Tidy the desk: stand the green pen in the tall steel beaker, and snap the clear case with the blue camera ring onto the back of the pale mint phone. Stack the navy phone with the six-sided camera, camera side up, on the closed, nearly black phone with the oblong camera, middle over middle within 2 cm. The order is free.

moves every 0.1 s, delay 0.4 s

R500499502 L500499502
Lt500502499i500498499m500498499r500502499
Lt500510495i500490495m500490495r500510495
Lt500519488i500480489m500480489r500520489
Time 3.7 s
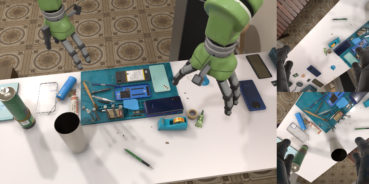C554 R443650402500600500580500440126t518426647i518574647m482574647r482426647e482603467 L543629347500600500420500560126t518574647i518426647m482426647r482574647e572592415

Lt500523483i500475484m500475484r500525484
Lt500518485i500480486m500480486r500520486
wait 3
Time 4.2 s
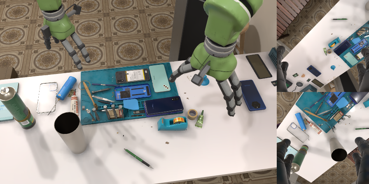C554 R443650402500600500580500439126t518426647i518574647m482574647r482426647e482603467 L543629347500600500420500560126t518587639i518413640m482413640r482587640e572592415

R500500501500499501500 L500500501t500500501i500500499m500500499r500500499
R497502501501495504500t500506500i500494500m500494500r500506500 L497503501498500500500i500501500m500501500r500499500
R493506501503489508500t500512500i500489500m500489500r500511500 L493506501496500499500t500491506i500513510m500513510r500487510
R487511501506480514500t500511500i500489500m500489500r500511500 L486513501493499498500t500498501i500502501m500502501r500498501
R482515502508473519500t500509499i500489499m500489499r500511499 L478519500490499497500t500495502i500509506m500509506r500491506
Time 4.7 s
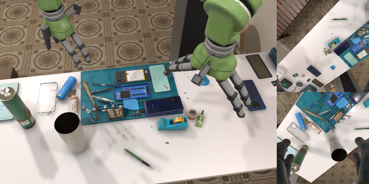C554 R443650402500600500580500439126t518426647i518574647m482574647r482426647e482603467 L543629347500600500420500560126t518601627i518398629m482398629r482602629e572592415

R478516502511469521500t500506500i500491500m500491500r500509500 L473525500487499497500t500501500i500498498m500498498r500502498
R477516502513467522500t500505500i500496500m500496500r500504500 L470527501484499498500t500499501
R478516501515466522500t500501501i500493501m500493501r500507501 L469529503483499499500
R478515502517466523500t500516502i500470499m500470499r500530499 L469530504482499500500
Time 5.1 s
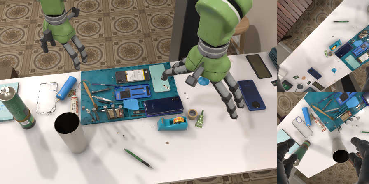C554 R439653402487599504588513455111t518437647i518564647m482564647r482436647e484605466 L539632347502600494420505560126t518596631i518405634m482405634r482595634e570597416

R478514502519467522500t500500499i500499500m500499500r500501500 L469530506480500502500
R479512501520468521500t500505500i500495500m500495500r500505500 L470531507479500504500
R480512500521468521500t500494498i500515499m500515499r500485499 L472531509478501505500
R480511500523469522500 L473532510477503507500
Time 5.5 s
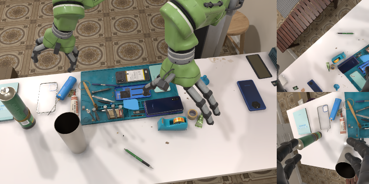C554 R428660402454589507589546505097t518443647i518556647m482556647r482444647e489612468 L527645345506596473420521556126t518596631i518404633m482404633r482596633e564613421

R481511501524470521500e505514515 L474532512476505510500
R482510501524470521500t500499500 L476531514476507512500
R482509500524471521500 L479530515477509513500
R483508500525472521500 L481528516478511515500
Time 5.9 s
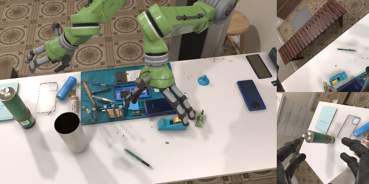C554 R418666401427568500555560558083t518448647i518547648m482547648r482453648e493621473 L513658347503584445418534547126t518596631i518403632m482403633r482597633e564630433

R484509500526472521500 L484527518480515516500
R486508501526473521500 L486525520482518517500
R487507502525474521500 L487523521486520517500
R488507502524474521500 L489520522491522516500
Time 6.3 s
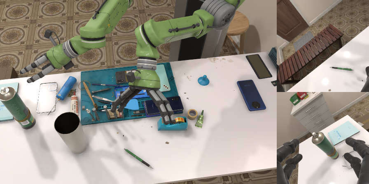C554 R409669400412544484504541591093t518445646i518554647m482554647r482446647e495628480 L502671351486559421417537542126t518596631i518403632m482403633r482597633e572646446

R491506502521478519500 L492516521496521512500
R493504503518482516500 L493512519500519508500
R494503503516484514500 L494509516501517506500
R495501503513486512500 L496506512502513504500
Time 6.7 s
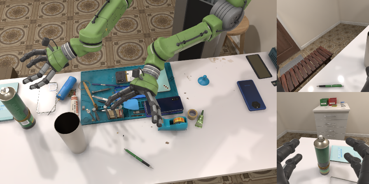C554 R402673399412526461460499592093t518445647i518554646m482554646r482446646e494633487 L494681359455530416420529553126t518596631i518403632m482403632r482597632e585655455

R497501503511489509500 L498503509503510501500
R498501503509491508500 L499502509504509500500e489458490
R498500502508491508500 L498501510504509499500e491469491
R498501502509492508500 L497502510504509499500
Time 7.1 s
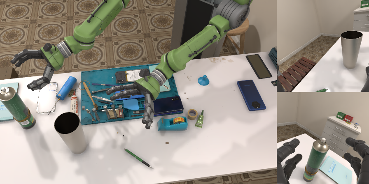C554 R399675399420518443440462571093t518445647i518554646m482554646r482446646e493637493 L489686368429521432435520574126t518596631i518403632m482403632r482597632e590654459

R498501502509491508500 L498503510505509499500
R497501504512488511500 L498502513507511496500e492477491
R497501505516484514500 L497500518509514492500e495478493
R497501505518482516500 L498502521511515489500e499487496
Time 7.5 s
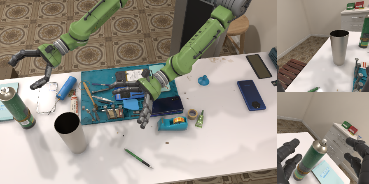C554 R398675399427517433437444554093t518445647i518554646m482554646r482446646e492640496 L488688372420524444446515583126t518596631i518403632m482403632r482597632e587637455

R496501506519481517500 L499501523512514486500e501496499
R496500506520479518500 L501500523513513483500
R497501507521477519500 L503499525513512480500
R497501508522476521500 L506498529512511477500
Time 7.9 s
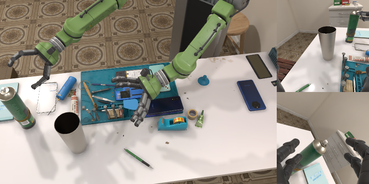C554 R396677400437519424441425530093t518445647i518554646m482554646r482446646e491646499 L486689379414533461462509592126t518596631i518403632m482403632r482597632e584628452

R496500510523474522500 L509496533511509475500
R497500512524473521500 L512495536510507475500
R498500513524472521500e473480494 L515493537508505476500e496501499
R499499514524472521500 L518493538506504477500e496501502
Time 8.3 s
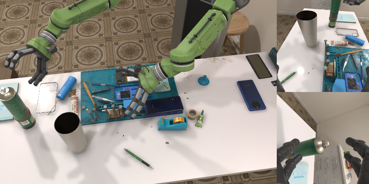C554 R395678402456528415462408489093t518445647i518554646m482554646r482446646e485648500 L486691390420559487482497598126t518596631i518403632m482403632r482597632e585627452

R499499515524471520500 L520493538504502479500e499500504
R499499516524470519500 L521492538502501481500e501501506
R499497516524469518500 L522490538501501483500e504503506
R500496517524469518500 L524490537500501485500
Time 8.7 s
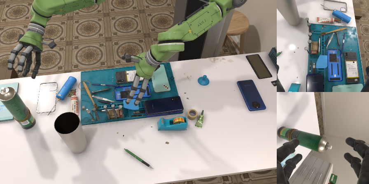C554 R394679407479547414507413451093t518445647i518554646m482554646r482446646e475643498 L492690406446584505489487599126t518596631i518403632m482403632r482597632e583627453

R501496518524468517500 L525490536499500487500
R501495519524468515500 L526489536499500489500
R501494519525467513500 L528487535498501491500
R501493519525467512500 L529486534497501492500
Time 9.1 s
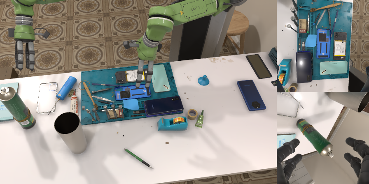C554 R393679414496571429556443440093t518445647i518554646m482554646r482446646e464634494 L501687422473596508486487598126t518596631i518403632m482403632r482597632e585627456

R502492519525468510500 L527487531497501493500
R502491519524469508500 L524489527498501494500
R502492515519475506500 L518492521499501496500
R503495510514483504500 L512494515500501497500
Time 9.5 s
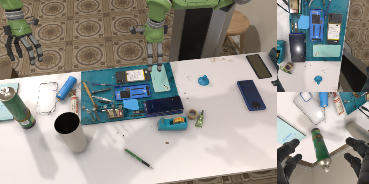C554 R392678424504591459591480464093t518445647i518554646m482554646r482446646e457624488 L513683437490599505483494598126t518596631i518403632m482403632r482597632e592628460

R503498506508491502500 L507497509
L503499505
hold
hold
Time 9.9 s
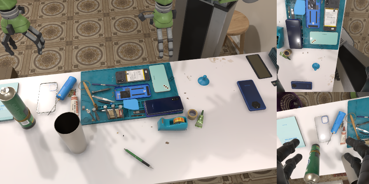C554 R392675432502600493600498504093t518445647i518554646m482554646r482446646e455617480 L523678447498600499483500599126t518596631i518403632m482403632r482597632e599627461

hold
hold
hold
R503498501 L502499501
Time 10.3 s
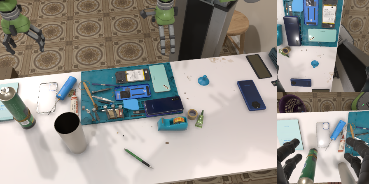C554 R392675434501600500599500513093t518445647i518554646m482554646r482446646e455616479 L524677450500600500484500599126t518596631i518403632m482403632r482597632e600627460

hold
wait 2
L502500501
R501503500e499503499 L502503501e499507500
R501508500e499509499 L501509500e499512500
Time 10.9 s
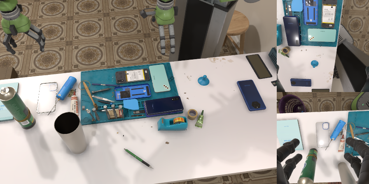C554 R393675434500600500599500512093t518445647i518554646m482554646r482446646e455617479 L524677450500600500484500599126t518596631i518403632m482403632r482597632e600627460

R502513501e500514499 L501514500e499516500
R501518501e500518499 L501519500e499519500
R501523501e499522499 L501524501e500523500
R501526500e500524499 L501528501e500525500
R501525500e500523499 L501525500e500525500
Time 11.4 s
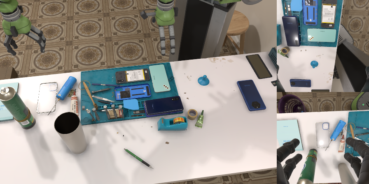C554 R393677434501600500599499512093t518445647i518554646m482554646r482446646e455619479 L525679450500600500484500599126t518596631i518403632m482403632r482597632e600630460

R502523500e500523499 L502523500e500524500
R502521501e500522499 L502521500e500522500
R502520501e500521499 L501521501e500521500
R501520500e499520499 L501521500e499521500
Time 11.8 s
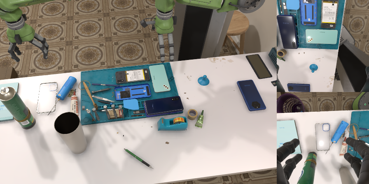C554 R392687434501600500599500512093t518445647i518554646m482554646r482446646e455628479 L524690450500600500484500599126t518596631i518403632m482403632r482597632e600639460

R501520500e499521499 L501521500e499522500
R501520500e500521499 L501521500e500522500
R501519501e500520499 L501520501e500521500
R501519501e500520499 L501519501e500520500
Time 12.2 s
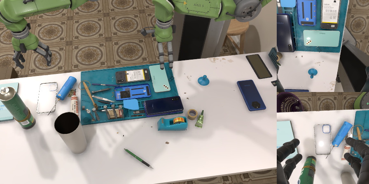C554 R393697434500600500599500512093t518445647i518554646m482554646r482446646e456638479 L525700450500600500484500599126t518596631i518403632m482403632r482597632e600649460

R502519501e500520499 L501520500e500521500
R502518500e500519499 L502519500e500520500
R501519500e499519499 L501519500e500520500
R501520500e499520499 L501520500e499521500
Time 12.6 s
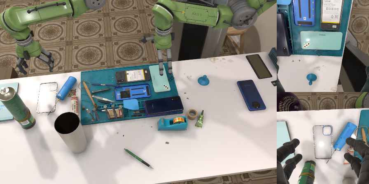C554 R392707434501600500599500512093t518445647i518554646m482554646r482446646e455647479 L525709450500600500484500599126t518596631i518403632m482403632r482597632e600659460

R501519501e500520499 L501520500e499521500
R501515501e500518499 L501516501e499518500
R501509500e499514499 L501511501e499514500
R501504500 Le499509500
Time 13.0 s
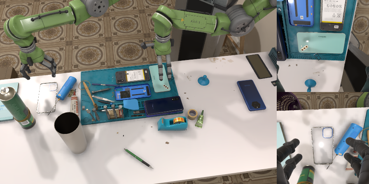C554 R393716434501600500599500512093t518445647i518554646m482554646r482446646e455656479 L525718450500600500484500599126t518596631i518403632m482403632r482597632e600668460

hold
L501500500
hold
hold
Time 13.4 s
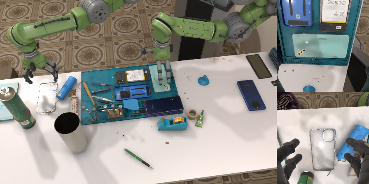C554 R392723434501600500599500512093t518445647i518554646m482554646r482446646e455664479 L525725450500600500484500599126t518596631i518403632m482403632r482597632e600675460

R502502501 L501507499t500499501
R502504501e500500500 L501514498499500500500t500498502i500503502m500503502r500497502e500514500
R501508500 L502521497t500488507i500518510m500518510r500482510
R501511500 L501526497t500499501i500501501m500501501r500499501
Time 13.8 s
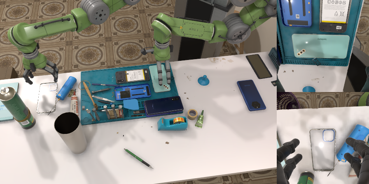C554 R392723434501600500599500512093t518445647i518554646m482554646r482446646e455665479 L525725450500600500484500599126t518596631i518403632m482403632r482597632e600676460

R501514500 L501525498t500489506i500516508m500516508r500484508
R501516500500500501500 L501520500t500505498i500494496m500494496r500506496
R501515500 L501515500
R501515500 L501510500t500506496i500491494m500491494r500509494
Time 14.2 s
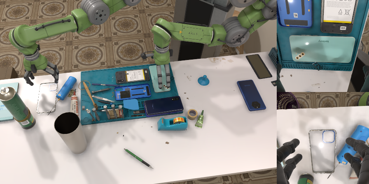C554 R393726434501600500599499512093t518445647i518554646m482554646r482446646e455665479 L525733449500600500484500599126t518590635i518411638m482412638r482589638e600681460

R501513501 L501506498t500502498
R501512501 L501504496
R501510501 L501502495
R501506500 L501500494
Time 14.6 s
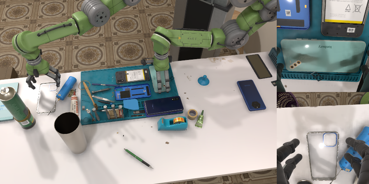C554 R392733434500600500599500512093t518445647i518554646m482554646r482446646e456668479 L525741448500600499484501599126t518592635i518409636m482409636r482591636e601684461

R501505500 L501500494
R501504500 L501500496
R501503500 L501500499t500499501
R501503500501501500500 L501500502
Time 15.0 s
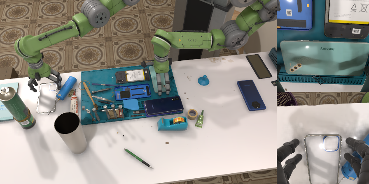C554 R392738434500600500599500512093t518445647i518554646m482554646r482446646e455669479 L525742447500600500484500599126t518594633i518407634m482407634r482594634e601685461

L501500503
R502501501500500500500 L501500503
R502502501
hold
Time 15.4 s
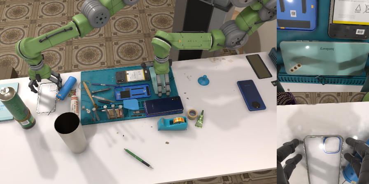C554 R392740434500600500599500512094t518445647i518554646m482554646r482446646e455669479 L525742445500600500484500599126t518593633i518407634m482407634r482594634e600685461

L501499501
hold
Rt500505500i500497500m500497500r500503500 Lt500497502i500503502m500503502r500497502
Rt500508500i500494500m500494500r500506500 L500500500t500495504i500505504m500505504r500494504
Rt500506500 Lt500495504i500505504m500505504
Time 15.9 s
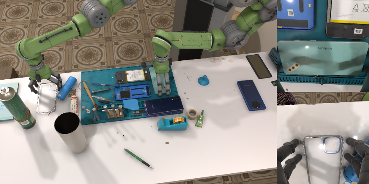C554 R392740434500600500599500512094t518445647i518555646m482554646r482445646e455669478 L525742446500600499484501599126t518593634i518407634m482407634r482593634e600685461

Ri500494500m500494500r500506500 L500500500499500500500t500496503i500506504m500506504r500495504
Ri500494500m500494500r500506500 L501500500t500499500i500503501m500503501r500499500
Rr500506501 Lt500495502i500508504m500508504r500493504
Rt500501500 Lt500491504i500513506m500513506r500486506
Ri500493501m500493501r500507501 Lt500488506i500517508m500517508r500481509
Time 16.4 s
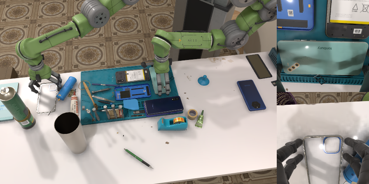C554 R392740434500600500599500512084t518452647i518551646m482551646r482448646e455669478 L525742446500600499484501599126t518590637i518409636m482410636r482590636e600685461

Rt500507500i500487500m500486500r500514500
Rt500511500i500481499m500480499r500520499
Rm500481499 Lr500483508
Rm500482499r500520499
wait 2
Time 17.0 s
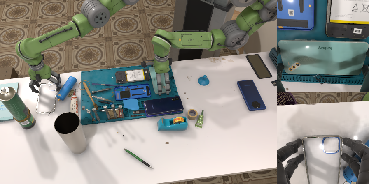C554 R392740434500600500599500512079t518452647i518547646m482547646r482452646e455669478 L525742446500600499484501599126t518589637i518412637m482412637r482589637e600685461

R501501501 L500499500
R500500503 L500497500
R497499508 L500494500
R495499513e498499503 L500489501e498505500
R493499516 L500484501
R492499518 L500480501
R492499518 L501478501
R492499516 L501477500
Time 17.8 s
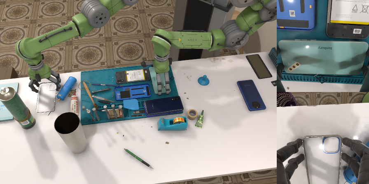C554 R391740435500600500599500512078t518452647i518546646m482547646r482452646e455669479 L525741446500600499484501599126t518588637i518412637m482412637r482589637e600685461

R494499514 L501481500
R496499510 L501487500
R498499506 L501494500t500488506i500515507m500515507r500483508
hold
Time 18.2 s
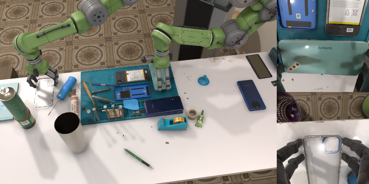C554 R387740442500600500599500512078t518452647i518546646m482547646r482452646e453670483 L524733446500600499484501599126t518588637i518412637m482412637r482589637e600684461

L501499500
hold
Rt500508500i500487500m500487500r500514500 L500499500
Rt500503500i500496500m500496500r500505500 L495498499501500500500
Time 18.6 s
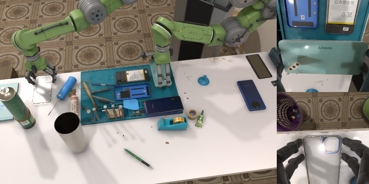C554 R385740447500600500599500512078t518452647i518546646m482547646r482452646e452669485 L525728446500600499484501599126t518588637i518412637m482412637r482589637e599681461

Rt500499500i500501500m500501500r500499500 L488497497502500500500
Rt500499500i500501500m500501500r500499500 L478495493503499500500
Rt500498500i500502500m500502500r500498500 L468493490504498500500
R501498500t500498500i500502500m500502500r500498500 L463492489505498500500
R501495500t500495500i500506500m500506500r500495500 L462491488507497500500
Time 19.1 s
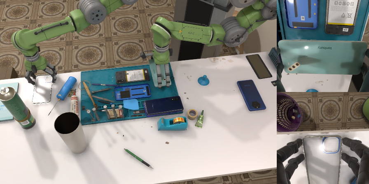C554 R385740447500600500599500512079t518452647i518547647m482547646r482452646e452669485 L523727446500600499484501599126t518588638i518411637m482411637r482588637e598680460

R502488500m500505500 L462488488510496501500
R502480500i500504500r500497500 L462486488513495502500
R502471500m500501500e500496500 L464483487517492503500e462492478
R504464499498500499500 L467481487520490505500
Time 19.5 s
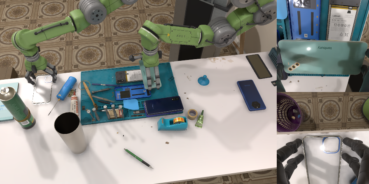C554 R385740447500600500599500512083t518450647i518549647m482550646r482450646e452669485 L510725442501600506482495598126t518588638i518411637m482411637r482588637e583678457

R512460494492499495500 L472478488523488508500
R521459488486498491500 L477476489524487509500
R532460483479496488500 L481475491524486510500
R540461480473495486500 L484475491525486511500
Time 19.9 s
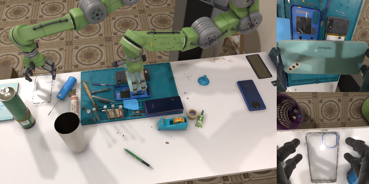C554 R385732447500600500599500512092t518446647i518554647m482554646r482446646e452668485 L494720437499597525474475593126t518588638i518411637m482411637r482588637e565673449

R544461480471494485500e512498518 L486476490525486512500
R544461482471494484500e512499517 L487475489525486512500e504505485
R544461484472494484500e513500515 L489475487525487511500e503508487
R544463487474494485500 L490476486525487510500
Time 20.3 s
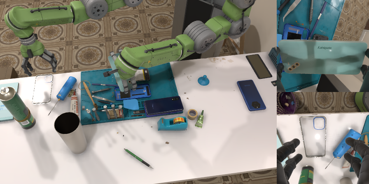C554 R393715441511597481598492516093t518446647i518554647m482554646r482446646e455665489 L482709432479581555464441572126t518588638i518411637m482411637r482588638e560668439

R544462489475494485500 L490476484526488510500
R545461490476493484500 L491476483526488510500t500490505i500517508m500517508
R547461490478492484500 L492475482526489510500
R549462490479491484500 L493476482525490510500
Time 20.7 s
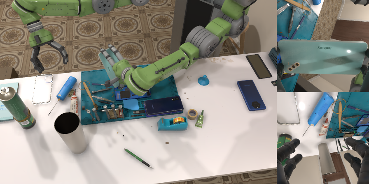C554 R413698432534577446593480530093t518446647i518554647m482554646r482446646e461665497 L475698428454549574465414536126t518587638i518411637m482411637r482588638e561670433

R550465488481490485500 L495480485520492508500
R548470486484490486500 L497485489514494506500
R543480483489492490500 L499492495508496503500
R536490481494495493500 L500496499
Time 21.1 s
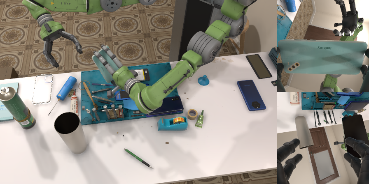C554 R432681428553546429585473546093t518446647i518554647m482554646r482446646e470666501 L470686420436511576477403494126t518587638i518411637m482411637r482588638e562672429

R528497481497497496500
R521502482 L501499501500500500500
R515502486
R511501491
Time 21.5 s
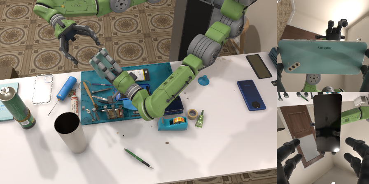C554 R453668422568519429572471562093t518446647i518554647m482554646r482446646e478668501 L467679415429488570488405471126t518587638i518411637m482411637r482588638e563674428

R507501495 Li500518508r500485507
R504500498
hold
hold
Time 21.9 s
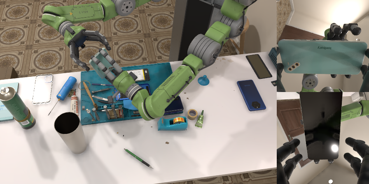C554 R463668414571515431570470565093t518446647i518554647m482554646r482446646e482671499 L467679415429487569488405470126t518587638i518411637m482411637r482588638e563674428

hold
hold
R502500500t500504500i500497500m500497500r500503500
R502501501t500506500i500495500m500494500r500505500
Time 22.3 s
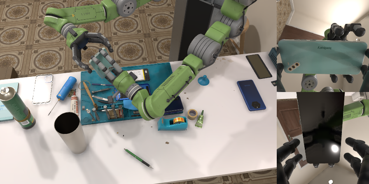C554 R464668413571514431570470565093t518446647i518554647m482554646r482446646e483671499 L467679415429487569488405470126t518587638i518411637m482411637r482588638e563674428

R501500501i500495500r500505500
Ri500495500m500494500r500506500
Ri500495500m500494500r500505500
Rt500501500i500495500m500495500r500505500
Rt500502500i500495500m500494500r500505500
Rt500503500i500495500m500499500r500505500
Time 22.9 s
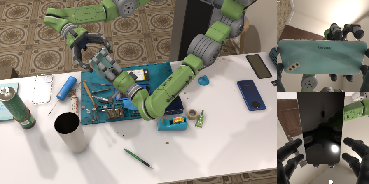C554 R464668413571514431570470565083t518451647i518550647m482549646r482450646e483671499 L467679415429487569488405470126t518587638i518411637m482411637r482588638e563674428

Rt500504500i500495500r500501500
Rt500504500i500501500
Rt500504500i500501500
Ri500493500m500493500r500508500
Rt500510499i500480498m500481498r500519498
Rt500518497i500470494m500471495r500528495
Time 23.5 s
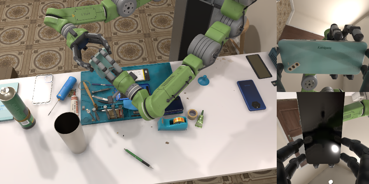C554 R464668413571514431570469565074t518455647i518544647m482545646r482455646e483671499 L467679415429487569488405470126t518587638i518411637m482411637r482588638e563674428

Rt500519497i500470494m500470495r500530495
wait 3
Lt500495503i500509505m500509505r500493504
Lt499500500i500500501m500500501r500500501
Lt500501499i500499499m500499499r500501499
Lt500502498i500499498m500499498r500501498
Lt500502498i500498498m500499498r500502498
Lt500503498i500497498m500497498r500503498
Lt500508493i500491495m500491495r500510495
Lt500510492i500491494m500490494r500511493
hold
Lr500504497
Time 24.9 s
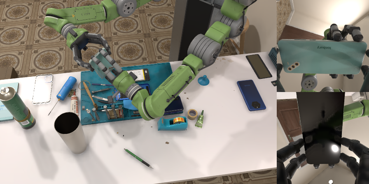C554 R464668412571514431570469565070t518456647i518543646m482543646r482457646e483671499 L467679415429487569488405470126t518590636i518409635m482409635r482589636e563674428

hold
hold
hold
hold
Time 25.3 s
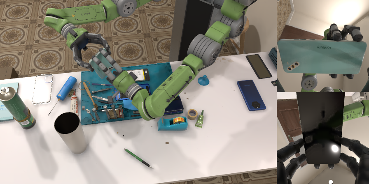C554 R464668413571514431570470565070t518456647i518543646m482543646r482457646e483671499 L467679415429487569488405470126t518599629i518401631m482400630r482599631e563674428

R500499502 L502500500
R497499505 L503500498
R492497509 L506500495
R487496515 L509500492499500501500
R481498515502501501500 L510499489494501502500
R475502511505502504500 L507497486485502502500
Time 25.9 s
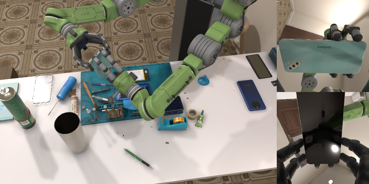C554 R464668413571514431570470565070t518456647i518543646m482543646r482457646e483671499 L468679414429487569488405470126t518600628i518401631m482399629r482601629e563674428

R469507505509503507500 L503496483475503503500
R464513498512505510500 L500494480467505505500
R462516494514506512500 L499494478462507505500
R462516494516506513500 L499498476461508504500
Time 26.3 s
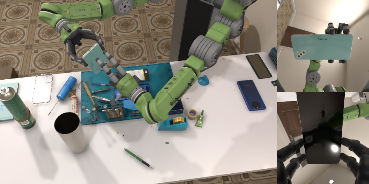C554 R457668418570517430571469563070t518456647i518543646m482543646r482457646e480670500 L471679410430491571489403477126t518600628i518401631m482399629r482601629e563674426

R463515496517506513500 L501504474460510502500
R463515497517506513500 L503510472460512501500
R462514497517506513500 L505515470461515499500
R461514498518507514500 L507519468462518497500
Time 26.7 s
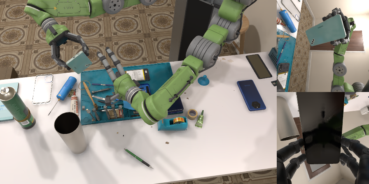C554 R440675417561539431579470553070t518456647i518543646m482543646r482457646e470665497 L471679401436524573495404528126t518600628i518401631m482399629r482601629e559667418

R460514500520507515500 L509520467464520495500
R461513501521507514500 L511518468466521493500
R461512503522507514500 L514516467467523491500
R461512506523507515500 L515513468469524489500
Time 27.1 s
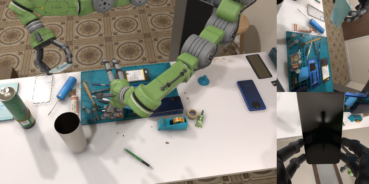C554 R422683415546566440588475539070t518456647i518543646m482543646r482457646e461659491 L473686387450564558506436577126t518600628i518401631m482399629r482601629e553659411

R462511508523507516500 L516510469472523487500
R466509509523507516500 L515508471476522486500e486498503
R474506509519506513500 L513506478481518489500
R485503506512504509500 L509503487488512492500
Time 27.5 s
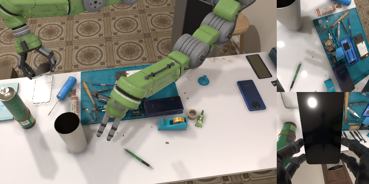C554 R404690416525589462596484524070t518456647i518543646m482543646r482457646e453651482 L478694371475592530531478592126t518600628i518401631m482399629r482601629e546656408

R494500504506502506500 L506501494494506496500
hold
hold
hold
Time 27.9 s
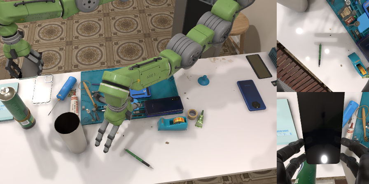C554 R389695420504599488599497512070t518456647i518543646m482543646r482457646e449645473 L485698359498600503556498583126t518600628i518401631m482399629r482601629e540656409

hold
Lt500499501i500499500m500501501r500499501
Lt500493507i500505505m500507506r500493506
Lt500484513i500516511m500517512r500483512
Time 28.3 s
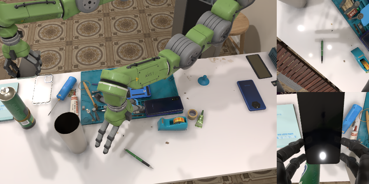C554 R387695421501600491599500511070t518457647i518543646m482543646r482457646e449645472 L485698358501600500559499581126t518600628i518401631m482399629r482601629e539657409

Lt500477516i500524515m500523515r500476515
Lt500480513i500521512m500521512r500479512
Lt500488507
hold
hold
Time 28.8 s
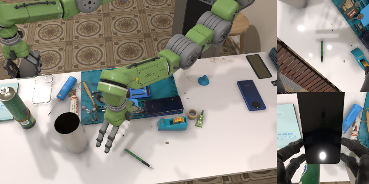C554 R387695421501600491599500511070t518457647i518543646m482543646r482457646e449645472 L485698358500600500559499581126t518590637i518409637m482409637r482592637e539657409

hold
R502499501 L502500501
R502504501e499500498 L502505501e498505499
R502511501e499508498 L502512501e498513499
R503519501e499517498 L502519501e498519499
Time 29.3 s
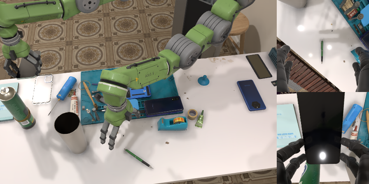C554 R387695421501600491599500511070t518457647i518543646m482543646r482457646e449645472 L485698358500600500559499581126t518574647i518425646m482425646r482575646e539657409

R502523501e499521498 L502524500e499522499
R502525501e499522498 L502526500e499524499
R502523501e499522498 L502524501e499524499
R503519501e499520498 L502520501e498522499
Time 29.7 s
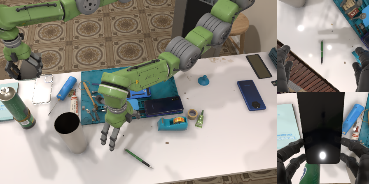C554 R387699421501600491599500511070t518457647i518543646m482543646r482457646e449647472 L485702358500600500559499581126t518574647i518425646m482426646r482575646e539660410

R503518501e499519498 L502520501e498520499
R503519501e499519498 L502520501e498519499
R502518500e498518498 L502519501e498519499
R502517500e498517498 L502518501e498519499
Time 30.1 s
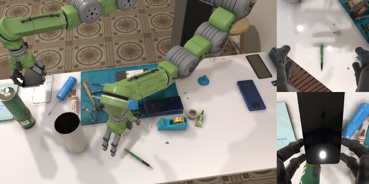C554 R387711421501600491599500511070t518456647i518543646m482543646r482457646e449657472 L485714358501600501559499581126t518574647i518425646m482426646r482575646e539671410

R502517501e499517498 L502517501e498519499
R502518501e499518498 L502518501e498519499
R502516501e499517498 L501517501e498518498
R502511501e499514498 L501513500e498515498
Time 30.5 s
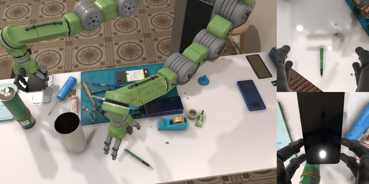C554 R387720421501600491599500511070t518457647i518543646m482543646r482457646e449667472 L485723358501600500559499581126t518574647i518425646m482426646r482575646e539680410

R503506501e499507498 L501506500e498508498
Re498502498 L502501501
hold
R502498502
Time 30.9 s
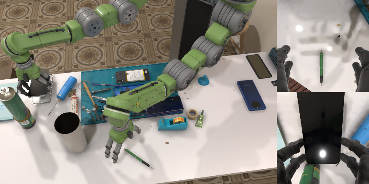C554 R387728421501600491599500511070t518457647i518543646m482543646r482457646e449675472 L485731358501600500559499581126t518574647i518425646m482426646r482575646e539688410

hold
Li500501500m500501500r500498500
R502502500501500500500 Lt500494500i500507500m500507500r500493500
R502506500 Lt500488500i500512500m500512500r500488500
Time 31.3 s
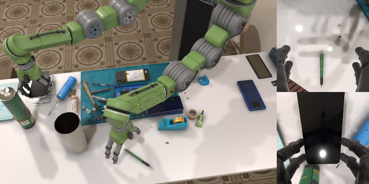C554 R388729421501600491599500511070t518457647i518543646m482543646r482457646e449678472 L485732358500600500559499581126t518574647i518425646m482426646r482575646e539691409

R503510501501500500500 Lt500488500i500512500m500512500r500488500
R503513501502500500500 Lt500491500i500511500m500512500r500488500
R502512502 Lt500494500i500511500m500512500r500488500
R502508502 Lt500495500i500511500m500512500r500488500
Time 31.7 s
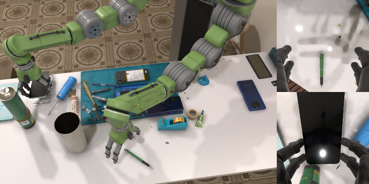C554 R387730421501600492599500511070t518456647i518543646m482543646r482457646e449678472 L485732358500600500559499581125t518571647i518430647m482430647r482570647e539691409

R502504504 Lt500495500i500511500m500512500r500488500
R502501505 Lt500493500i500511498m500512496r500488496
R502500505501500500500 Lt500492500i500511494m500512492r500488491
R502500503502500500500 Lt500491500i500512488m500513486r500487486
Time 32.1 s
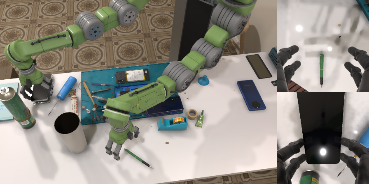C554 R388735421501600493599500512070t518456647i518543646m482543646r482457646e449680471 L485732358500600500559499581098t518558647i518445647m482445647r482555647e539691409

R502500502502500500500 Lt500491498i500512486m500511488r500488488
R502500502503500501500 Lt500491493i500511489m500510491r500489492
R502500502503500501500 Lt500491490i500511494m500510496r500490496
R502500501502500500500 Lt500490487i500510498m500509499r500494499
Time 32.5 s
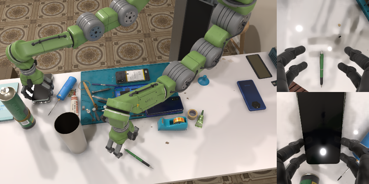C554 R387737422501600494599499512070t518456647i518543646m482543646r482457646e449682472 L485732358500600500559499581075t518550647i518459643m482461641r482539641e539691409

Lt500489490i500505500m500505500r500495500
Lt500490493i500505500m500505500r500496500
Lt500492497m500503500
Lt500494499i500503500
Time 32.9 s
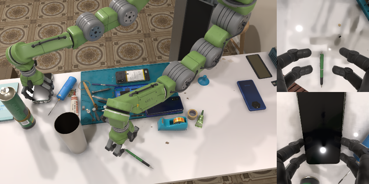C554 R387738423501600498599500512070t518457647i518543646m482543646r482457646e449681471 L485732358500600500559499581049t518538639i518473631m482474631r482525630e539691409

Lt500495500
Li500501499m500502499r500499499
Lt500496499i500505498m500505498r500495498
R503498502 Lt501500500i500501500m500501500r500499500
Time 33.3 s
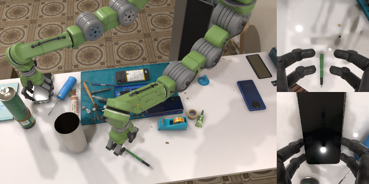C554 R387738423501600498599499512070t518457647i518543646m482543646r482457646e449680471 L485732358500600500559499581031t518526630i518479630m482480631r482521630e539691409

Lt500498499i500504499m500503499r500496499
Lt500499501i500498501m500497501r500502501
Lr500502501
hold
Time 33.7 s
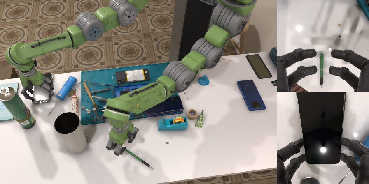C554 R387738423501600498599499512070t518456647i518543646m482543646r482457646e449680471 L485732358500600500559499581023t518521630i518482629m482483629r482519629e539691409

R502499501t500513498i500479497m500480497r500521497
Rt500504500i500494500m500494500r500506500
Rt500499500i500501500m500501500r500499500
Rt500499500i500501500m500501500r500499500
Rt500498500i500502500m500502500r500499500
Rt500498500i500502500m500502500r500498500
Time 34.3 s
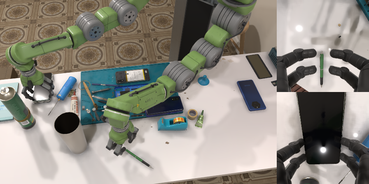C554 R387738423501600498599499512070t518456647i518543646m482543646r482457646e449680471 L485732358500600500559499581023t518520631i518481630m482480630r482520630e539691409

Rt500495500i500506500m500506500r500495500
Rt500496500i500505500m500505500
Rr500497500
Rm500501500
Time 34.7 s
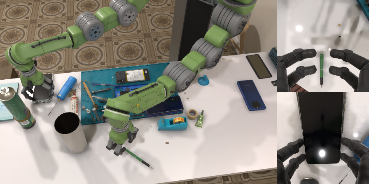C554 R387738423501600498599499512075t518454647i518545646m482545646r482454646e449680471 L485732358500600500559499581023t518520631i518480630m482480630r482520630e539691409

hold
hold
hold
R502495501t500504500i500497500m500496500r500504500 L502500501
R502491502t500510500i500491500m500491500r500509500 L502501500
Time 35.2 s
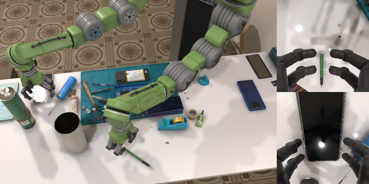C554 R388738423501600498599499512084t518450647i518550647m482550646r482450646e449680471 L485732358500600500559499581023t518520631i518480630m482480630r482520630e539691409

R502490505t500512500i500488500m500487500r500512500 L502503500
R501492508t500509500i500488500m500488500r500512500 L501504500
R501495511501500501500t500506500i500488500m500488500r500512500 L501505500
R501498514t500508500i500490500m500494500r500510500 L502505500
R501498515t500504500i500495500m500495500r500505500 L502507500499499500500
R501498514t500505500i500496500m500496500r500504500 L502509500
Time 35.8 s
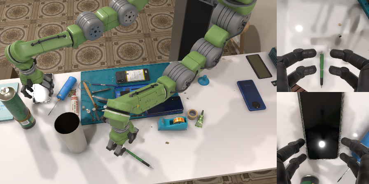C554 R387735424501600498599499512069t518458647i518543647m482543646r482457646e449680471 L486733358501600500559499581023t518520631i518480630m482480630r482520630e539691409

R500499513501500500500i500497500r500503500 L502509500
R500501512t500510498i500486497m500487497r500514497 L502508499
R501504508t500502500i500497500m500498500r500502500 L501508500
R502507505t500501500i500502500r500498500 L501507500
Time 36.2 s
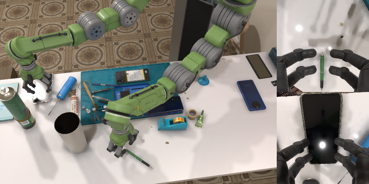C554 R387734429500600499599500512049t518467647i518531647m482533646r482469646e450682474 L486736357501600500558500581023t518520631i518480630m482480630r482520630e539693409

R502509502m500505502 L502506501
R501509501m500503501r500496501 L502505501
R501509500 L501504500
R502513501t500499500 L501503500
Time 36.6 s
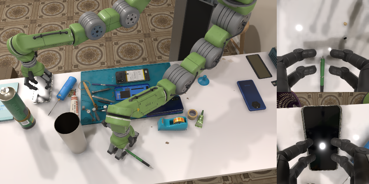C554 R386735434500600500599500511033t518474646i518523645m482524645r482477645e450685477 L486740357501600500558500582023t518520631i518480630m482480630r482520630e540695410

R502516501i500501501 L500503500
R502518501 L500504500
Rt500499501m500501501r500498501 L499503500
R502516501 L498503500
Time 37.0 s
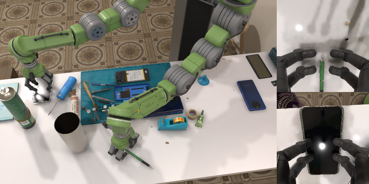C554 R386738434500600499599500512041t518472646i518528646m482528646r482472646e450686477 L486742357501600500558500581023t518520631i518480630m482480630r482520630e540697410

R502511501i500501502 L498502500
R502506501
R502503501i500502502r500498501 L500501500
R502501501t500499500m500502501
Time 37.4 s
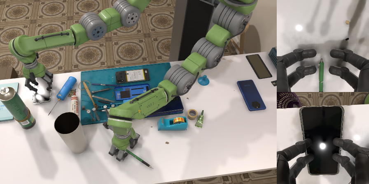C554 R386738434499600499599501512041t518471646i518528645m482528646r482472646e450686477 L487744357500600500558500581023t518520631i518480630m482480630r482520630e540697410

R502500501m500502501
Rr500498501 Lt500501500
Ri500503501
hold
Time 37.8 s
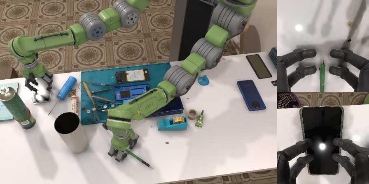C554 R386738434500600500599500512041t518471647i518528646m482528646r482472646e450686477 L486744357501600500558500581023t518520630i518480630m482480630r482520630e540698410

R502500501t500498500i500505501m500503500r500496500 Lt500497500i500502500m500502500r500497500
R502495500t500493500i500512500m500510500r500490500 Lt500495500i500504500m500505500r500495500
R502489500t500487500i500520499m500514499r500483499
R502486499t500484499i500519498m500516499r500483499 Lt500497500i500504500m500505500r500495500
R503489498t500482500i500516499m500517499r500484499 Lt500498500i500504500m500505500r500495500
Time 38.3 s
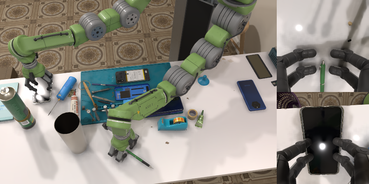C554 R386738434500600500599500512042t518470647i518529647m482530647r482470647e450686477 L486745357501600500558500582024t518520630i518480630m482480630r482520630e540698410

R502494497t500486500i500511500m500513500r500488500 Lt500498500i500504500r500495500
R502498496t500492500i500506500r500493500 Lt500497500i500504500m500505500r500495500
R502499496 Lt500497500i500504500m500499500r500501500
R502500496 Lt500496501i500504501m500499500r500501500
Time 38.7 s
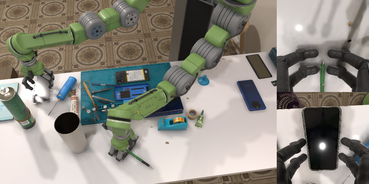C554 R386734434500600500599500511075t518456646i518547647m482544647r482454647e450684477 L486745357501600500558500582015t518515630i518485630m482485630r482514630e540698410

R502500496 Lt500496501i500504501
R502499496 Lt500496500i500504500
R502499496 Lt500496500i500505500
R502500497 Lt500496500
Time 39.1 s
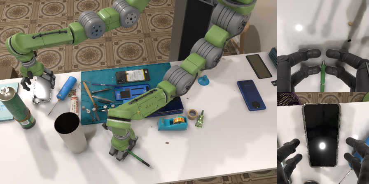C554 R386733432500600500599500511094t518445647i518555647m482554647r482445647e450682476 L486744357501600500558500582007t518512630i518489630m482487631r482513631e540698410

R502500498 Lt500499500i500501500
R502499498 Lt500500498i500503498m500504498r500496498
Lt500499497i500505496m500506497r500494497
Lt500498498i500505497
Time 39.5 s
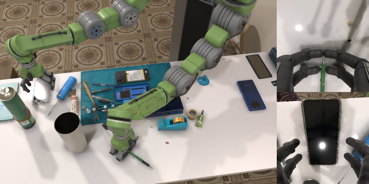C554 R387734430500600500599500512094t518445646i518555647m482555647r482445647e450682475 L486744357501600500558500582000t519507631i518494631m482486631r482513631e540698410

hold
hold
hold
R502501501 L501498501
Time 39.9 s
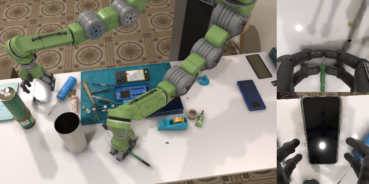C554 R387734429500600500599500512094t518445646i518555647m482555647r482445647e450681474 L486745357501600500558500582000t518507629i518495629m482488630r482512630e540698410

R501504501 L501496501
R501507501 L501493501
R501509501 L502489501
R501510501 L502482500
R502509501 L500474500500500501500
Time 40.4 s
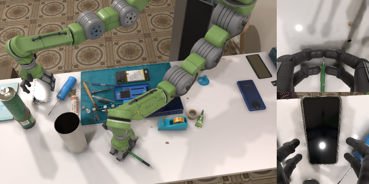C554 R387734429500600500599500512094t518445646i518555647m482555647r482445647e450681474 L486745357501600500558500582000t518507630i518495629m482488629r482512630e540698410

R502507501 L495465500502499505500
R502505501 L490457499504497509500
L484452497506494514500t500499500i500502500m500502500r500498500
L478450496507493519500e502476486
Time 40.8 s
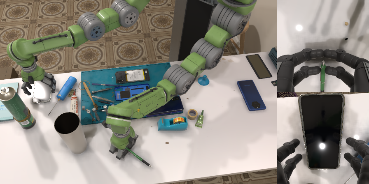C554 R386738430500600500599500512094t518445646i518555647m482555647r482445647e449683474 L486740357500600500558500582000t518507630i518495629m482488629r482512630e540695410

L475449496506493522500i500502499r500497499e503482487
Re500499499 L474449496506493523500m500502499e504487488
L473448498506493524500t500498499
L474450499506493524500i500503499
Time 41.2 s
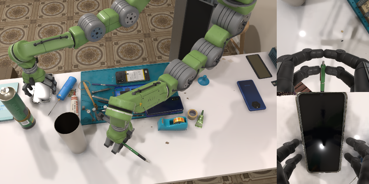C554 R387740430500600500599500512094t518445646i518555646m482555647r482445647e450685474 L480722356487599504554503584000t518507630i518495630m482488630r482512630e540684407

L473450501506493524500
L472449503507494524500
Rm500501500 L472450505508494523500
L472451507508494523500m500501500
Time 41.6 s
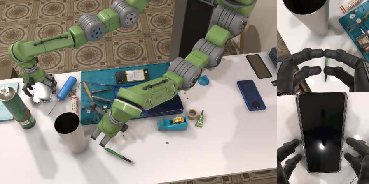C554 R387740430500600500599500512094t518445646i518555646m482555647r482445647e450685474 L467699355454588509542512590000t519508630i518495630m482490629r482509629e542678402

L470454509509494523500i500502498r500499500
Rr500499500 L469459510510495523500
L468468512512496522500
L469478513512496520500
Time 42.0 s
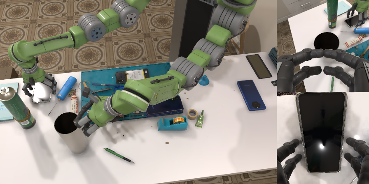C554 R387740430500600500599500512094t518445646i518555646m482555647r482445647e450685474 L454677355426566511527515595000t519507630i518495630m482490629r482509629e543675400

L476489510510497514500
L486497507506498508500
L494500504503499504500
L500500501501500502500
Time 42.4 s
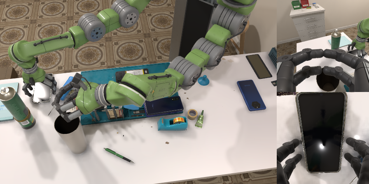C554 R387740430500600500599500512094t518445646i518555646m482555647r482445647e450685474 L439658359408537512516508598000t519507630i518495630m482491629r482508629e540676401

Ri500499501
Lt500499499
Rt500503500i500496500m500497500r500503500 L502501501499500500500i500502499
Rt500505500i500495500m500495500r500505500 L504504499494503499500t500502500i500498500m500497501r500503501
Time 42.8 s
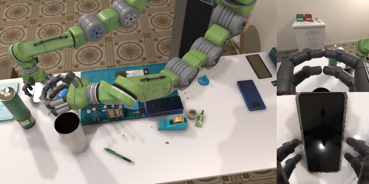C554 R386740430500600500599500512094t518445646i518555646m482555647r482445647e450685475 L432654362403522512512500599000t519507630i518494630m482491629r482508629e538679403

L507508497487508497500t500509501i500490500m500492501r500508501
Ri500495500m500495500r500506500 L514515493478513496500t500512501i500486500m500489501r500511501
Ri500495500m500495500r500506500 L520522491470518495500t500510500i500487501m500491501r500509501
Rt500501500i500494500m500495500r500506500 L524525491466521496500i500493501
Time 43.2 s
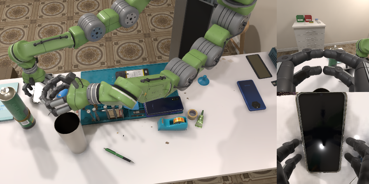C554 R387740430500600500599500512093t518446646i518555647m482555647r482445647e449684474 L432654362403521512513500599000t518507630i518494630m482491629r482508629e539680403

Rt500502500i500494500m500494500r500506500 L525525492465523497500
Rt500503500i500494500m500494500r500506500 L526526492466523497500i500499500
Rt500503500i500499500m500499500r500501500 L526525492466524498500
Rt500501500i500494500m500495500r500505500 L526525492467525499500
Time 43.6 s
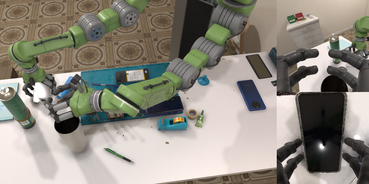C554 R387740430500600500599500512085t518450646i518551646m482550646r482450646e450685474 L437661359408533521531529590020t518518631i518483630m482482630r482517630e540676399

Rt500508500i500484500m500485500r500515500 L526525492468526499500
Rt500515499i500475498m500475498r500525498 L526526492469527499500
Rt500517499i500473497m500473497r500528497 L526525492470527498500
L525525493471528497500
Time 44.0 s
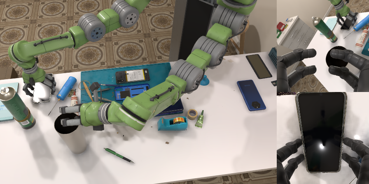C554 R387740429500600500599500511081t518451646i518549646m482548646r482452646e450685474 L448674356419550530558565548024t518520630i518480631m482480630r482519631e542672394

L523525494472530497500
L521526495473531496500
L519526497474532496500
L515527500476533495500
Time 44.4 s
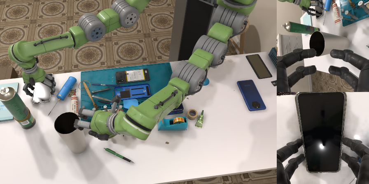C554 R387740429500600500599500511078t518453646i518547646m482546646r482453646e450684474 L460685352433567532567573488024t518520630i518480631m482480630r482519631e544670392

L511528502478533493500
L508528505479534492500
L506528507480535491500
L504528507482535491500
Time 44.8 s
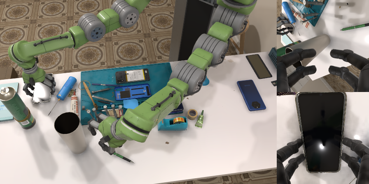C554 R387740429500600500599500511078t518453647i518547646m482546646r482453646e450684474 L469698349452583528552553432024t518520630i518480631m482480630r482519631e543670392

L504528507484535490500
L503527507485533490500
L503527506487530491500
L503527505491521493500
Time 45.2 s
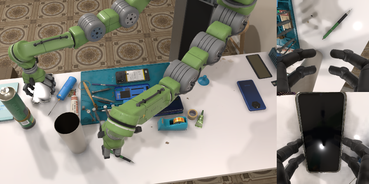C554 R387740429500600500599500511078t518453647i518547646m482546646r482453646e450684474 L473711350475595519512522403024t518520630i518480631m482480630r482519631e537673395

L502526504495512496500
L502518502498505498500
L502510501
hold
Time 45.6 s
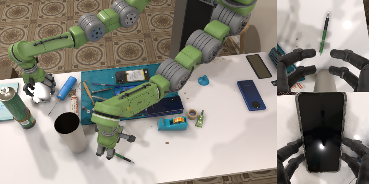C554 R387740429500600500599500511078t518453647i518547646m482546646r482453646e450684474 L475723352496600504464503407024t518520630i518480631m482480630r482519631e531679402

hold
hold
hold
hold
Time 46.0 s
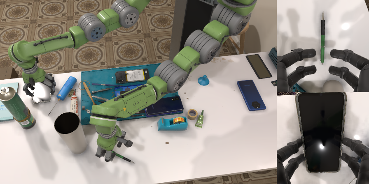C554 R387740429500600500599500511078t518453647i518547646m482546646r482453646e450684474 L475732352501600500454501411024t518520630i518480631m482480630r482519631e531684404

hold
L502499502
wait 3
L501505502
L501512502
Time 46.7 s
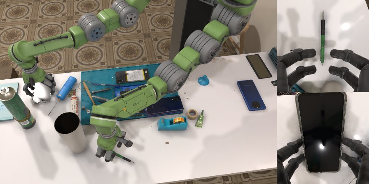C554 R387740429500600500599500511078t518453647i518547646m482546646r482453646e450684474 L475732353501600500455500411024t518520630i518480631m482480630r482519631e531684404

L501519503500500501500
L501523503
L502520502
L501513501
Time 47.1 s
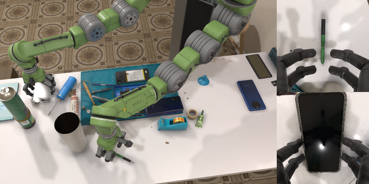C554 R387740429500600500599500511078t518453647i518547646m482546646r482453646e450684474 L475734353501600500455500411024t518520630i518480631m482480630r482519631e531685404

L501508501
L502505501
hold
hold
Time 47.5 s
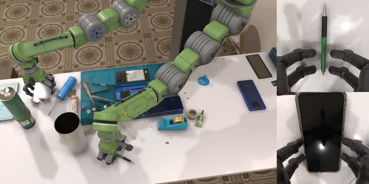C554 R387740429500600500599500511078t518453647i518547646m482546646r482453646e450684474 L475743353500600500455500411024t518520630i518480631m482480630r482519631e532689405

Lt500497500i500503500m500503500r500497500
Lt500495500i500505500m500505500r500495500
hold
Lt500496500i500505500m500505500r500495500
Li500505500m500505500r500495500
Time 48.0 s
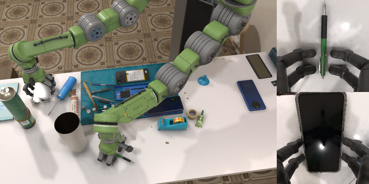C554 R387740429500600500599500511078t518453647i518547646m482546646r482453646e450684474 L475744353500600500455500411024t518520630i518480630m482480630r482519630e532689405

Lt500497500r500495500
Lt500497500i500504500m500505500r500495500
Lt500497500i500504500m500499500r500501500
Lt500496500i500505500m500499500
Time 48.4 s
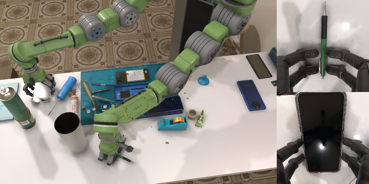C554 R387740429500600500599500511078t518453647i518547646m482546646r482453646e450684474 L475745353500600500455500411013t518515630i518486630m482485630r482514630e532689405

Lt500500499i500502499m500503499r500497499
Lt500499498i500504497m500507497r500493497
Lt500498498
Lr500495498
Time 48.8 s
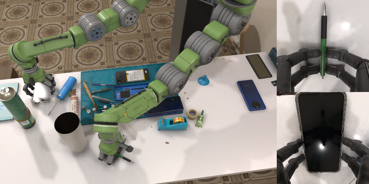C554 R387740429500600500599500511078t518453647i518547646m482546646r482453646e450684474 L475744353500600500455500411007t518512631i518489631m482487631r482512631e532689405

Lt500498499
Lm500505498
hold
hold
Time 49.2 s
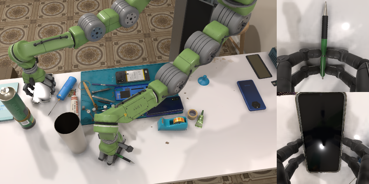C554 R387740429500600500599500511078t518453647i518547646m482546646r482453646e450684474 L475745353500600500455500411006t518512630i518490630m482488630r482511630e532689405

L501499502
L501497502
L502494501
L502491501
L501488501
L501484501
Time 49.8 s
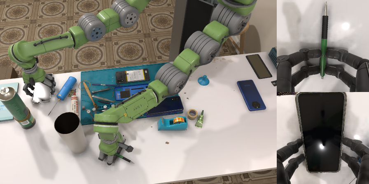C554 R387740429500600500599500511078t518453647i518547646m482546646r482453646e450684474 L475744353500600500455500411005t518511629i518490630m482488630r482511630e532689405

L501478501
L502474501
L502476501
L502482501m500506497
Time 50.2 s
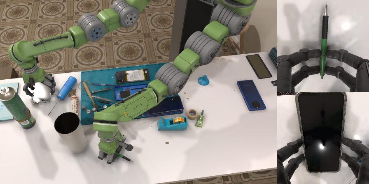C554 R387740429500600500599500511078t518453647i518547646m482546646r482453646e450684474 L475741353500600500455500411005t518511629i518490630m482488631r482510630e532689405

L501490501
Lt500499500
hold
hold
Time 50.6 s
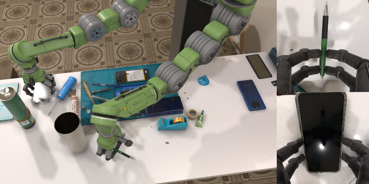C554 R387740429500600500599500511078t518453647i518547646m482546646r482453646e450684474 L475732353500600500455500411005t518511629i518490630m482488631r482510630e531685404

L500491501502499502500i500503499
L498481499505499505500
L494468497508498511500
L490458496510497516500t500498499m500506496
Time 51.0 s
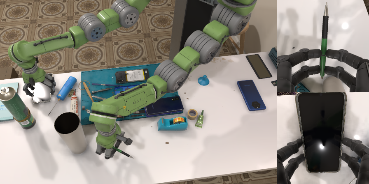C554 R387740429500600500599500511078t518453647i518547646m482546646r482453646e450684474 L474729353500600500455500411005t518512630i518491629m482488631r482510630e531683404

L488452495509497520500
L487452495508498522500
L485453497507498523500r500497499
L483453498507497524500
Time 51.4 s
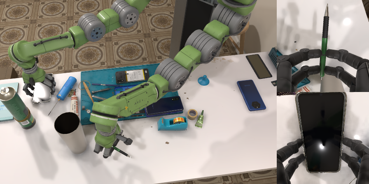C554 R387740429500600500599500511078t518453647i518547646m482547646r482453646e450684474 L472722352491599507456502410005t518512630i518491630m482488631r482510630e532678401

L481454502507497525500
L479455505507497525500
L477457508507497524500
L476459510507498524500
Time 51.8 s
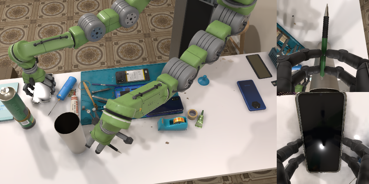C554 R387740429500600500599500511078t518453647i518547646m482546646r482453646e450684474 L465701350460590517459499409005t518512630i518491630m482488631r482510630e537671395

L474464514509498524500
L472470517510498523500
L472482520511498522500r500497500
L474496520512499520500
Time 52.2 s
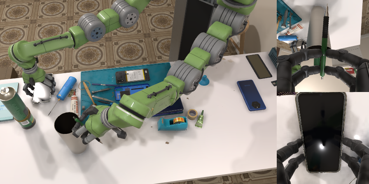C554 R387740429500600500599500511078t518453647i518547646m482546646r482453646e450684474 L454680352430568522465494407005t518512630i518491630m482488631r482510630e540672393

L482513515510499514500i500502499
L492526509506499508500m500506495
L500532504
L504533500
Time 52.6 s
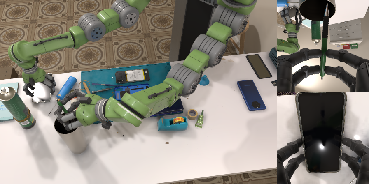C554 R387740429500600500599500511078t518453647i518547646m482546646r482453646e450684474 L441666358411537527470495405005t518512630i518491630m482488631r482510630e540679395

L505529499m500506496
L504523500
L503517501
L502512501r500496498
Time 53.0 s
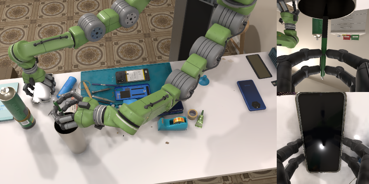C554 R387740429500600500599500511078t518453647i518547646m482546646r482453646e450684474 L436675362407521529471500404005t518511630i518491630m482488631r482511630e540691399

L501507500
L501503500
hold
hold
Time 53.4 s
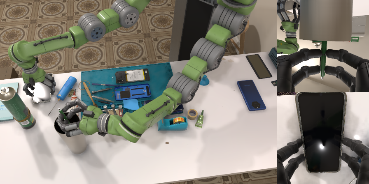C554 R387740429500600500599500511078t518453647i518547646m482546646r482453646e450684474 L437686362407521529471500404005t518511630i518491630m482488630r482511631e543697401

hold
Lt500499499i500501499m500503498r500498499
Lt500500501i500501500m500501500r500499500
Lt500501500i500499500m500499500r500501500
Lt500502500i500498500m500498500r500502500
Lt500503500i500497500m500497500r500503500
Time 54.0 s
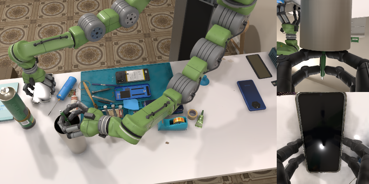C554 R387740429500600500599500511078t518453647i518547646m482546646r482453646e450684474 L437688362407521529471500404005t518511630i518491630m482488630r482511630e543698401

Lt500504500i500496500m500497500r500503500
Lt500508500i500491500m500492500r500508500
Lr500508500
Li500493501m500495500
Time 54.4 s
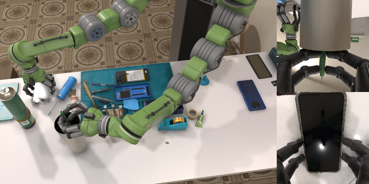C554 R387740429500600500599500511078t518453647i518547646m482546646r482453646e450684474 L437688362407521529471500404007t518512630i518490630m482487631r482511630e543698401

hold
hold
hold
hold
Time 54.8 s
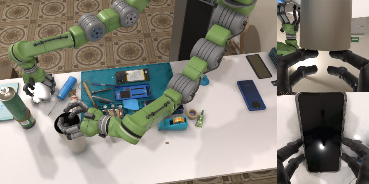C554 R387740429500600500599500511078t518453647i518547646m482546646r482453646e450684474 L437688362407521529471500404021t518520630i518483630m482481631r482518630e543698401

hold
hold
hold
L500500500
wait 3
L501498501
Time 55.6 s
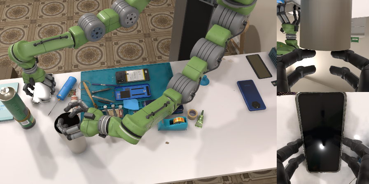C554 R387740429500600500599500511078t518453647i518547646m482546646r482453646e450684474 L437688362407521529471500404026t518521630i518479631m482479631r482521630e543698401

R501497501e500496499 L501495501e500494499
R501492501e500491499 L501490501e500489499
R502485501e500486499 L502485501e500483499
R502479501e500481499 L502480501e500479499
R502473500e499476498 L503476501500500501500e499476498
R502471501e499474498 L502473501e499475498
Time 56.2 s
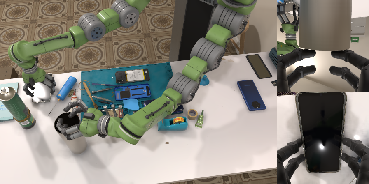C554 R387740430500600500599500511078t518453647i518547646m482546646r482453646e450684474 L437687362407521529471500404026t518521630i518479631m482479631r482521630e543697401

R502473501e499475498 L502474500e498475498
R502477501e499477498 L502478501e499477498
R502478500e499477498 L502479501e499477499
R502476501e499476498 L501477501e499475499
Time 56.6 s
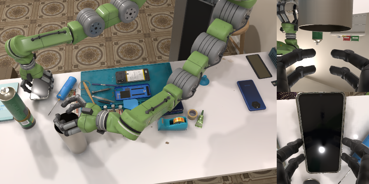C554 R386732430500600500599500512078t518453647i518546646m482546646r482453646e450676475 L437679362407521529471500404026t518521630i518479631m482479631r482521630e543689401

R502476501e499476498 L502476501e499475498
R502476501e499476498 L502477501e499476498
R503478501e499478498 L502479500e499477498
R502479501e499479498 L502480500e499478499
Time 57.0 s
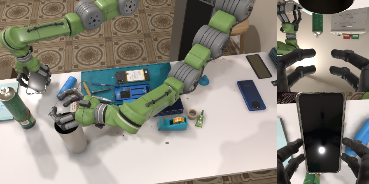C554 R386722429500600500599500511078t518453647i518546646m482546646r482453646e450666474 L437669362407521529471500404026t518521630i518479631m482479631r482521630e543680401

R502478501e499478498 L502479501e499478499
R502478501e499478498 L502480501e499477499
R503477501e499477498 L502477501e499475498
R502476501e499476498 L502477501e499475498
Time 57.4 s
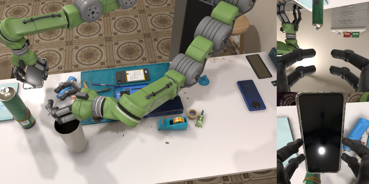C554 R387712429500600500599500511078t518453647i518546646m482546646r482453646e450657475 L437659362407521529471500404026t518521630i518479631m482479631r482521630e543670401

R502476501e499476498 L502478501e499476498
R502478501e499477498 L502480501e499477499
R503477501e499477498 L502477501e499476498
R502476501e499477498 L502477500e499476498
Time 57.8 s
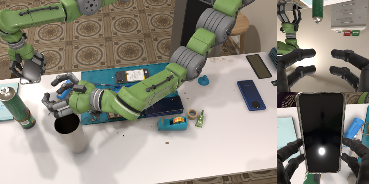C554 R386703429500600500599500511078t518453647i518546646m482546646r482453646e450648475 L437650362407521529471500404026t518521630i518479631m482479631r482521630e543661401

R502478501e499478498 L502479501e499477498
R502479501e499478498 L502480501e499477499
R503479501e499477498 L502480501e499477499
R503481501e499479498 L502482501e499478499
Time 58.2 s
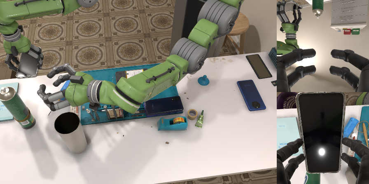C554 R386694429500600500599500511078t518453647i518546646m482546646r482453646e450639475 L437641362406521529471500404026t518521630i518479631m482479631r482521630e543652401

R503485501e499483498 L502486501e499481499
R502490501e499488498 L502491501e499487499
hold
L502499500
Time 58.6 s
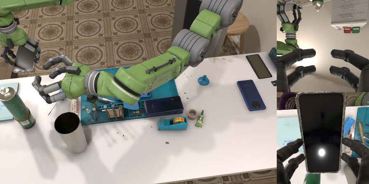C554 R386685429500600500599500512078t518453647i518546646m482546646r482453646e450630475 L437632362406521529471500404026t518521630i518479631m482479631r482521630e543643401

hold
hold
hold
Lt500501501i500499500m500499500r500501501
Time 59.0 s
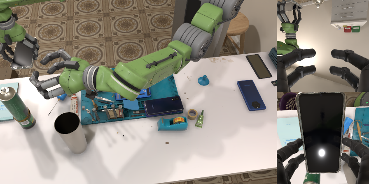C554 R387681430500600500599500511078t518453647i518546646m482546646r482453646e450625475 L437628362406521529471500404026t518521630i518479631m482479631r482521630e543638401

Lt500512507i500488507m500488507r500512508
Lt500539512i500460513m500460513r500540514
Lt500561504i500433504m500434504r500566504
Lt500563491i500436493m500436493r500564493
Lt500542486i500454484m500454484r500546484
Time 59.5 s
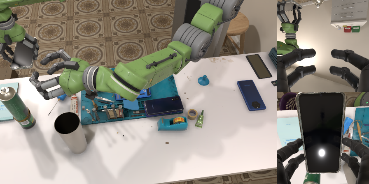C554 R386681430500600500599500512078t518453647i518546646m482546646r482453646e450625475 L437628362406521529471500404027t518522630i518479631m482479631r482521630e543638401

Lt500521489i500478488
hold
Lt500503498
R504498500500502500500 L502499501501500500500m500497498
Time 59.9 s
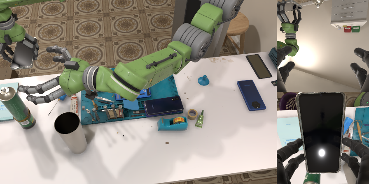C554 R386681430500600500599500512078t518453647i518546646m482546646r482453646e450625475 L437628362406521529471500404126t519580638i518420641m482420641r482580641e543638401

R509499499499506497500 L503501503504502498500
R517500498498512493500 L504505505509503496500
R529502496496522488500 L506509509515505493500
R538503494494530483500 L509513514521506491500
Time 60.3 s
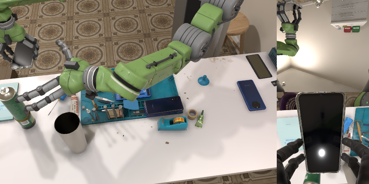C554 R386681430500600500599500512078t518453647i518546646m482546646r482453646e450625475 L437628362406521529471500404126t519600628i518398629m482401631r482601630e543638401

R542503493494533479500e504507509 L514516520524506491500
R542502493496534477500 L519518526525506491500
R542501494497533476500 L522518529525506491500
R541498494498532474500e508514512 L524518530525505492500
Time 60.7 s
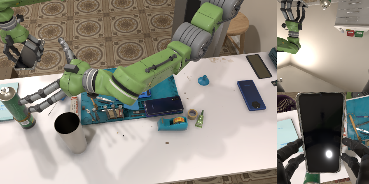C554 R393682428510599496599490492078t518453647i518546646m482546646r482453646e451624476 L437631364409522536467515407126t519601627i518398629m482398629r482601630e542636400

R540496494500531472500e508523512 L525519532525505492500
R540494495501530470500e510520513 L526519532526505492500e514529516
R539491497502529469500e513514515 L526518532526506492500e515529518
R539490499503527466500 L526519533525506492500
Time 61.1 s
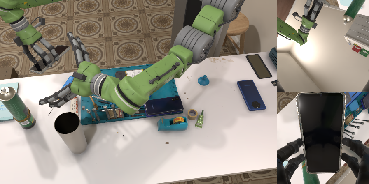C554 R411684425534591478575459448078t518453647i518546646m482546646r482453646e455627481 L444639375415517551464553423126t519601627i518398629m482398629r482601630e545643402

R538485499504525464500e515514515 L525517534524506492500
R537484501506524462500 L524518535524506491500
R536482504507521461500e520516516 L521519535522506491500
R535479505508518460500e522518515 L518518534519507491500
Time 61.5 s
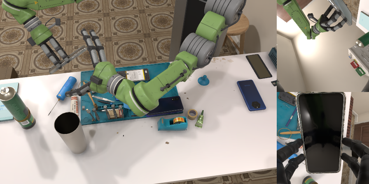C554 R429681422555572459522440423078t518453647i518546646m482546646r482453646e461636488 L455647389420505560468582452126t519601627i518398629m482398629r482601630e552658411

R532479505508515460500 L513517531515506492500
R529481503507512463500 L508514525511505493500
R527488497505507473500 L504509515506503496500
R525493490503503483500 L502503506502502498500
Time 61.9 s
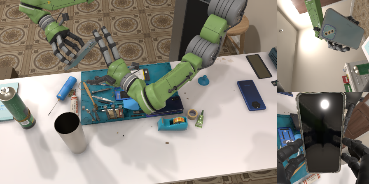C554 R445674422568543441461453421078t518453647i518546646m482546646r482453646e470642496 L464655404425492566478597486126t519601627i518398629m482398629r482601630e560669422

R522498486501501492500 L501501502501501499500
R518501485
R513501488
R510500492
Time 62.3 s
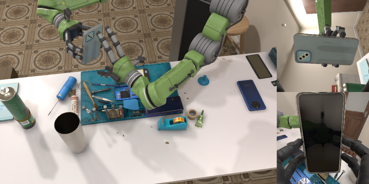C554 R457666423571515431432490427078t518453647i518546646m482546646r482453646e480645502 L468661414429488569487599505126t519601627i518398629m482398629r482601630e564673429

R507500496
hold
R502499500
hold
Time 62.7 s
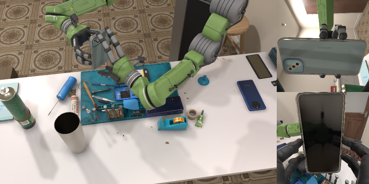C554 R465666417572511431431496428078t518453647i518546646m482546646r482453646e485647501 L467661415429487569488599506126t519601627i518398629m482398629r482601630e564673429

hold
hold
hold
hold
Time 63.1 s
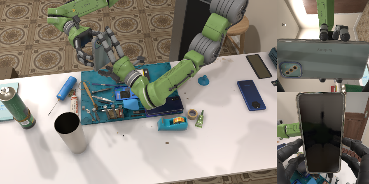C554 R467666415571511431431496428078t518453647i518546646m482546646r482453646e486647501 L468661415429488569488599506126t519601627i518398629m482398629r482601630e564673429

R500499501
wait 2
R501499500 Li500501500r500499500
Lt500495504i500506504m500506504r500494504
hold
Li500506503m500506503r500494503
Lt500494505i500506503m500505503r500495503
Li500505503m500505503r500495503
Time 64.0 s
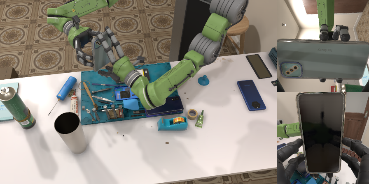C554 R466666415571511431431496428078t518453647i518546646m482546646r482453646e485647501 L467661415429488569488599506126t519601627i518399629m482398629r482600630e564673429

Lt500495504i500500501m500505504r500501500
Lt500495504i500499500m500501500r500501500
Lt500497502i500507504m500504503r500494503
Lt500493503i500516508m500512506r500486507
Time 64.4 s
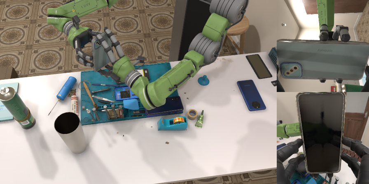C554 R466666415571511431431496428078t518453647i518546646m482546646r482453646e485647501 L467661415429488569488599506126t519595632i518406634m482405633r482593634e564673429

Lt500489505i500523510m500520510r500480509
Li500521510
Lt500489506
Li500519509r500481509
hold
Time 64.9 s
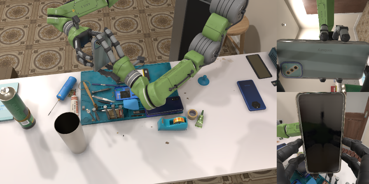C554 R466666415571511431431496428078t518453647i518546646m482546646r482453646e485647501 L468661415429488569488599506126t519591635i518408635m482408635r482591635e564673429

Rt500515499i500476498m500475497r500526497 Lm500517508
Rt500507500i500488500m500488500r500512500
Rt500499500i500500501m500500501r500500501
Ri500501500m500501500r500499500
Rt500498500i500501500m500501500r500499500
Rt500498500i500502500m500502500r500498500
Rt500497500i500503500m500503500r500497500
Rt500493500i500508500m500508500r500492500
Rt500494500i500507500r500494500
Rm500505500
Rt500499500i500501500
hold
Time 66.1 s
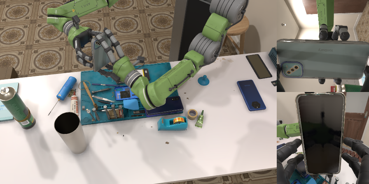C554 R466666415571511431431496428086t518449647i518550647m482550647r482449647e485647501 L468661415429488569488599506126t519591635i518409635m482409635r482591635e564673429

Li500518509m500515508r500480510
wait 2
R500499502 L502499500
R497498505 L503499499
R492497510 L505500497
R487497516 L508500494
R482496520 L509505490502500498500
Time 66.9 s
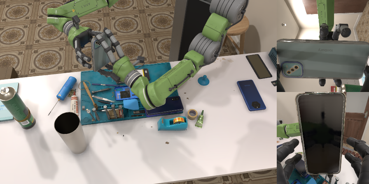C554 R466666415571511431431496428096t518444647i518556647m482556647r482444647e485647501 L467661415429488569488599506126t519591635i518409636m482409635r482591635e564673429

R478495524 L510511485504499493500
R475494526e484500504 L511519479507499487500
R475494527500500500500e483502505 L513527476510499480500
R478495524e484501504 L515532480512498474500
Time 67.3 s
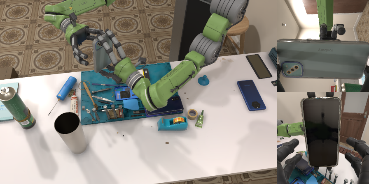C554 R462665419571511431431496428096t518444647i518556647m482556647r482444647e483647502 L469662413429487569488599506126t519591635i518409636m482409635r482591635e564673428

R484496518e486500503 L517532487512498470500i500517508r500479510
R492497511e491499501 L519532497511497467500e503499498
R498498505 L519530505509496465500e509507509
R501499502 L519528514507495464500
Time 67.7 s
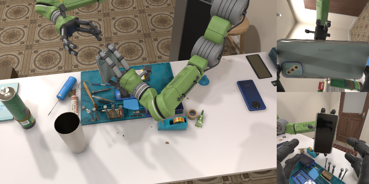C554 R451663430571510430430496428096t518444647i518556647m482556647r482444647e477646504 L474670404426494567507598517126t519591635i518409636m482409635r482591635e566674425

L517526519506494463500
L515524524505493462500
L513524529504492462500
L512522532502491463500
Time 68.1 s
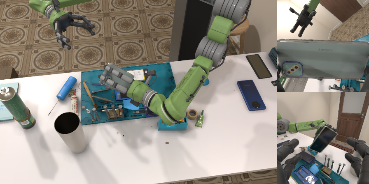C554 R446662435571510431431496428096t518444647i518556647m482556647r482444647e473646505 L481686402426518565550579535126t519591635i518409636m482409635r482591635e570675426

L513521532501489464500
L514521530499486465500
L515521528497484466500
L515521525495482468500
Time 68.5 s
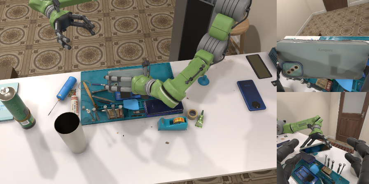C554 R446662435571510431431496428096t518444647i518556647m482556647r482444647e473646505 L488698412440552560580536548126t519591635i518409635m482409635r482591635e572678435

L516520522493480471500
L518519520490477474500
L521518520488476477500
L528516522487475481500
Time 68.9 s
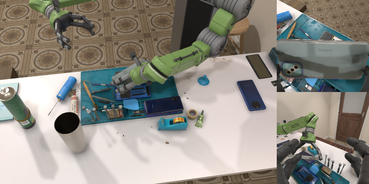C554 R446662435571510431431496428096t518444647i518556647m482556647r482444647e473646505 L494709425464579550576493565126t519591635i518409635m482409635r482591635e573678444

L535516524485473484500
L540515523485473488500
L541514522487476493500
L533516517490483496500
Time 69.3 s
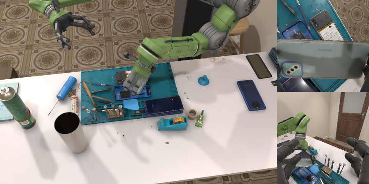C554 R446662435571510431431496428096t518444647i518556647m482556647r482444647e473646505 L502719434486594530543479588126t519591635i518409635m482408635r482591636e577679451

L521520509495490498500
Re500499500 L510518504498495499500i500518509m500515508r500478510e511506501
L504512501
L501505500
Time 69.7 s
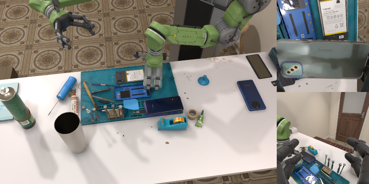C554 R446662435571510431431496428096t518444647i518556647m482556647r482444647e473646505 L518726444498600505502495600126t519590635i518409635m482408635r482591636e593679460

hold
L501499501
hold
hold
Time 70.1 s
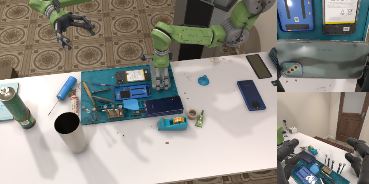C554 R446663435571510431431496428096t518444647i518556647m482556647r482444647e473646505 L524733446500600500492500600126t519590635i518409635m482408635r482590636e599681461

L501502500
L501507500500500498500
L502511500501500497500
L502514500501500497500
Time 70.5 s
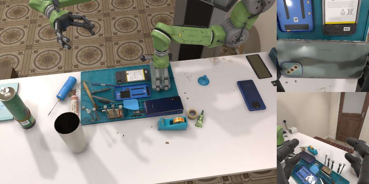C554 R446662435571510431431496428096t518444647i518556647m482556647r482444647e473646505 L524734446500600500492500600126t519590636i518409635m482408635r482590636e599681461

L502513500
L501510501
L500506500500500500500
L499503500
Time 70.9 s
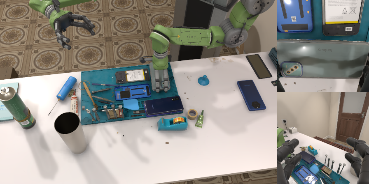C554 R446662435571510431431496428096t518444647i518556647m482556647r482444647e473646505 L524737446502600500492500600126t519590636i518409635m482408635r482590636e598682461

L498501500
L498500500
L499499500500500502500
L500499500500500504500i500520509r500479509
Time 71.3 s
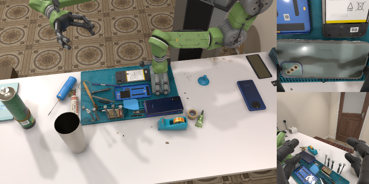C554 R446662435571510431431496428096t518444647i518556647m482556647r482444647e473646505 L524742446504600501492499600126t519590636i518409635m482408635r482590636e597682460

L501499500499500504500
hold
L502500500500500501500
hold
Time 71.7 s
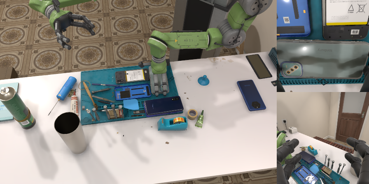C554 R446662435571510431431496428096t518444647i518556647m482556647r482444647e473646505 L523742446503600501492499600126t519590636i518409635m482408635r482590636e597682460

hold
Lt500491505i500518509m500515508r500480509
Lt500496502i500508505m500507504r500491505
L501499501t500500499i500499500m500499500r500501500
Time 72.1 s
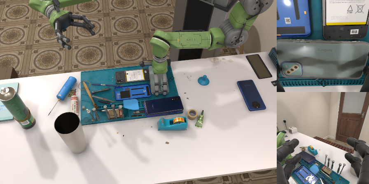C554 R446662435571510431431496428096t518444647i518556647m482556647r482444647e473646505 L523743446499600500492500600126t519590636i518409635m482408635r482590636e599682461

Lt500501499i500499499m500499499r500501499
Lt500502499i500499499m500498499r500502499
L501499500t500503499i500498499m500498499r500502499
Lt500504497i500496498m500496498r500504498
Lt500505496i500494497m500496498r500506497
Lt500504496i500496498m500497498r500505497
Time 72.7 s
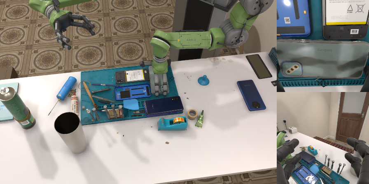C554 R446662435571510431431496428096t518444647i518556647m482556647r482444647e473646505 L523743446499600500492500600126t519591634i518407634m482406634r482592635e599682461

hold
hold
hold
L501496500
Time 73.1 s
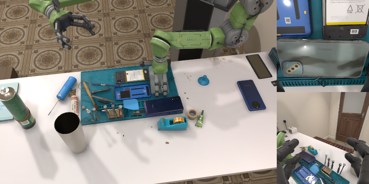C554 R446662435571510431431496428096t518444647i518556647m482556647r482444647e473646505 L523742446499600500492500600126t519596631i518402631m482402632r482597632e599682461

L501491500
L501480500
L502471499
L505469491
L508473481
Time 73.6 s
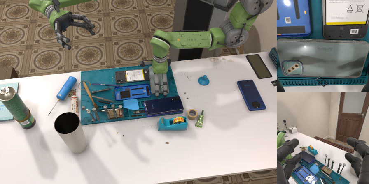C554 R446662435571510431431496428096t518444647i518556647m482556647r482444647e473646505 L523742446499600500492500600126t519598629i518401631m482401631r482599631e599682461

L515482467500499500500
L522490456
L528494453
L531495454
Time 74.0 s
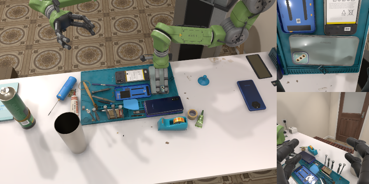C554 R446662435571510431431496428096t518444647i518556647m482556647r482444647e473646505 L524731444499600500492500600126t519598629i518401631m482401631r482599631e599681461

L535496458
L539496462499499499500
L544497466
L547497469
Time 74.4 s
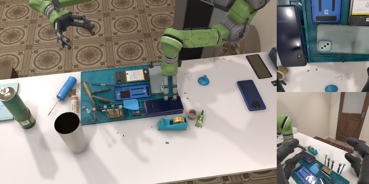C554 R446662435571510431431496428096t518444647i518556647m482556647r482444647e473646505 L533725427498600501491499600126t519598629i518401631m482401631r482599631e599679464

L550498474
L552498479499499499500
L554499485
L555500490
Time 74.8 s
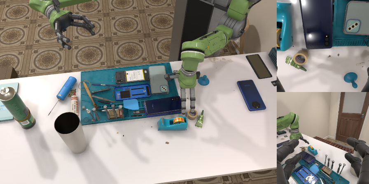C554 R446662435571510431431496428096t518444647i518556647m482556647r482444647e473646505 L550723411498600501490499599126t519598629i518401631m482401631r482599631e598679468

L556501496
L557502501
L557503508500499499500
L556503514
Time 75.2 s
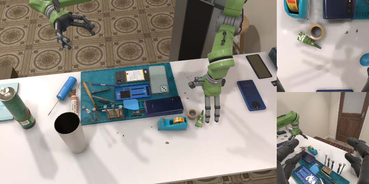C554 R446662435571510431431496428096t518444647i518556647m482556647r482444647e473646505 L572723401498600501489499599126t519598629i518401631m482401631r482599631e595679472

L553504520500499498500
L550504525
L546505531
L542506535500499499500
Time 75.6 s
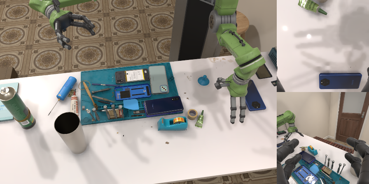C554 R446662435571510431431496428096t518444647i518556647m482556647r482444647e473646505 L597723402498600501488499599126t519598629i518401631m482401631r482599631e589679476

L534506533
L524504526
L513503515
hold
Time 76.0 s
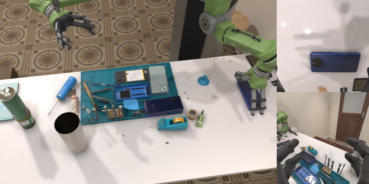C554 R446662435571510431431496428096t518444647i518556647m482556647r482444647e473646505 L618725413498600500488500599126t519598629i518401631m482401631r482599631e580680477

hold
hold
hold
hold
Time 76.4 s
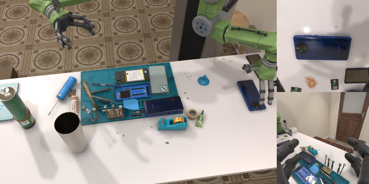C554 R446662435571510431431496428096t518444647i518556647m482556647r482444647e473646505 L628727424499600500487500599126t519598629i518401631m482401631r482599631e573680475

L501501500
hold
hold
hold
L501506500t500499501m500501501
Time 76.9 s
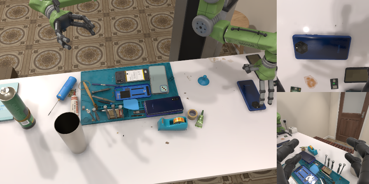C554 R446662435571510431431496428096t518444647i518556647m482556647r482444647e473646505 L628727424499600500487500599126t519598629i518401631m482401631r482599631e573680475

L501513500t500496503i500505503m500506504r500495504
L502520499t500499501i500501500m500502501r500498501
L502525500499500499500t500498501i500503502m500503502r500496502
L502524500t500501500i500499500m500498499r500501499
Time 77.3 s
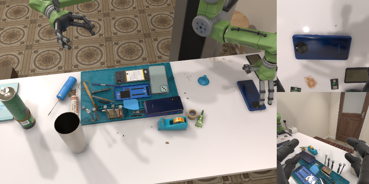C554 R446662435571510431431496428096t518444647i518556647m482556647r482444647e473646505 L628727424499600500487500599126t519598629i518401631m482401631r482599631e574680475

L501520500
L501514501
L501510501
L501506500i500501500
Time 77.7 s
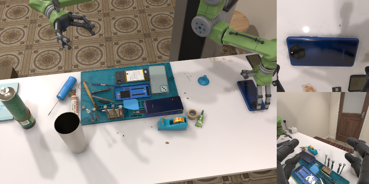C554 R446662435571510431431496428096t518444647i518556647m482556647r482444647e473646505 L629737424500600500487500599126t519595631i518403632m482405633r482595633e573681476

L500504500
hold
hold
hold
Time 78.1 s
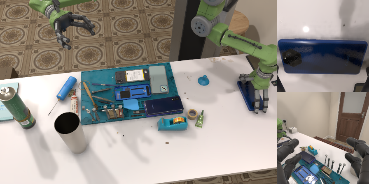C554 R446662435571510431431496428096t518444647i518556647m482556647r482444647e473646505 L629743424500600500487500599126t519596631i518403633m482403632r482597632e572681476

Lt500493505i500505502m500504501r500495502
hold
Lt500494505i500505503m500504502r500495503
Lt500496504i500505504m500506504r500494504
Lt500501499i500500501m500506504r500495504
Li500499500m500505504r500498502
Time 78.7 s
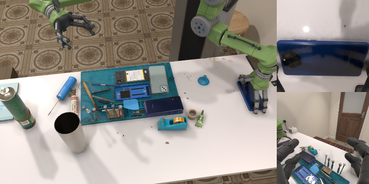C554 R446662435571510431431496428096t518444647i518556647m482556647r482444647e473646505 L629743424500600500487500599126t519595632i518405633m482404633r482596633e572681476

Lt500494503i500507504m500504502r500495503
Lt500489506i500514507m500510505r500488506
Lt500486507i500519508m500516507r500482508
Lm500516508
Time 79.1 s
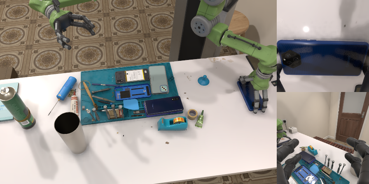C554 R446662435571510431431496428096t518444647i518556647m482556647r482444647e473646505 L629743424500600500487500599126t519591636i518408635m482409636r482591636e572681476

Lt500488506i500517508m500516508
hold
Lt500489506m500517508
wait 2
L501498500
L501493500
L501482500
L501472500500500500500
L499465499500501500500
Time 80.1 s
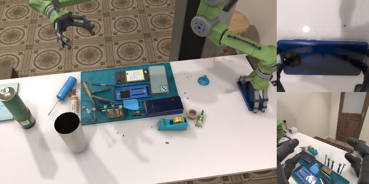C554 R446662435571510431431496428096t518444647i518556647m482556647r482444647e473646505 L629743424500600500487500599126t519589637i518410636m482410636r482589636e573681476

L496464494500504500500
L487472482500511501500
L477481471500518501500t500490505m500518508
L468487466500522500500
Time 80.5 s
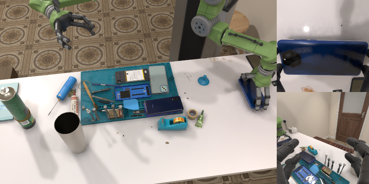C554 R446662435571511431431496428096t518444647i518556647m482556647r482444647e473646505 L629736424501600500487500599126t519589637i518410636m482410636r482589637e573680476

L463489466500523501500
L459490469500523501500
L456491472500523501500e518501489
L453493477499523501500e515502488
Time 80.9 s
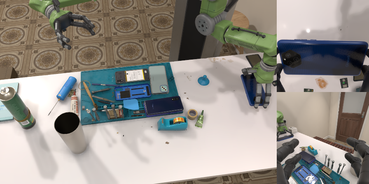C554 R446662435571510431431496428096t518444647i518556647m482556647r482444647e473646505 L623724416501600500502500600126t519589637i518410636m482410636r482589637e578679476

L452495481499522501500e512500488
Re500500500 L451496485500521501500e509497487
L450497489500520502500
L449498493500520502500
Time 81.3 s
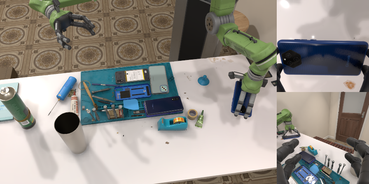C554 R446662435571511431431496428096t518444647i518556647m482556647r482444647e473646505 L606719402501600500536499593126t519589637i518410636m482410636r482589636e587679473

L448499497500520501500t500491504i500517508m500519508
L448500502499519501500
L449501506500518502500
L450502509500518502500
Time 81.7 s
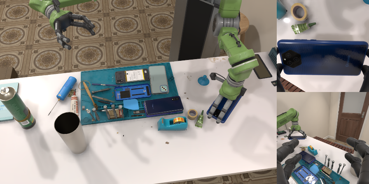C554 R446662435571510431431496428096t518444647i518556647m482556647r482444647e473646505 L584718394501600500564499577126t519589637i518410636m482410636r482589636e592678467

L450502512500518501500m500518508r500482508
L450503517500517501500
L451504520500517501500
L456505522500516501500
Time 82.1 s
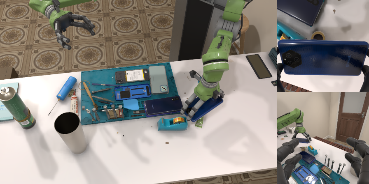C554 R446662435571511431431496428096t518444647i518556647m482556647r482444647e473646505 L561718394501600500583499555126t519590636i518411636m482411636r482590636e592678461

L462506522500514501500
L475508515500509502500
L489508507501504502500
L497505502
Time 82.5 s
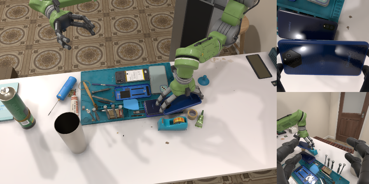C554 R446662435571511431431496428096t518444647i518556647m482556647r482444647e473646505 L539720400501600499595499532126t519590636i518411637m482411636r482590636e588678456

hold
hold
hold
L501506501
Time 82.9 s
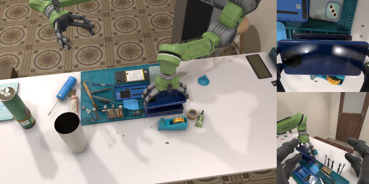C554 R446662435571510431431496428096t518444647i518556647m482556647r482444647e473646505 L527723406500600499598500518126t519590636i518411637m482411636r482590636e585679455

L501514501500501500500
L501519501t500491505i500515507
L501521501
L502518501
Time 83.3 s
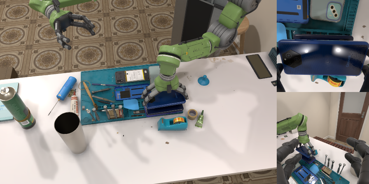C554 R446662435571510431431496428096t518444647i518556647m482556647r482444647e473646505 L527724406500600499598501518126t519590636i518411637m482411636r482590636e585679455

L501511500
L501506500
L501504501
L501502500m500519509r500481509
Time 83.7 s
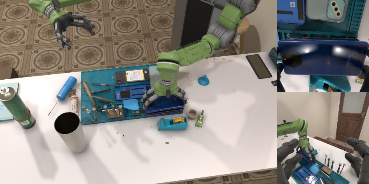C554 R446662435571510431431496428096t518444647i518556647m482556647r482444647e473646505 L527733407500600500599500517126t519590636i518411637m482411636r482590636e586681455

hold
hold
hold
L501500501t500496502i500507504m500509505r500491505
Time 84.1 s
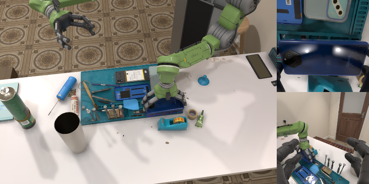C554 R446662435571510431431496428096t518444647i518556647m482556647r482444647e473646505 L527736407500600500599500517126t519590636i518411636m482411636r482590636e587681456

Lt500499500i500500501m500500499r500499500
Lt500501499i500499499m500499499r500501499
Lt500502499i500499499m500499499r500502499
Lt500503498i500498498m500498499r500503498
Lt500503497i500497498m500497498r500503498
Lt500506494i500493496m500493496r500506496
hold
Lr500505497
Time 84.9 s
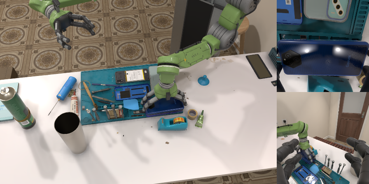C554 R446662435571510431431496428096t518444647i518556647m482556647r482444647e473646505 L527736407500600499599500517126t519592635i518408635m482409635r482592635e587681456

Lt500501499m500497498
hold
hold
L501496500
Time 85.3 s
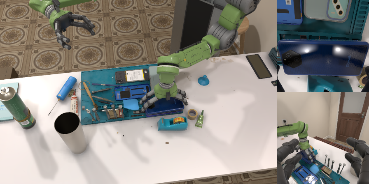C554 R446662435571510431431496428096t518444647i518556647m482556647r482444647e473646505 L527736407500600499599500517126t519598629i518402631m482404632r482596633e587681456

L501490500
L501479500
L502469500
L504462498
L508460495
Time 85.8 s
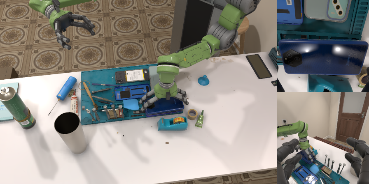C554 R446662435571510431431496428096t518444647i518556647m482556647r482444647e473646505 L527735407500600499599500517126t519598629i518401631m482402632r482598632e587681456

L513459490500500499500
L516461487
L515468489
L512476492
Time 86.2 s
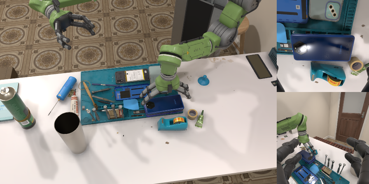C554 R446662435571510431431496428096t518444647i518556647m482556647r482444647e473646505 L528721406499600499599501517126t519598629i518401631m482402632r482598632e586679455

L507487496
hold
L501500500
hold
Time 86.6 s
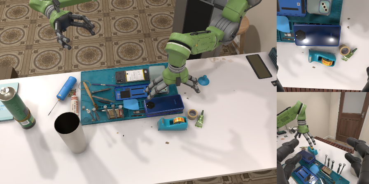C554 R446662435571510431431496428096t518444647i518556647m482556647r482444647e473646505 L534706401500600499599500517126t519598629i518401631m482402632r482598632e585672453

hold
hold
hold
hold
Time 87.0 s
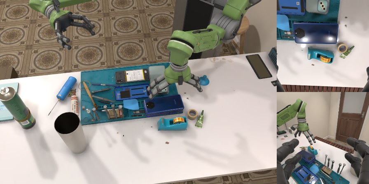C554 R446662435571510431431496428096t518444647i518556647m482556647r482444647e473646505 L535704401500600499599500517126t519598629i518401631m482402632r482598632e585669453

hold
hold
hold
hold
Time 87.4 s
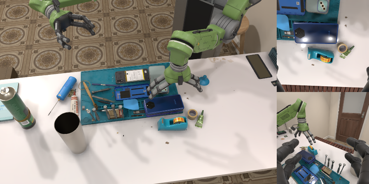C554 R446662435571510431431496428096t518444647i518556647m482556647r482444647e473646505 L535704401500600499599500517126t519598629i518401631m482402632r482598632e585669453

hold
hold
hold
hold
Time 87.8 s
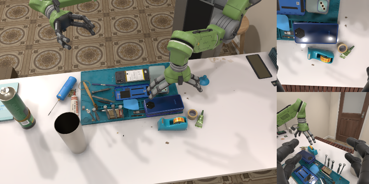C554 R446662435571510431431496428096t518444647i518556647m482556647r482444647e473646505 L535704401500600499599500517126t519598629i518401631m482402632r482598632e585669453

done
